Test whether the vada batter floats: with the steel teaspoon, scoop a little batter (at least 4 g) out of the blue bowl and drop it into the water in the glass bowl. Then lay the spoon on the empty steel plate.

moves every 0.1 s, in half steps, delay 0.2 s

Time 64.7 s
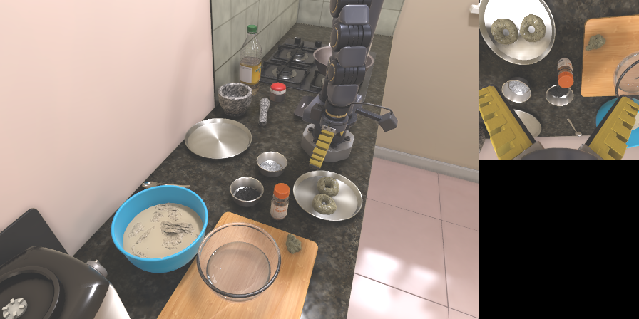C541 R544605377499600499447499415088e541522411

hold
R499500502
R494500504
R486502510503500499500
R477502517504500499500e490498505
R466502524505500498500e489496509
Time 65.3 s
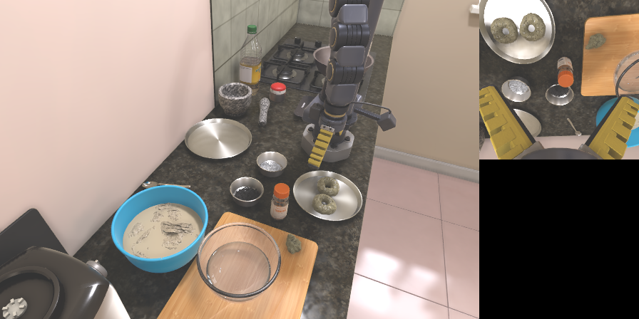C541 R543605377500600500447500415088e540522412

R460504530505498498500e483496511
R454504535505494498500e480498514
R449504537506492496500e480496516
R444504540504490495500e478496516
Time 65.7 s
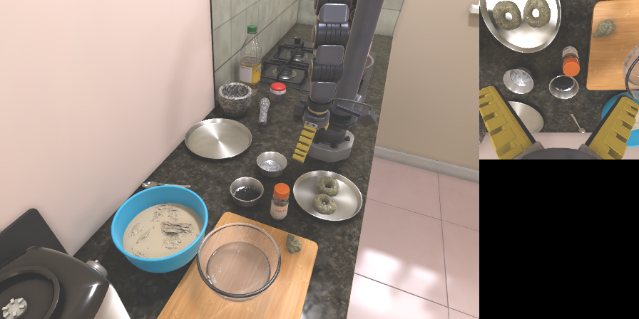C541 R535606383501600504448504415088e537521414

R441506543502486494500e478496516
R444506540500484494500e478498514
R444506538498480495500e480500510
R443508537494478498500e482500511
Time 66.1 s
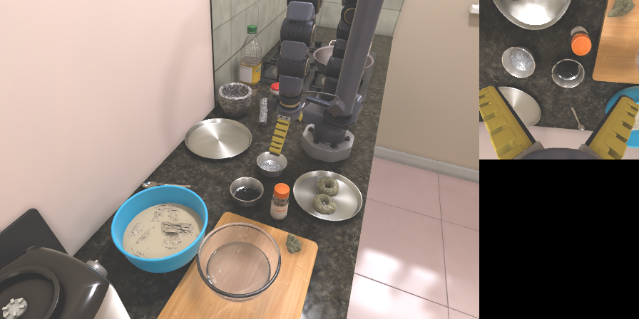C541 R523607392505600506455508411088e533521417

R443508537494476498500e480504510
R442510539496476501500e478506509
R444510540495478502500e478508509
R446510540495478502500e480508510
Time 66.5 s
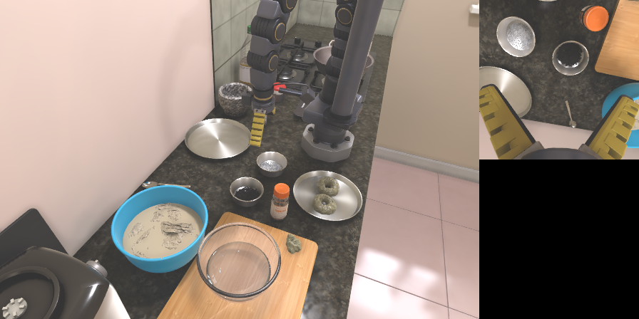C541 R511609400507600504471506405088e528521420

R449510542495478502500e480510510
R453512543497478503500e480510510
R456510540498480506500e482510511
R462510536498484506500e484510509
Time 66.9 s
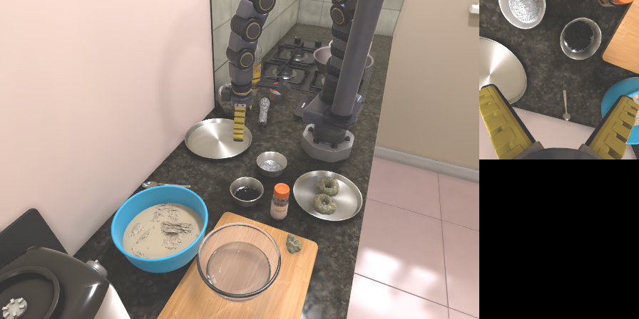C541 R499611409505600501486502401088e523523422

R470510532499486504500e487510508
R476508528499488504500e489508507
R480506521499490504500e492506506
R487504514
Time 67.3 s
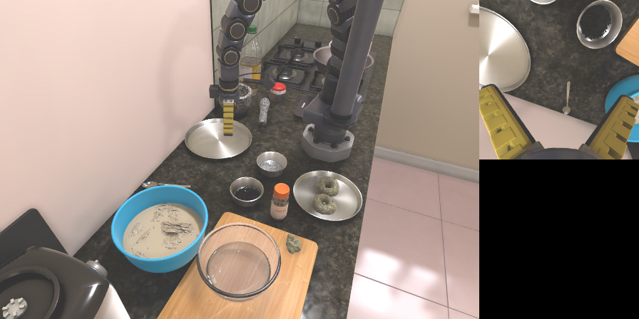C541 R492613416501600500498500400088e519525424

hold
R499500502
hold
hold
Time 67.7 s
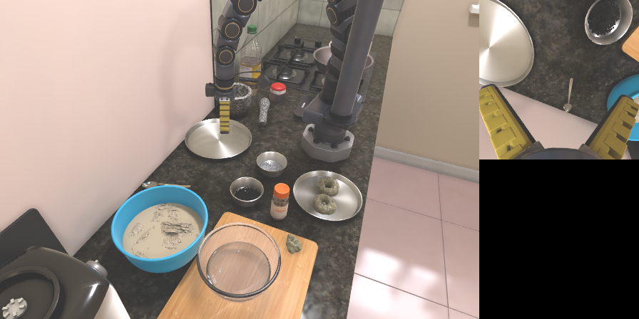C541 R489614419500600500501500400088e518526425

R492506497500498500460
R485516495500498500460
R472530490500498500460
R458542486500498500460
R446554484500498500469
R439562481
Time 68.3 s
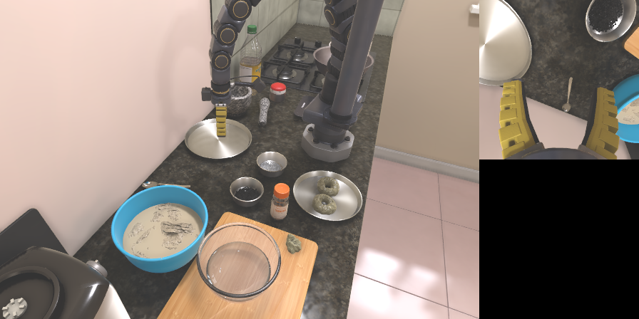C541 R486618417500600500502500400052e514529424

R437564480502498501500
R438562478
R440562479500498500500
R441562482
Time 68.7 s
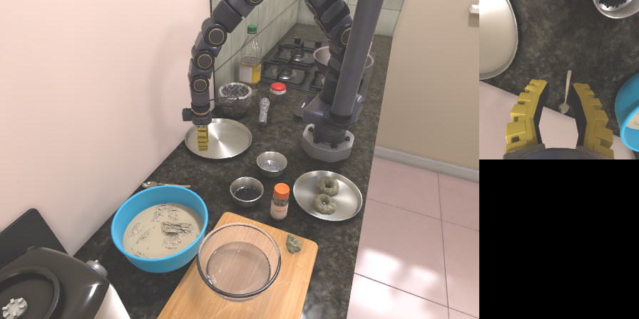C541 R473630413500600501504501400022e501542421

R446560484499498502500
R457556485499498502500
R468548489
R475540491
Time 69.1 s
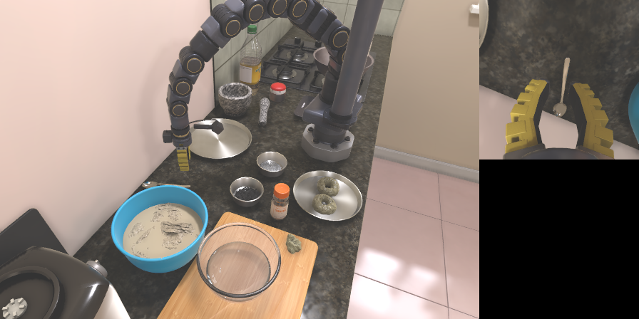C541 R460643409500600501505501400022e489557420

R484528497
R491518497
hold
hold
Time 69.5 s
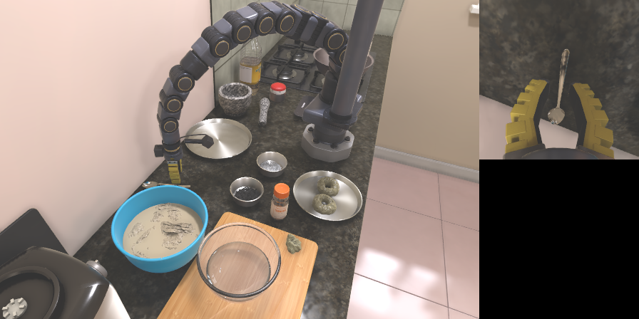C541 R455652407500600501506501400022e484567420

hold
R496508499
R492516497
R489522496
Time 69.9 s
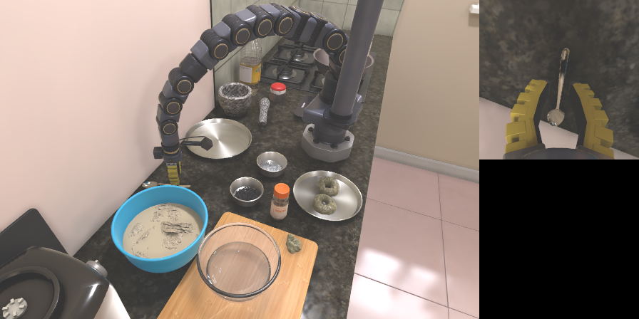C541 R454653407500600501506501400022e484568420

R484522497
R486520497
R490514499
hold
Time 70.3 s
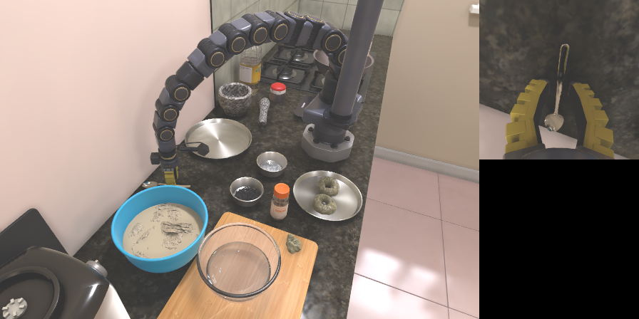C541 R451658406500600501506501400022e482573421

R498502499
R500500500
hold
R500500500
R498504499
R494506500
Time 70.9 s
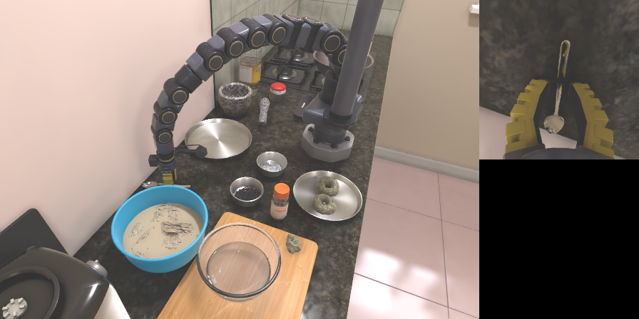C541 R450659406500600501506501400022e481575421

R494508500
R494508498
R500500500
hold
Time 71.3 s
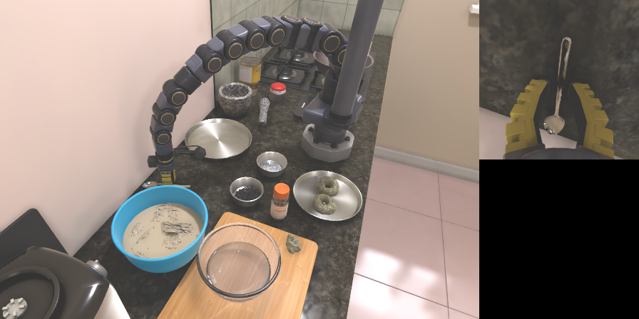C541 R450660406500600501506501400023e480576421

hold
hold
hold
hold
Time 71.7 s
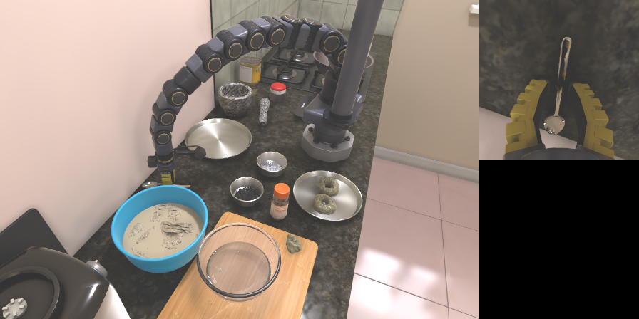C541 R450660406500600501506501400022e480576421

R501502498500502500477
R501504498
hold
hold
hold
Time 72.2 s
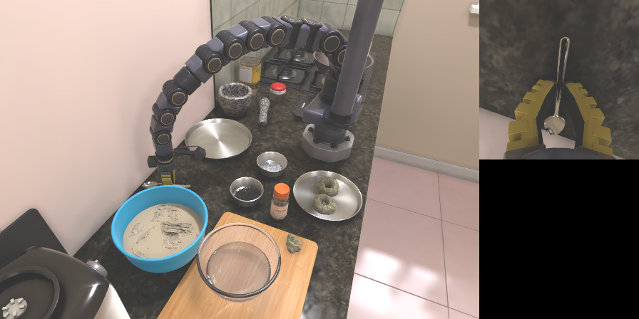C541 R449660406500600501505501400005e480577421

hold
hold
hold
R503498499
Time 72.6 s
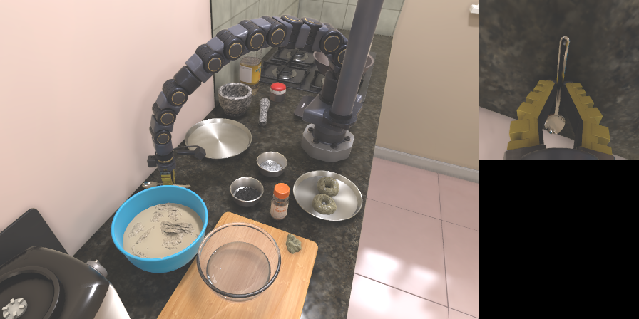C541 R449660406500600501505501400003e480576421

R505490498
R506472496498502499500
R506452494499504497500
R508430490498510495500
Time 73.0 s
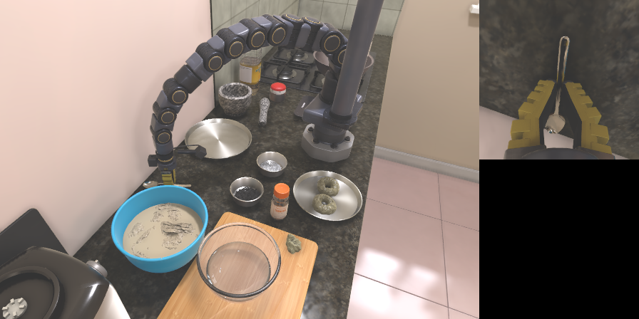C541 R450658405500600500505500400002e481575421

R511416487494518494500
R513410481493522491500
R513410475493524489500
R510424465493528489500
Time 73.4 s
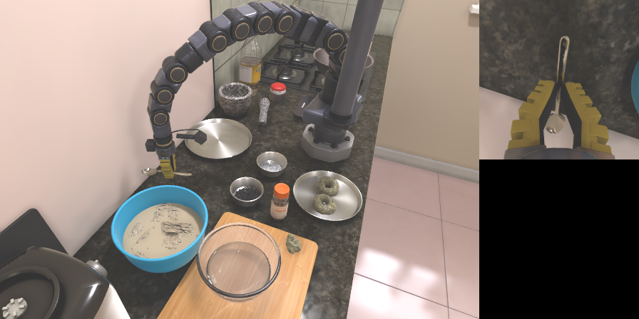C541 R452643403503600497495497400002e483564421

R509440456491530489500
R509460444491532489500
R508478435489532488500
R505486432489532488500
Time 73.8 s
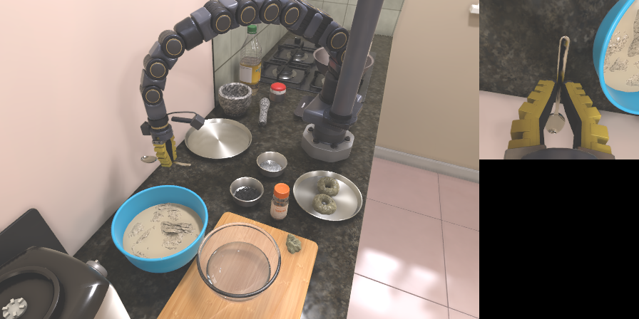C541 R455627395510599489474492404002e486553420

R505486432489534488500
R506488428491534490500
R508490429491532489500
R506486428489532488500
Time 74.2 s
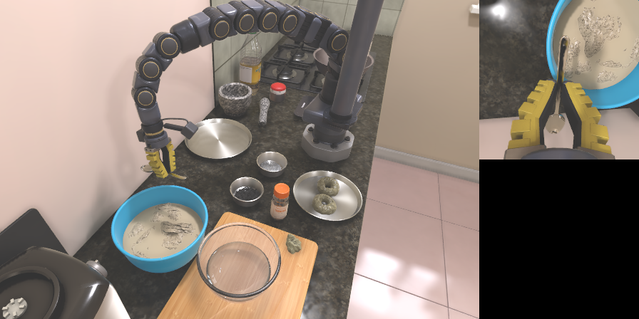C541 R456624380515597479450489414002e485555415

R506486428489534488500
R506488428489534490500
R507490431489532490500
R506490439491530489500
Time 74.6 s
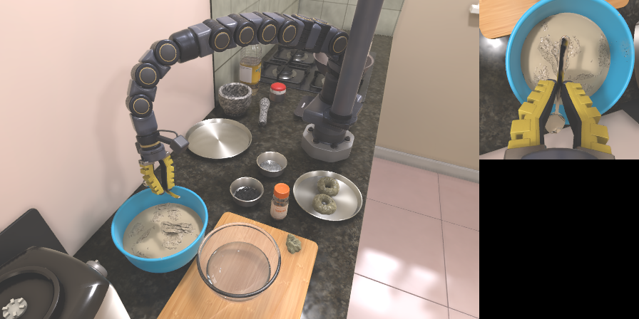C541 R458621364517593468430489430002e485559409

R504488446493526491500
R501492460494518494500
R502498475497512497500
R501498490498506499500
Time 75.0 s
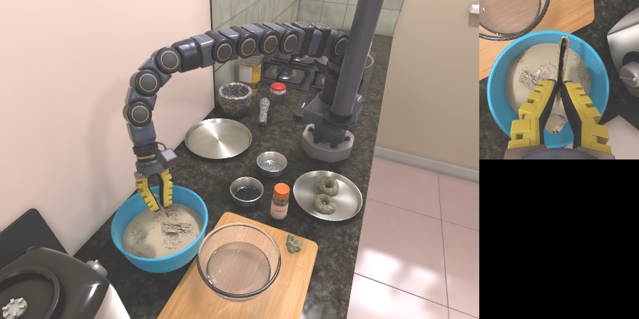C541 R459619351516589458416490446002e486563404

R501498496
hold
hold
R499508502
R501518503499500497500
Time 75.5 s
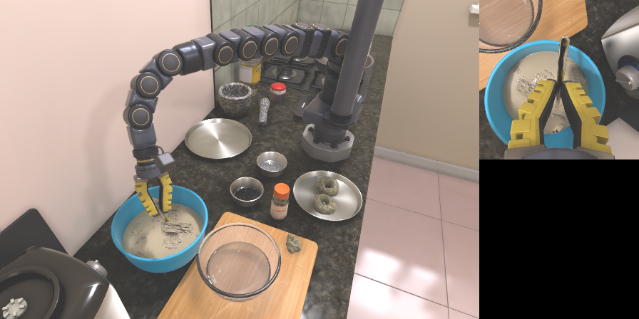C541 R460619349516589457414491450002e487564402

R501536503497500497500
R503550503495500496500
R505560504495500496500
R503564503496500499500
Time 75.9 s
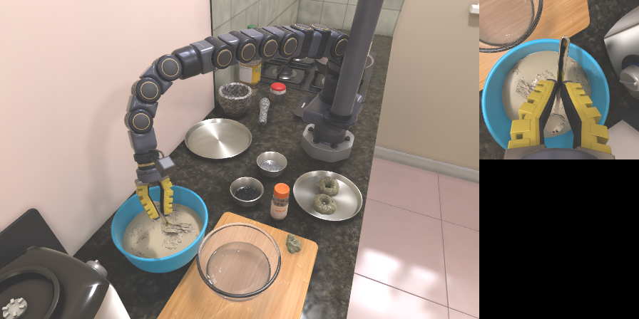C541 R460623349517588456414491450002e486566403

R501560503
R501554503
R501544504501500503500
R499534504503500503500
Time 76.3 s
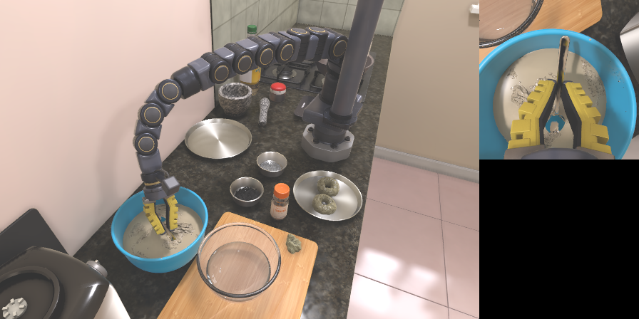C541 R460636350519587454414492450002e484574403

R496526505505500504500
R495522507
R494516511504500501500
R490512516504500501500
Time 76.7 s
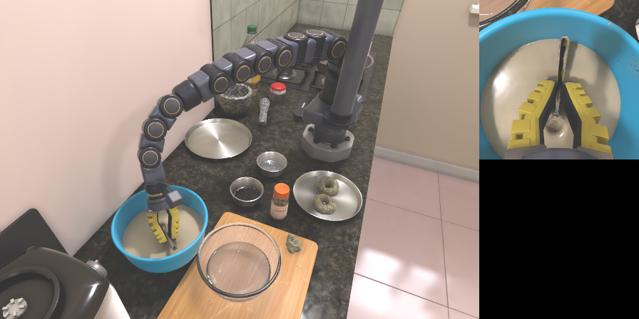C541 R460644351517588455414491450002e484580403

R489508519503500503500
R489502519
R488494517504500501500
R489488513506500502500
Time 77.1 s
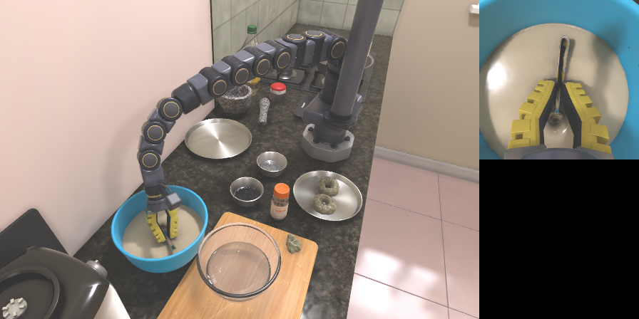C541 R458647354515589457414491450002e483581404

R495482507505500504500
R499476502507500505500
R500464500507500505500
R500454500
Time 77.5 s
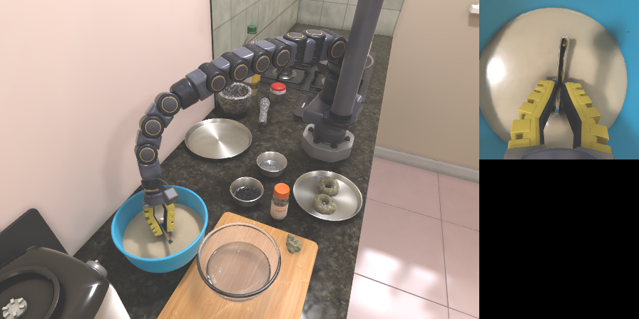C541 R456645357514591460414491449002e483579405

R501442498502500501500
R501436498
R501436498502500501500
R501444498
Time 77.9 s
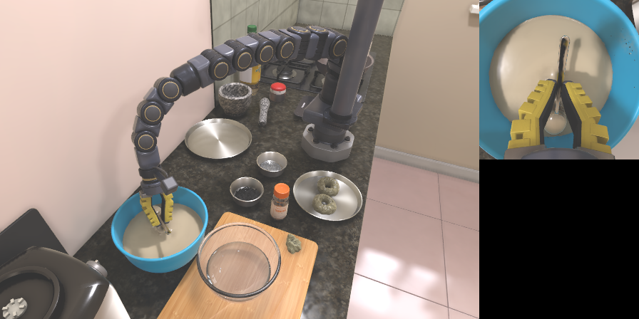C541 R456635357512592463414490449002e485571404

R501460498
R499474497
hold
R500496500
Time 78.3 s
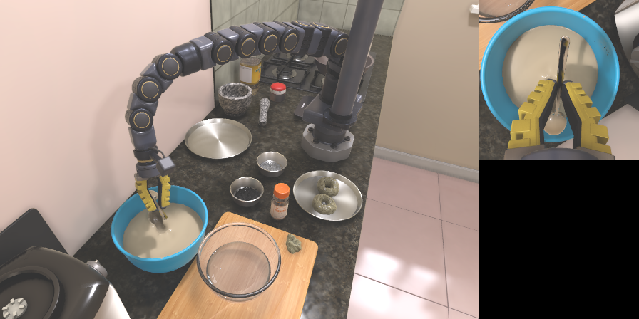C541 R457623356512593464414491449002e486563404

hold
hold
hold
hold
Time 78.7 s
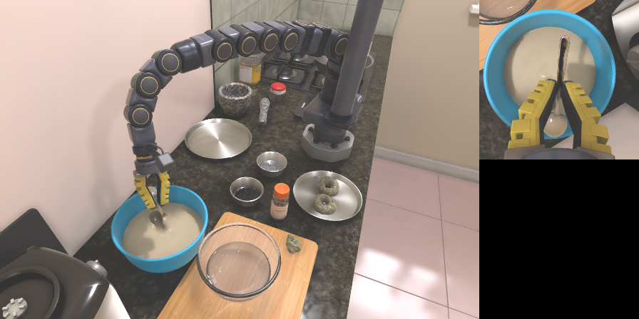C541 R457622356512592464414491449002e486562404

hold
hold
R508500496500498500500
R518500489500496500500
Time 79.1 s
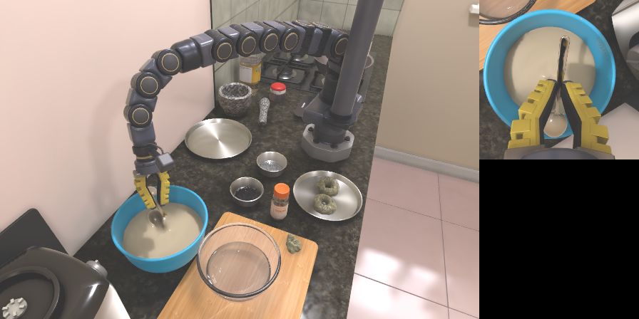C541 R457622356512592464414491449002e486562404

R537498479501494498500
R553498470503492497500
R566500464503488497500
R574500458504488495500
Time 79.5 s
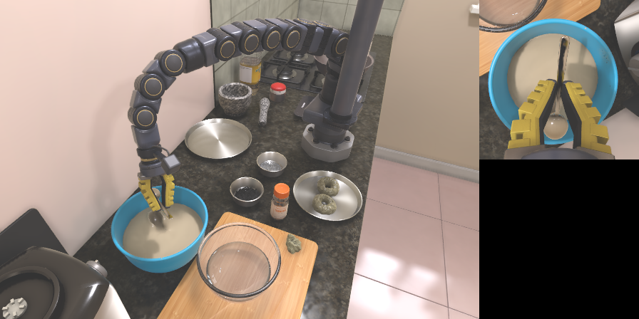C541 R461622354513592464416491447002e488561402

R578500457504488495500
R580500458504486495500
R578498457502486494500
R579498455502486494500
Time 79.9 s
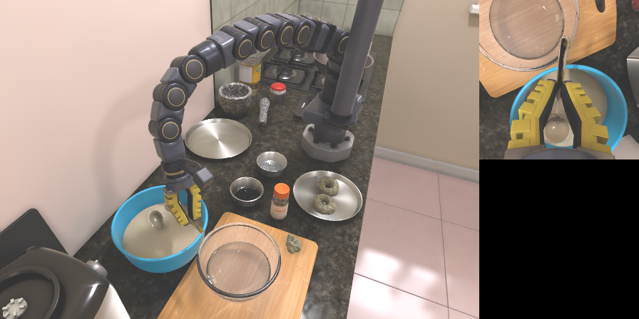C541 R476622346519593468420495440002e496557395

R571504461500490494500
R565514465495492490500
R554528472488494485500
R541540478483496481500
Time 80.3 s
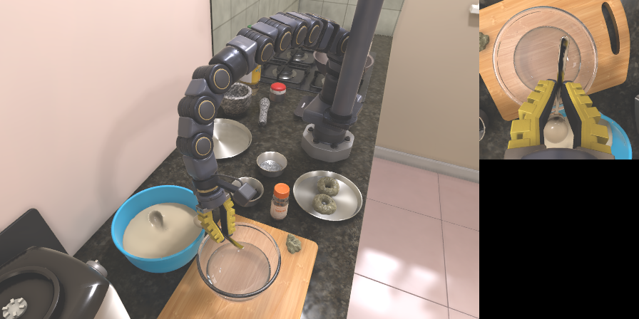C541 R493622337525592471427499432002e505557388

R528548486481500481500
R520550492481500483500
R510548497484500486500
R502546501489500490500
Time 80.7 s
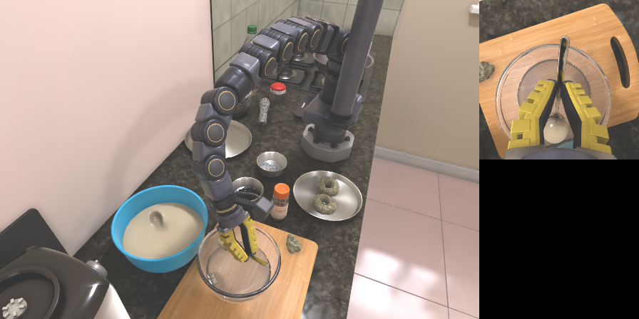C541 R502630332538585463429501430002e505563386

R499540502492500493500
R499534502495500496500
R499524502497500497500
R499516502
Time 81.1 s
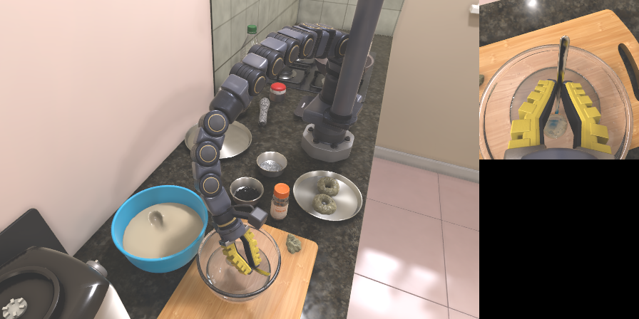C541 R503640331545577455429500430002e501573387

hold
hold
hold
hold
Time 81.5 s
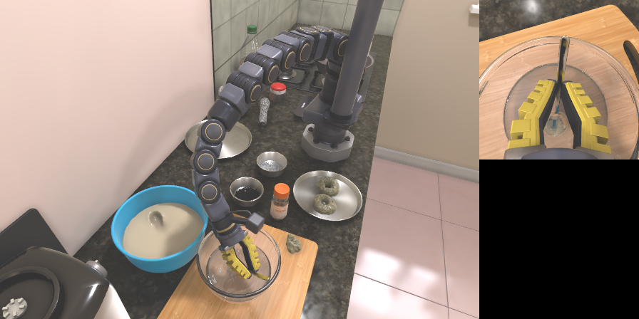C541 R503644332546576454429500430002e500576388

hold
hold
hold
hold
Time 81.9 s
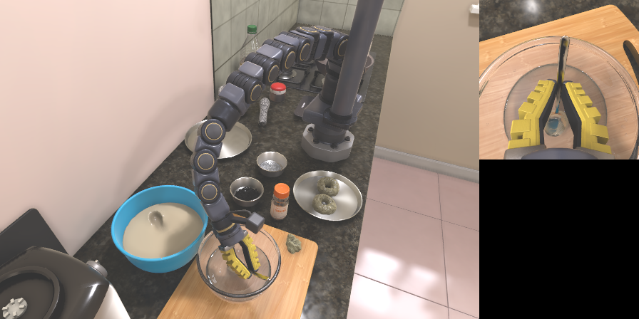C541 R503644332546576454429500430002e500576388

hold
R484500484e495516490
R476500472
R504498499498500499500
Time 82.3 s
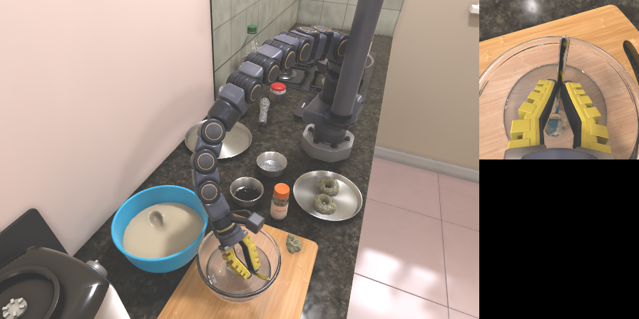C541 R503644332546576454429500430002e500576388

R541498535e517468523
R534500535e514474526
R494502500e492514510
R463500462
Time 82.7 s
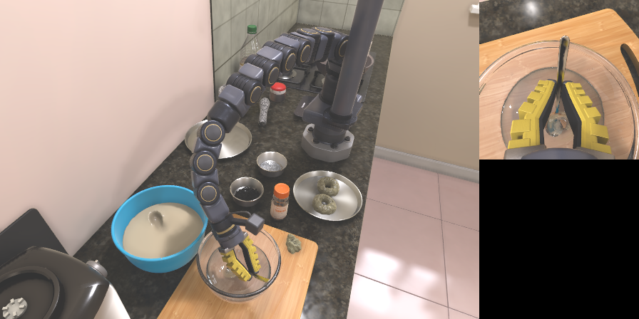C541 R505643332546575453429500430002e500576388

R470502471
R509500510e503500516
R543498540e524468529
R524500528
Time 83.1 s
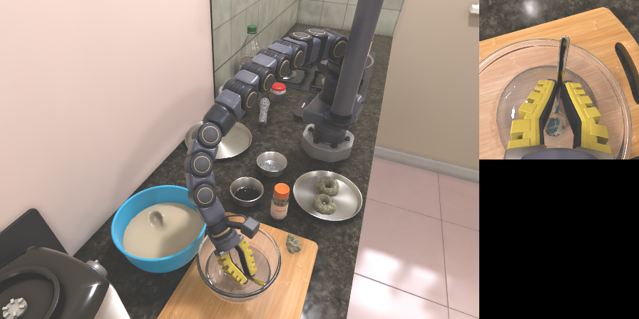C541 R501643329547575454429500429002e498581388

R482500485
R456500457
R483502483
R525500526
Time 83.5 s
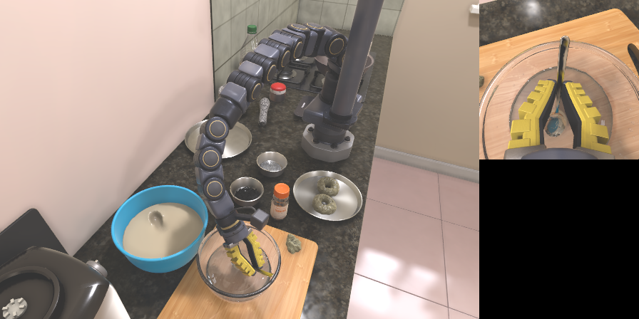C541 R504643332546575454429500429002e499579391

R542498542
R507502511
R469500468
R462502463
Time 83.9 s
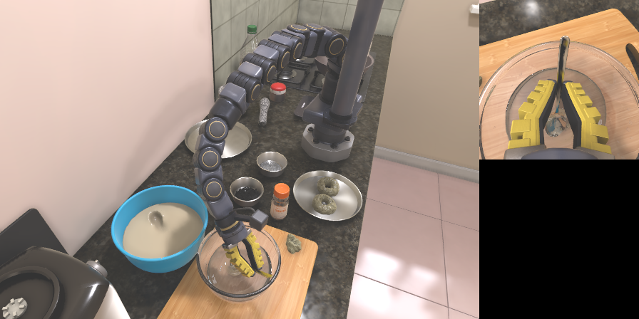C541 R506643334546576454429500430002e500577392

R499502502
R538498537
hold
R487500489
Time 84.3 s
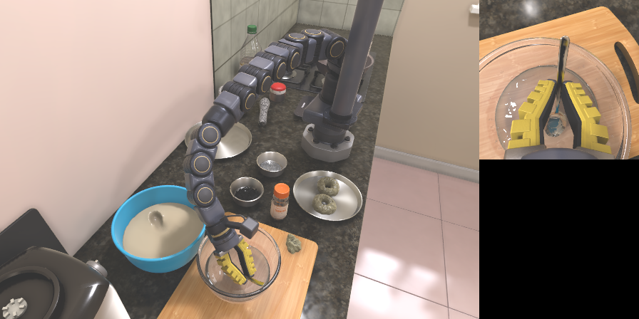C541 R502643330547575454429500429002e498581390

R456500457
R479502482
R524502523
R542500542
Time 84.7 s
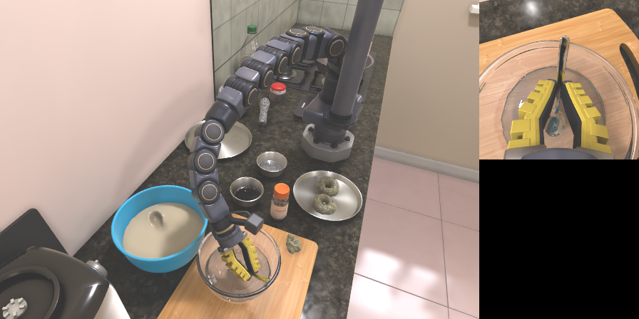C541 R502643329547575454429500429002e498582390

R508502513
R468500470
R463502462
R501502503
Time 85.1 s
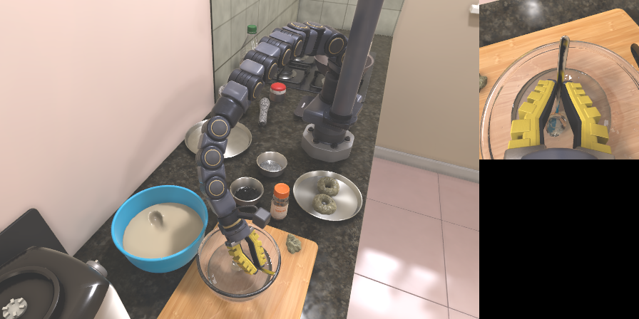C541 R505643333546576454429500429002e500578392

R540496537
R527498531
R487502489
R458502458
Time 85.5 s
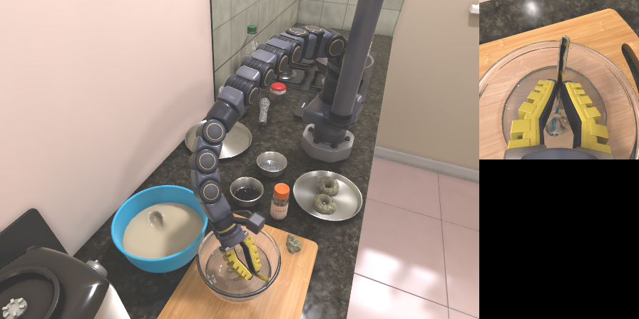C541 R505643332546575453429500430002e500578392

R479502482
R522500522
R542498542
R509500511
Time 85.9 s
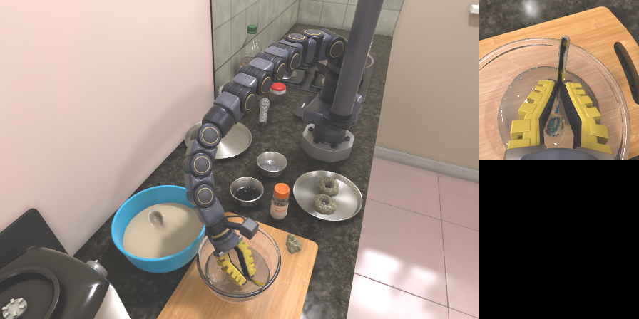C541 R501643329546575454429500429002e497582390

R467500467
R464502464
R502502505
R541498540
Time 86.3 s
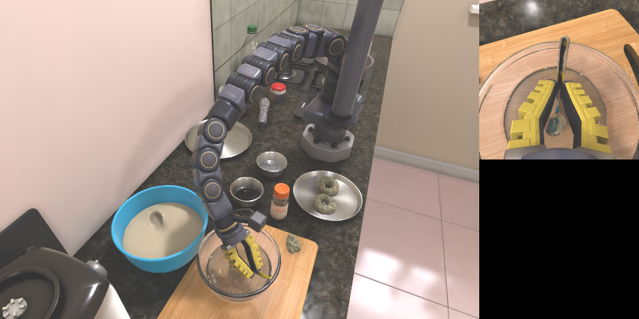C541 R503643330547575454429500429002e498580391

R524500528
R481502483
R458500458
R485502488
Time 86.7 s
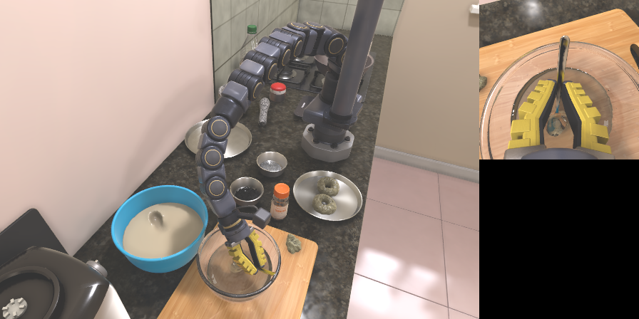C541 R506643334546576454429500430002e500577392

R529500527
R537500538
R499500504
R463498462
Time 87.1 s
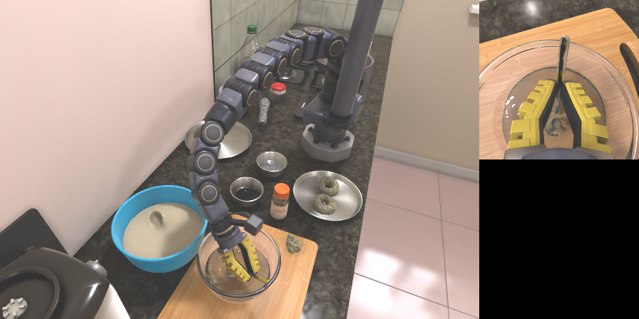C541 R504643331546575453429500429002e499579391

R472502471
R514504515
R542498542
R514500520
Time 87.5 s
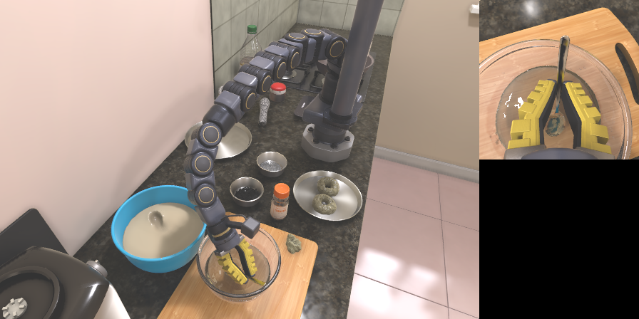C541 R501643329547575454429500429002e497582390

R472500476
R459502460
R495502496
R537498534
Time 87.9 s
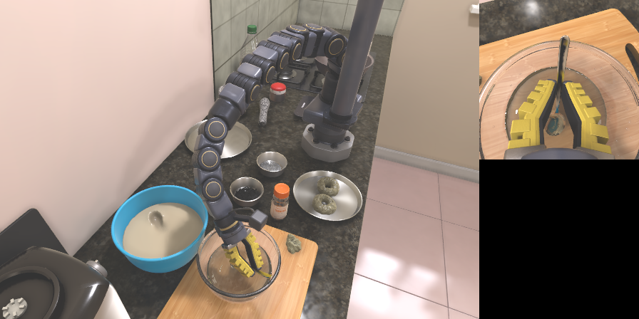C541 R504643331547575454429500429002e499580391

R533500533
R490502492
R458500458
R477502479
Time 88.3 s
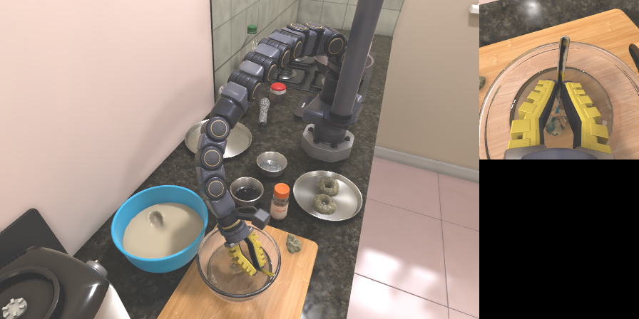C541 R506643334546576454429500430002e500577392

R522502522
R544498545
R514496520
R482492485498500499500
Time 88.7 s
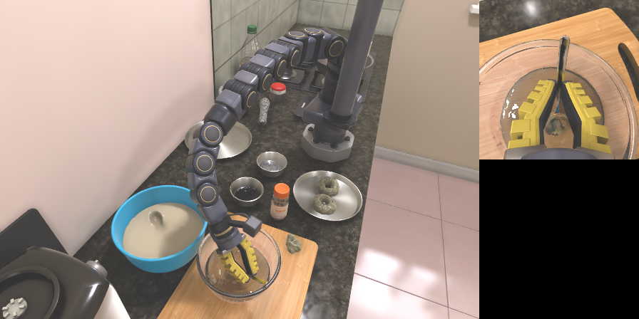C541 R504643331547575454429500429002e499580391

R479486480497500497500
R492478493496500494500
R500470500494500494500
R498468499494502494500
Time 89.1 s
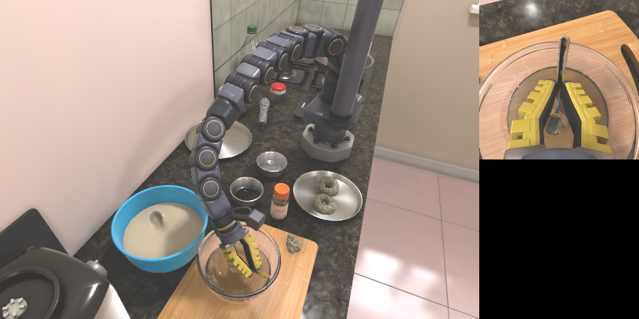C541 R504642332547575453429500430002e498579392

R498468499495500496500
R500472500495500496500
R500480500495500496500
R500488500
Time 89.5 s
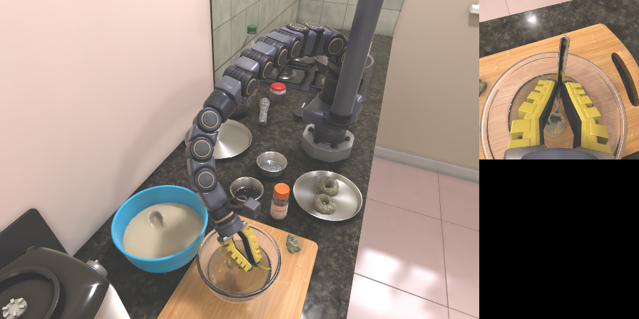C541 R503635331550571450429500430002e498575394

hold
hold
hold
hold
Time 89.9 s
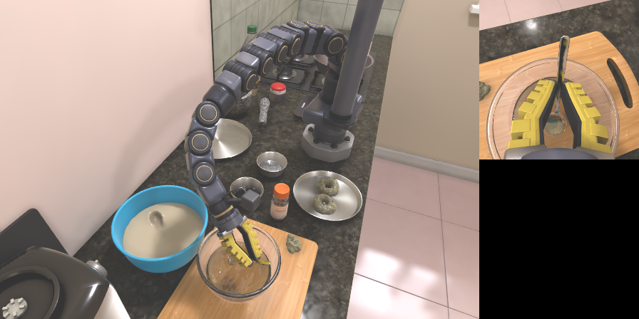C541 R504632331551569448429500430002e498574395

hold
hold
hold
hold
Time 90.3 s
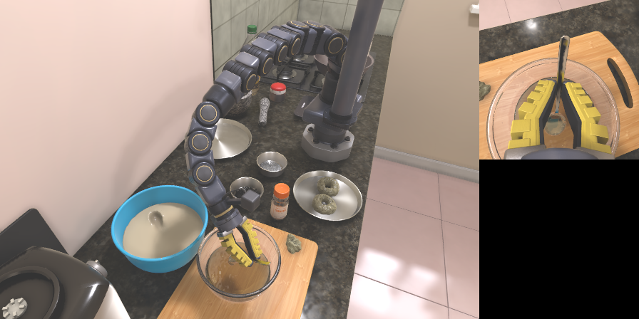C541 R504632331551569448429500430002e498574395

hold
hold
hold
hold
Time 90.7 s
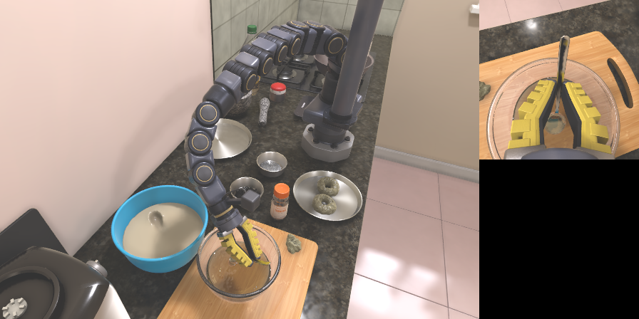C541 R504632331551569448429500430002e498574395

hold
hold
hold
hold
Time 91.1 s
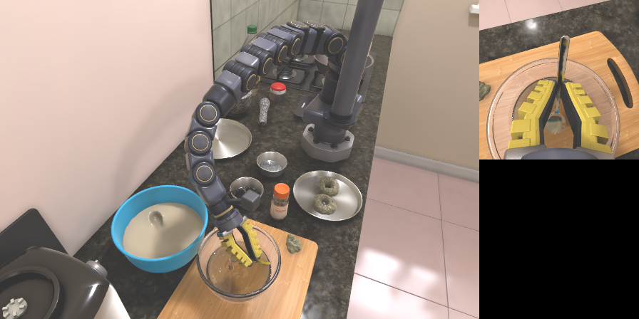C541 R504632331551569448429500430002e498574395

hold
hold
hold
hold
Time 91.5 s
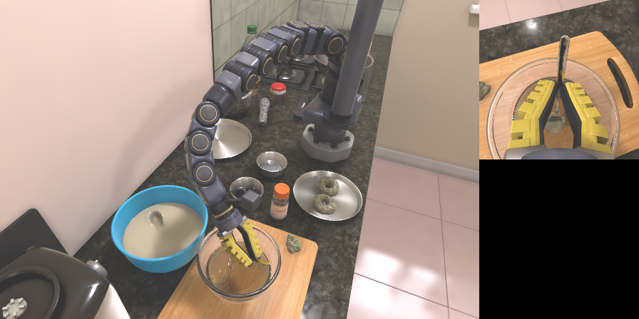C541 R504632331551569448429500430002e498574395

hold
hold
hold
R498498499497500497500
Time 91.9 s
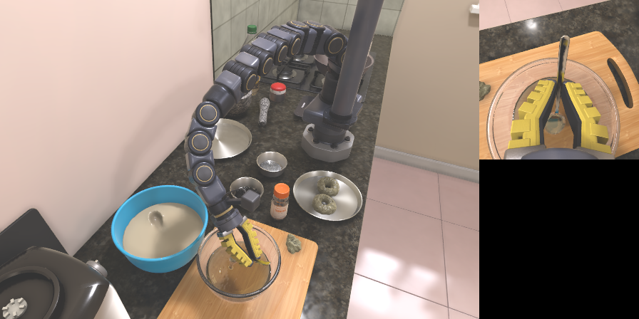C541 R504632331551569448429500430002e498574395

R497496501494500494500
R497492503488500487500
R497490503483500483500
R494488504479500480500e474542533
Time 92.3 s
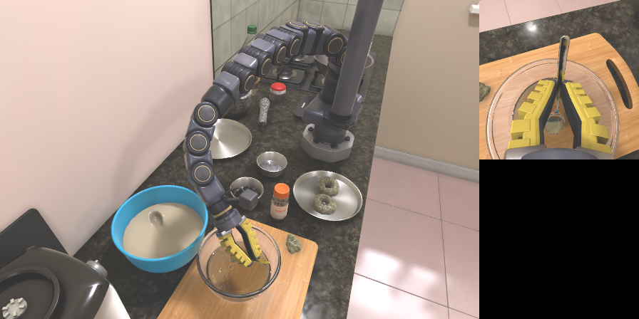C541 R503632332553566447429500430002e497575395

R496486505477500475500e472550537
R496486505473500474500
R494486504472502476500
R494488506476502477500
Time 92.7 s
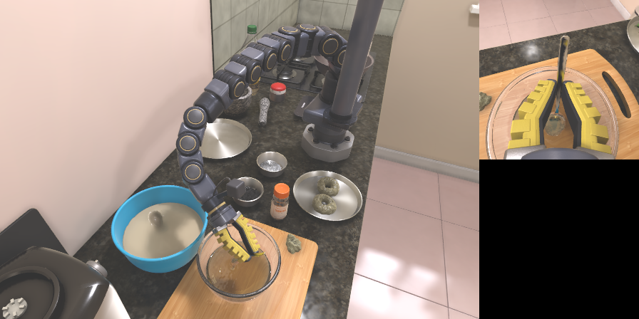C541 R503630332562549438429501429002e491583402

R494488504481500481500
R497494503486500487500
R499496502491500490500e495514502
hold
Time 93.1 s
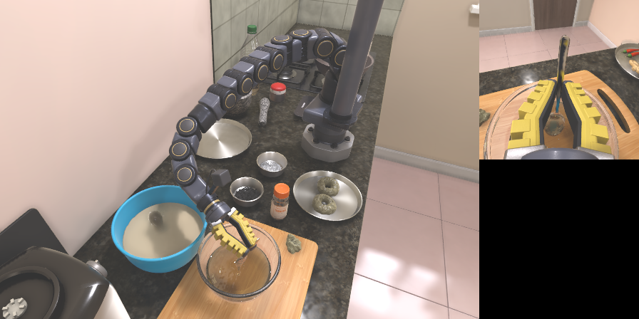C541 R501627333568527431429500430002e487594407

R500500500
hold
hold
hold
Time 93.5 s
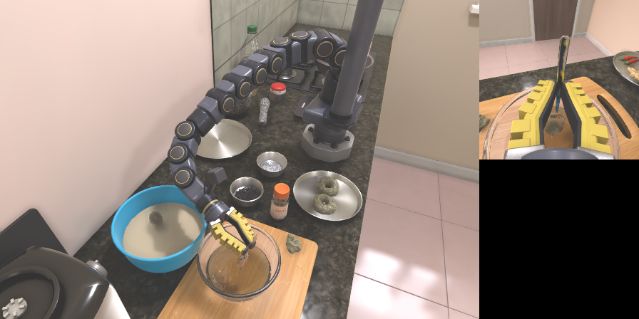C541 R501626334569521430429500430002e487596408

hold
hold
R500460500
R501434498
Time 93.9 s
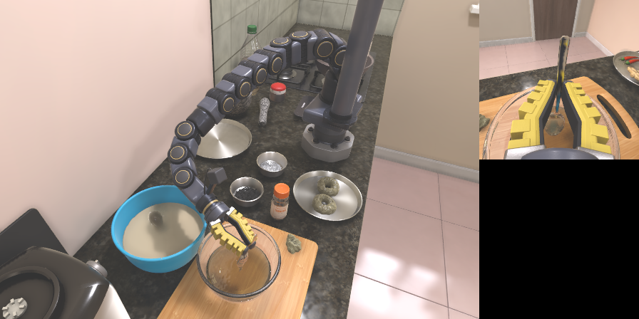C541 R501626334569521430429500430002e487596408

R498488499
R499550502
R500514500
R501454498
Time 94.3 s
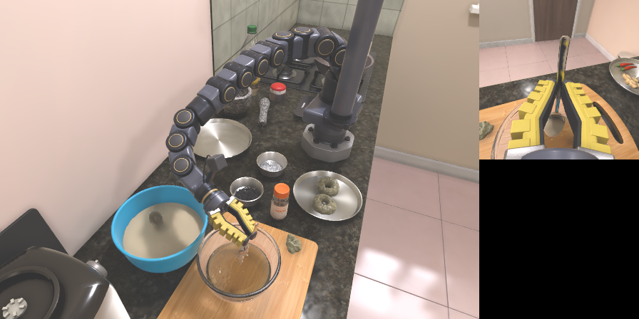C541 R501620334569521431429500430002e487590408

R500486500
R499546502
R500512500
R498454499
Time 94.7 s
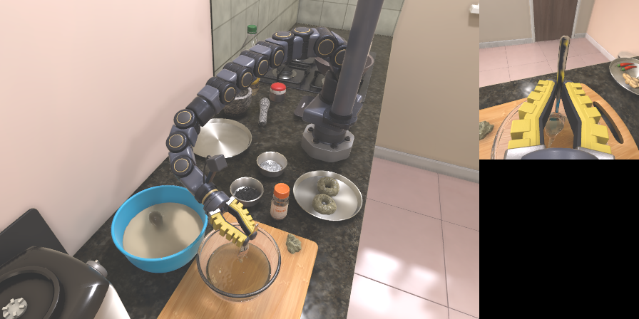C541 R501620334569521431429500430002e487590408

R500486500
R500552500
R502552501
R500514500
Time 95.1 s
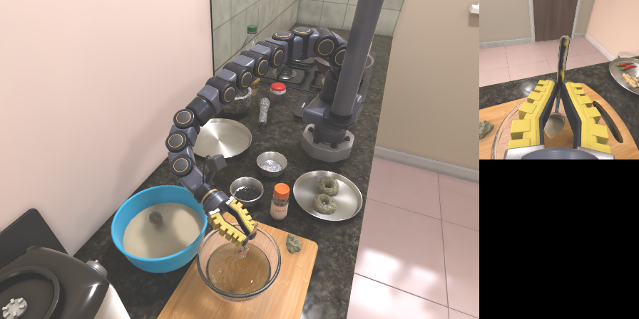C541 R501620334569521431429500430002e487590408

hold
hold
hold
hold
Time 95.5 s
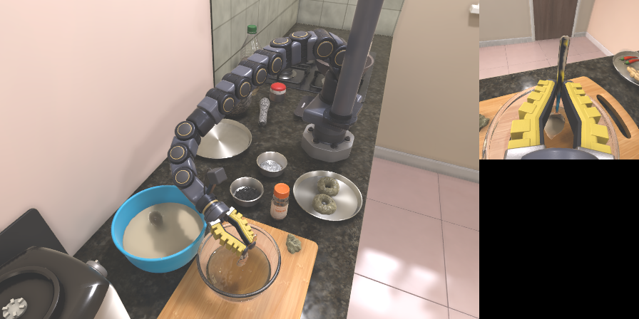C541 R501626334569521430429500430002e487596408

hold
hold
R500502500503500503500
R503504499506500506500
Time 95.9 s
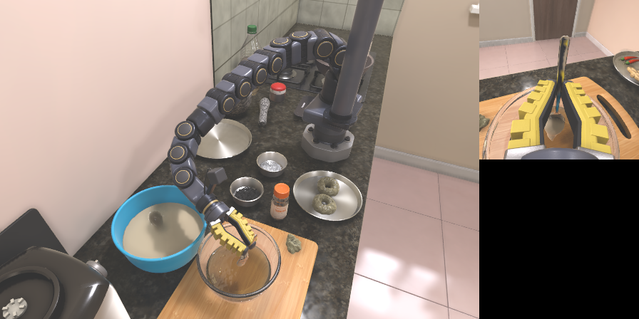C541 R501626334569521430429500430002e487596408

R503506497512500513500
R504510495519500519500
R506514494524498523500
R508518494528500524500
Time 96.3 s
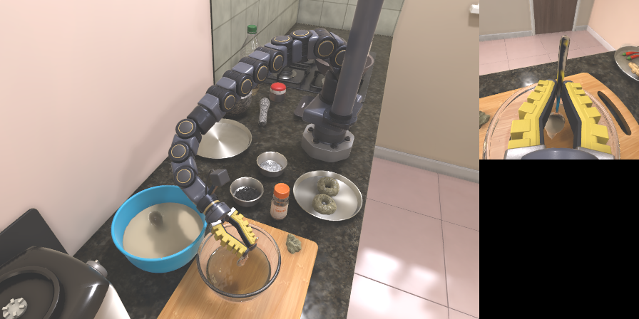C541 R501627333567528431429500430002e488592407

R506524496527500526500
R506530496527500526500
R503536497526500524500
R503544499524500523500
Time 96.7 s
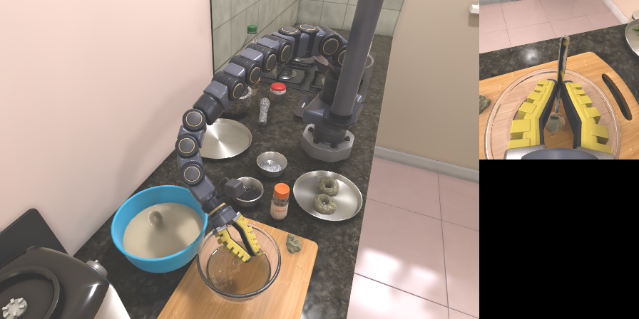C541 R503631332560552439429500430002e492582400

R502544501521500520500
R499538497516500516500
R483526481511500512500
R475516474508500507500
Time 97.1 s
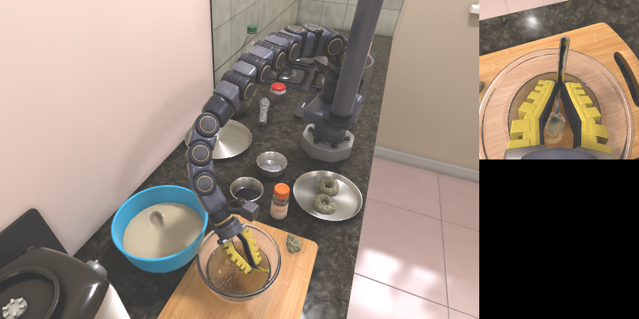C541 R503640332550571450429501430002e497579393

R502508501
R537500534
R541500542
R502500505
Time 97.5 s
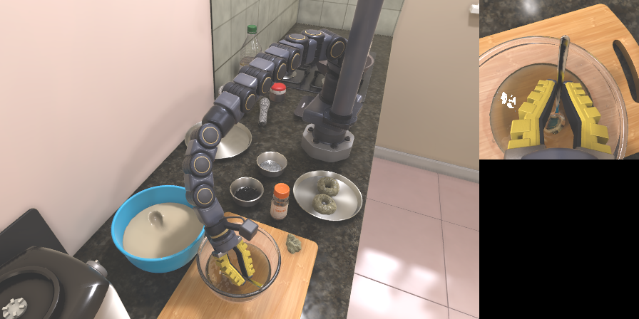C541 R501644329546576454429501430002e498581390

R461498461
R463502466
R506504508
R542498538e528452512
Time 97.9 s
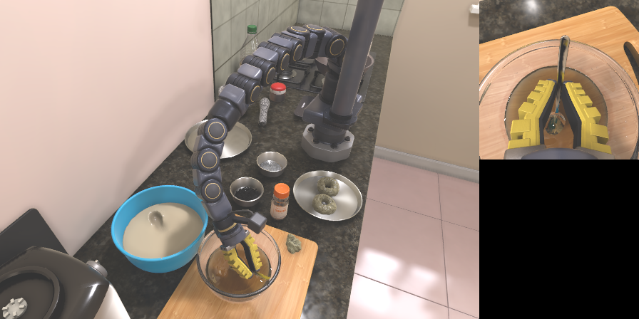C541 R503643330546576454429501430002e498580390

R527500531
R485500488
R454500455e474542476
R477502479e489520490
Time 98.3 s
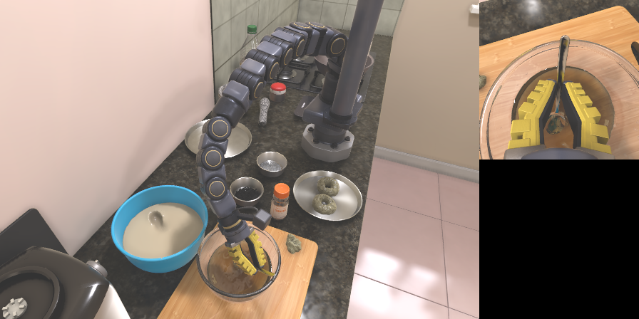C541 R506644334545577454429500430002e501576391

R525502526e513480517
R544496545499500502500
R512502515
R467500467
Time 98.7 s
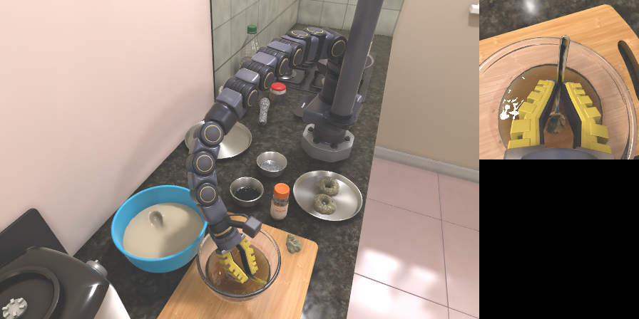C541 R503643331545576454429500430002e499579390

R459502460
R497502501
R537498534
R534498535
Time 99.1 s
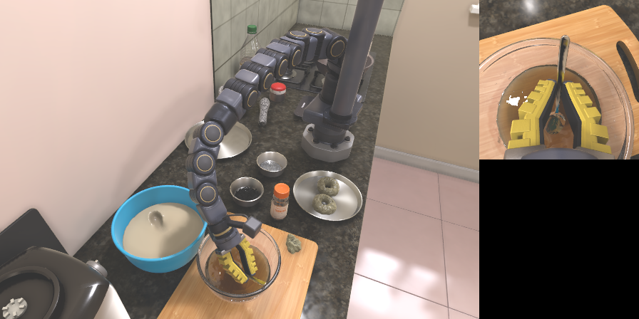C541 R501644329545577455429500430002e498582389

R494500498
R459500460
R466504469
R509502510
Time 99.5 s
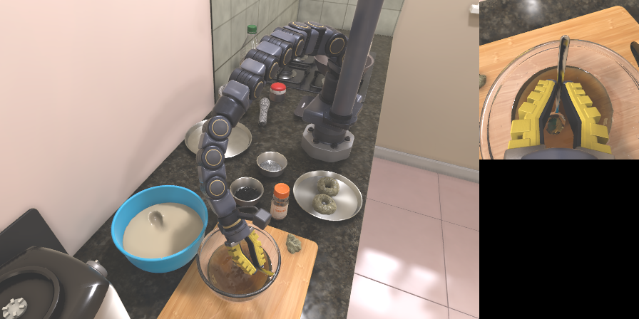C541 R505643333545577454429500430002e500577391

R544496539
R527500531
R485500488
R456500455
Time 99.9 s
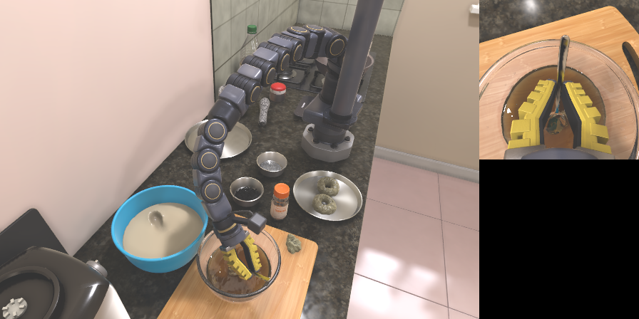C541 R505644333545577454429500430002e500577391

R474502476
R517502519
R544498543
R521502524
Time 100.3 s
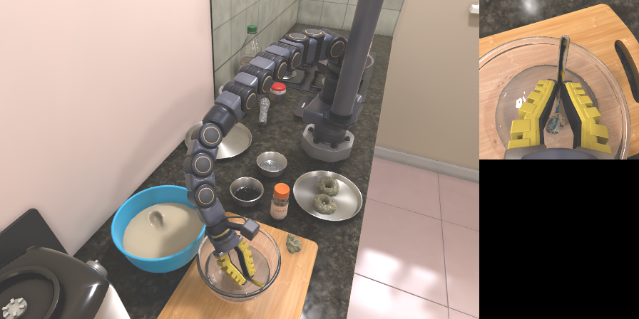C541 R501644329545577454429500430002e498582389

R477500481
R454500455
R483502483
R527502526500500500500
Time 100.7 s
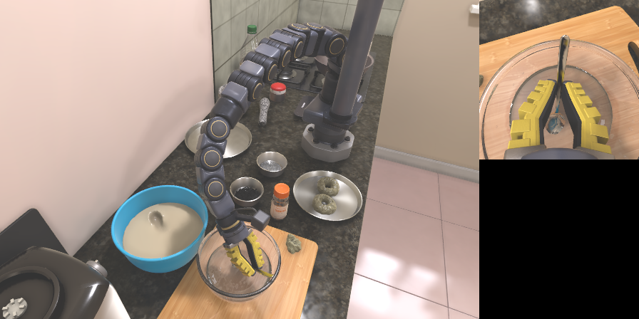C541 R504643332545577454429500430002e499578391

R546498545
R511500517
R469500472
R458502456
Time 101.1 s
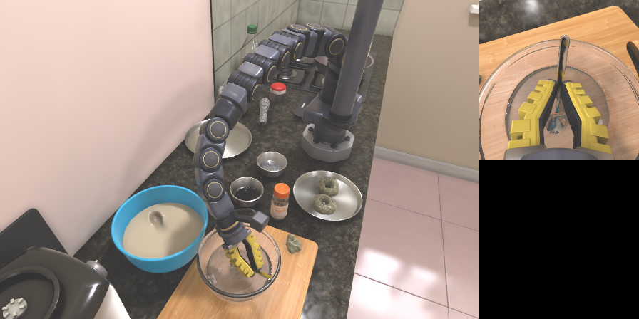C541 R506644334545577454429500430002e501577392

R490502492
R532500530
R541500542
R504502508
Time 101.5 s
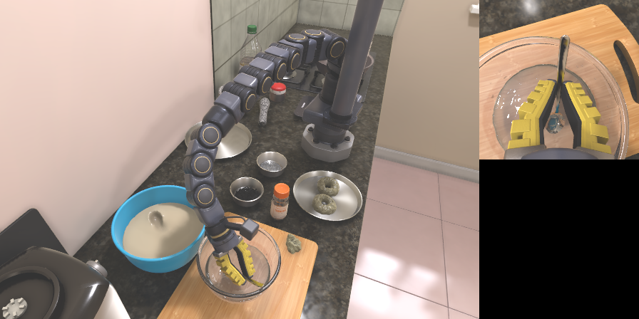C541 R501644329546576454429500430002e498582390

R465498467
R463502462
R500502500
R537498534
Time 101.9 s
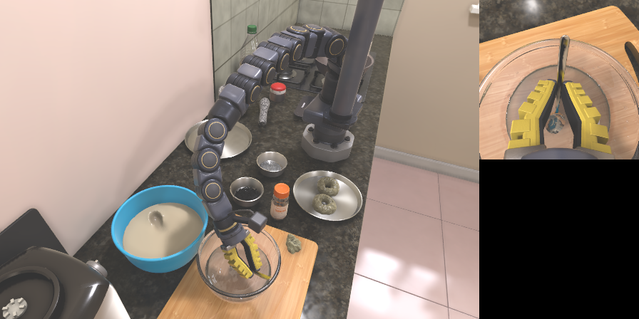C541 R503643331546577454429500429002e499580390

R534498537
R494500498
R459500460
R466504469
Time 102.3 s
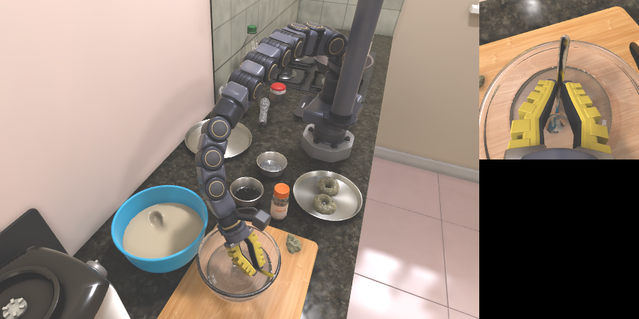C541 R506644334545577454429500430002e501577392

R509504510
R543496540
R531496534
R494496498
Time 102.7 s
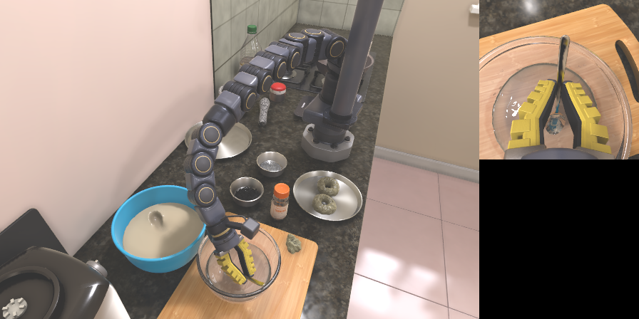C541 R503644330546576454429500429002e498581390

R478490478497500497500
R486482487496500494500
R497472497494500494500
R498468499494500494500
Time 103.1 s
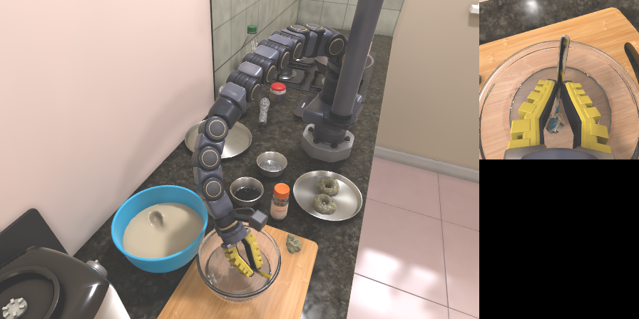C541 R504642332546576454429500430002e499578391

R498466499494500494500
R500468500494500494500
R500476500493500495500
R501484498495500496500
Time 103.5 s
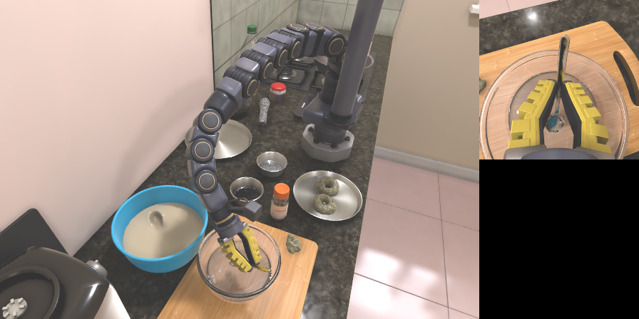C541 R503636332550571451429501430002e498576393

hold
R500496500
hold
hold
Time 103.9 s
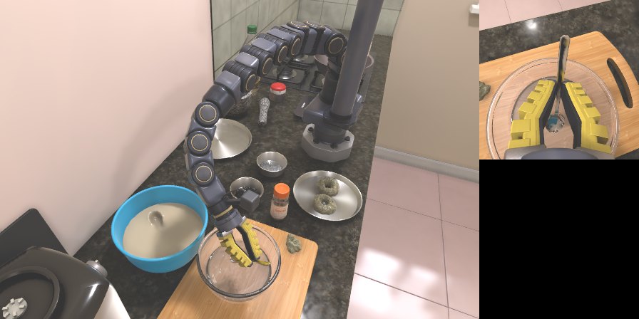C541 R503632331551568448429500430002e497574394

hold
hold
hold
hold
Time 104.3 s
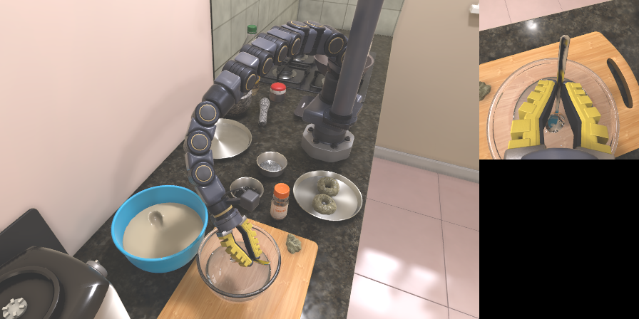C541 R503632331551568448429500430002e497574394

hold
hold
hold
hold
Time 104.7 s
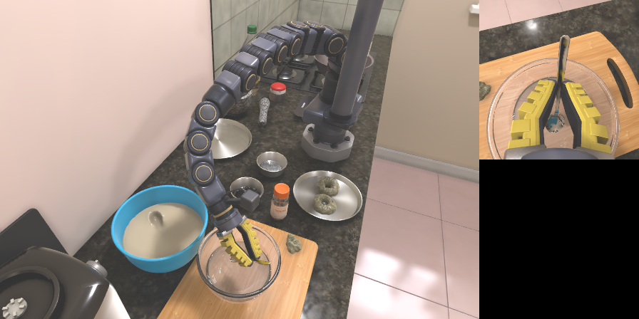C541 R503632331551568448429500430002e497574394

hold
hold
hold
hold
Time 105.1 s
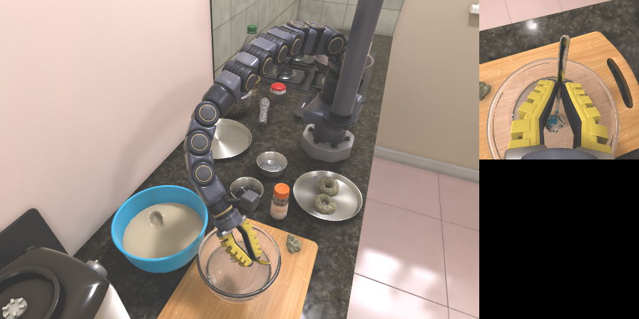C541 R503632331551568448429500430002e497574394

hold
hold
R503496499503500503500
R505492498506500506500
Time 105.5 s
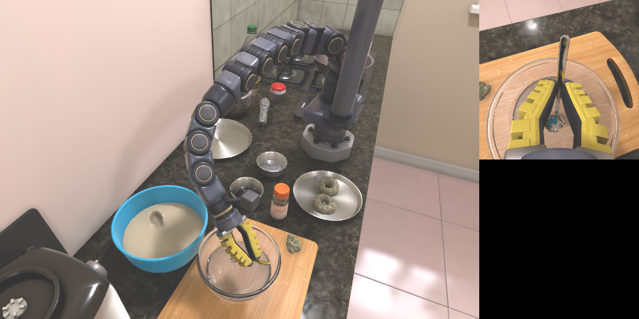C541 R503632331551568448429500430002e497574394

R510482495512500513500
R513474494519500517500
R515468493524500523500
R518468496526500524500
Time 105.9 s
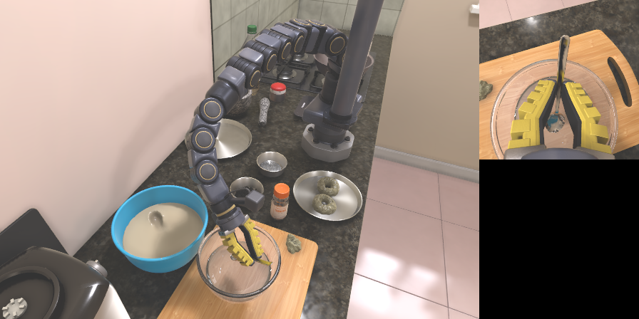C541 R505630331548573452429500430002e500570392

R513470511526500524500
R505476529523500521500
R497488558517500517500
R489496581512498513500
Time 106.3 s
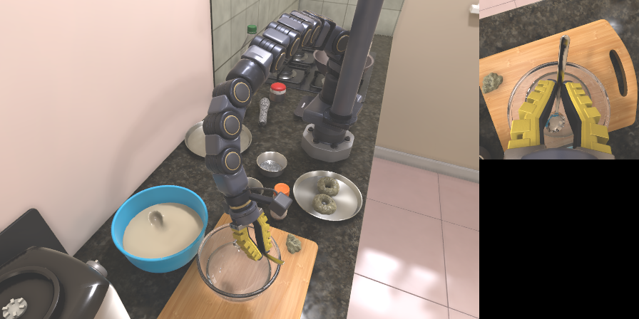C541 R508623331534588466429500430002e511558386

R482504600509500510500
R478506607510500508500
R478506611510500508500
R478508611510498508500
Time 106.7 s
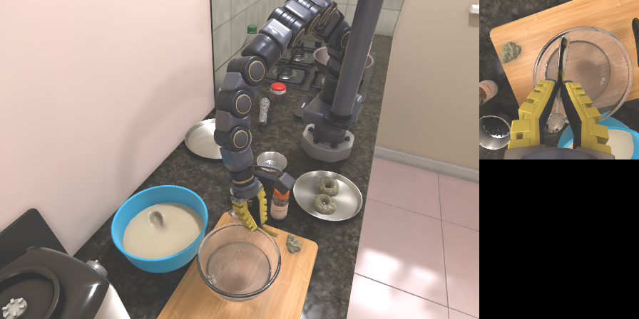C541 R506622347524594475429500430002e518548391

R479508609508498507500
R477506608507500509500
R479508609507500509500
R479508609508500507500
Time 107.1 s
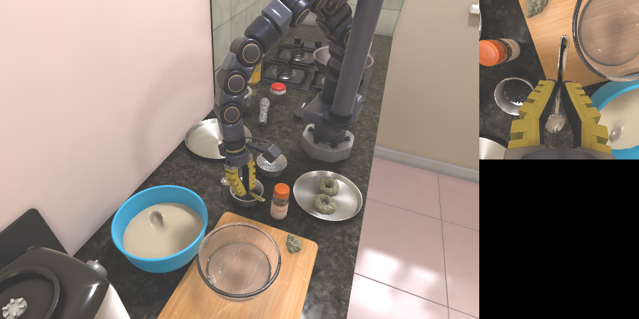C541 R501624371519596481429500430002e519541399

R476506610508500507500
R477506608508498507500
R478508611509500505500
R476508610508500507500
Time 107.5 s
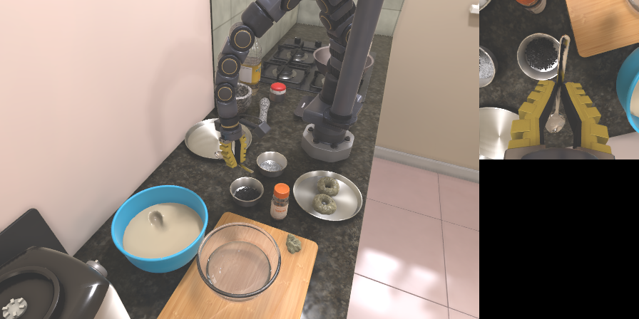C541 R496625395513598486429500430002e517538409

R479508609506500506500
R477506608506500506500
R478508607508500507500
R478512605508500507500
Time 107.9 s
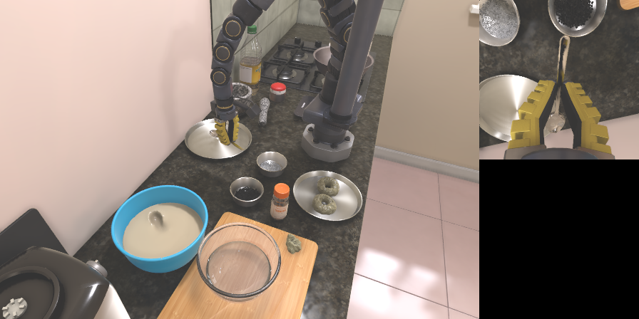C541 R491627419508599491429500430002e511536423

R480526599506500506500
R484540590505500504500
R484558575505500504500
R487572563505500504500
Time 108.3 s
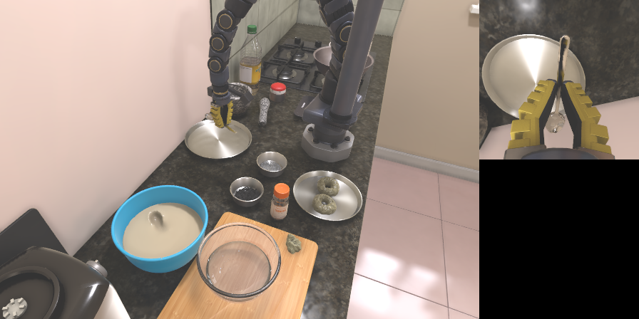C541 R486630442504600496429500430002e505537438

R491576550505500504500
R493572538503500503500
R496562524
R499550510501500503500
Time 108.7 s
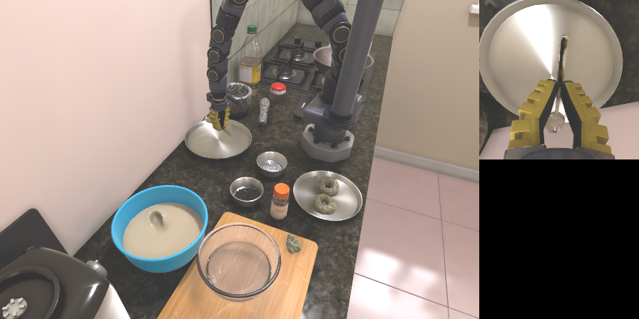C541 R483645456501600500429501430002e495549450

R501534503
R502520501
R500508500
hold
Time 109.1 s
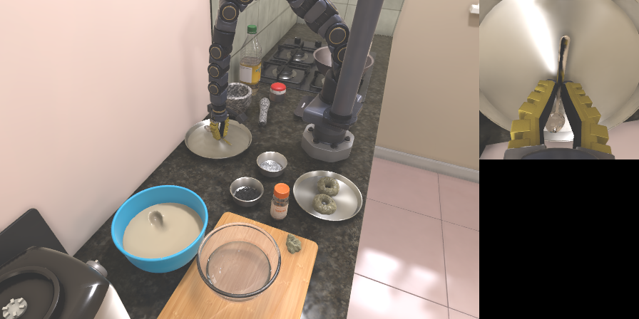C541 R482656459500600500429500430002e491559455

hold
hold
hold
R500504500
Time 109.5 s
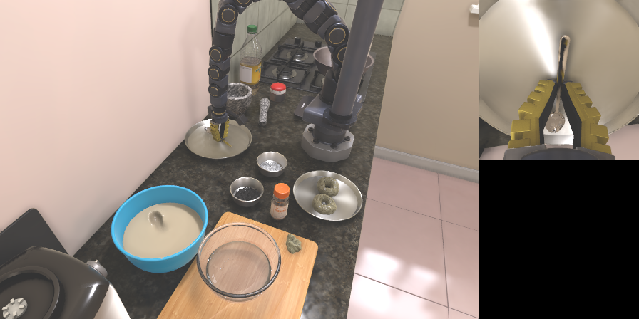C541 R482657459500600501429500430002e490560455

R500508500
R500510500
R500510500
R500510500
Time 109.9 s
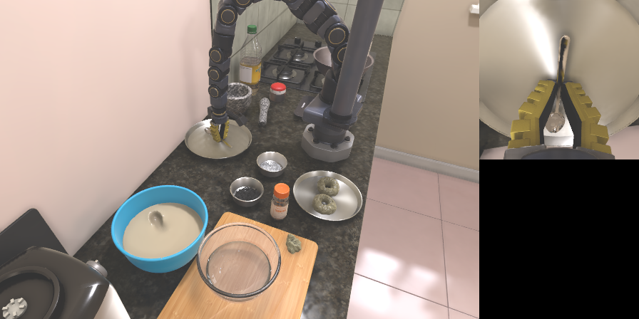C541 R482658459500600501429500430002e490560455

R500500500
hold
hold
hold
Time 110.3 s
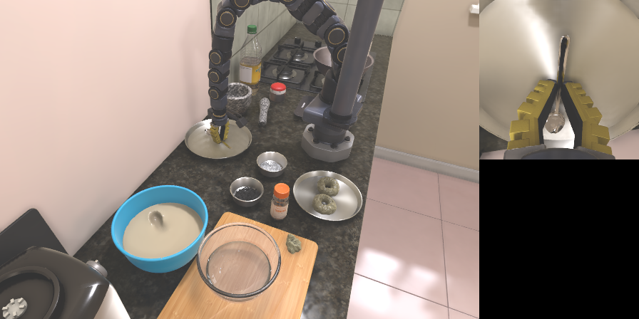C541 R482659459500600501429500430002e489562455

hold
hold
hold
R500498500500500500518
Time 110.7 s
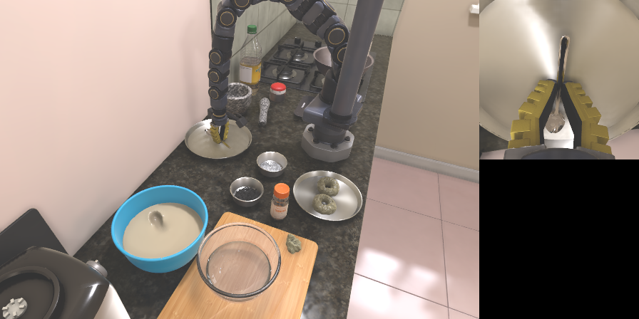C541 R482659459500600501429500430002e489562455

hold
hold
hold
R500496500
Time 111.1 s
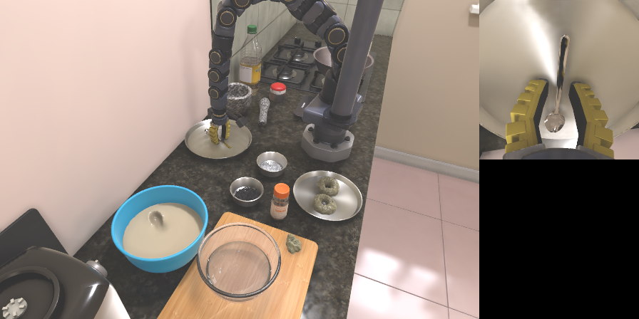C541 R482659459500600501429500430026e490561455

R500488500
R500478500
R500466500500500500540
R500450500500500500540
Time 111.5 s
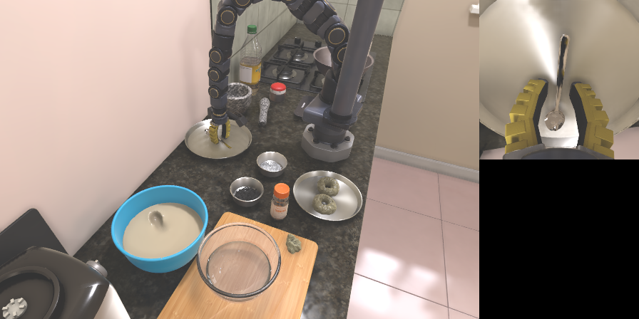C541 R482658459500600501429500430026e490560455

R498438499500500500540
R498426499500500500530
R497420501
R497422501
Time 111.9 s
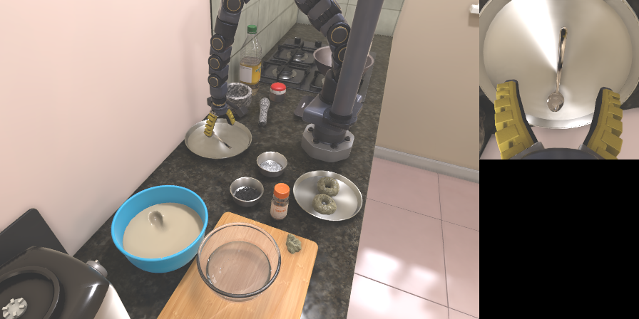C541 R482647459500600501429500430074e494551453

R498434499
R500454500
R500474500
R500488500
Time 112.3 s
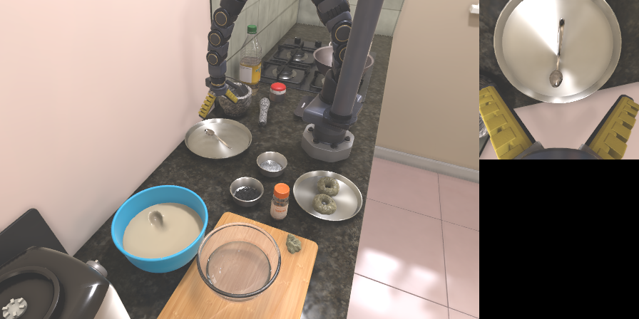C541 R482631459499600501429500430088e502538451

R500496500
hold
hold
hold
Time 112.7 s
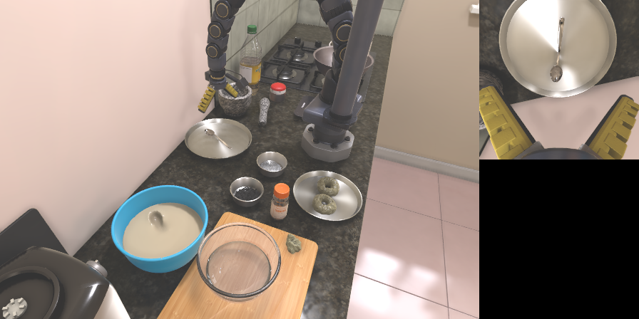C541 R482627459500600501429500430088e504535450

hold
hold
hold
hold
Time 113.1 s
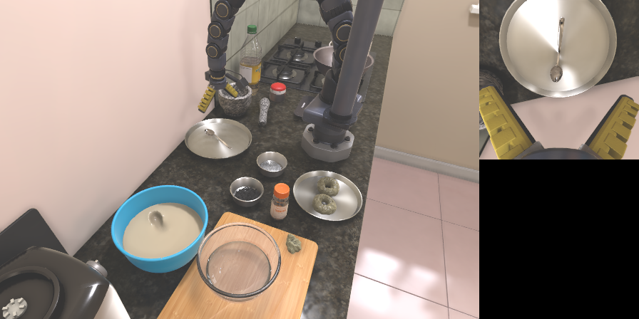C541 R482628459500600501429500430088e504535450

hold
hold
hold
hold
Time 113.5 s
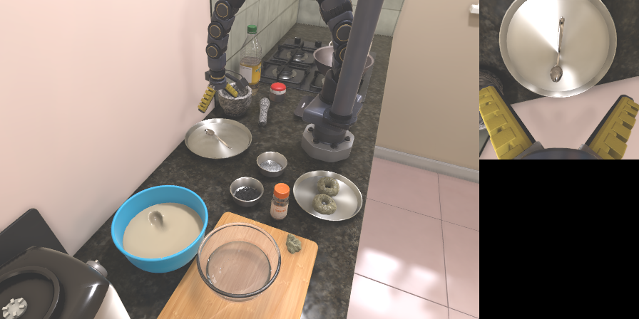C541 R482628459500600501429500430088e504535450

hold
hold
hold
hold
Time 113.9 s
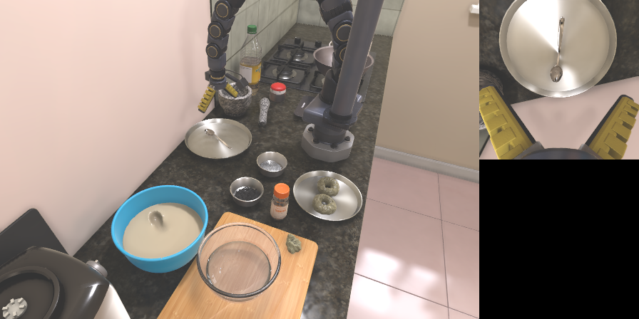C541 R482628459500600501429500430088e504535450

done
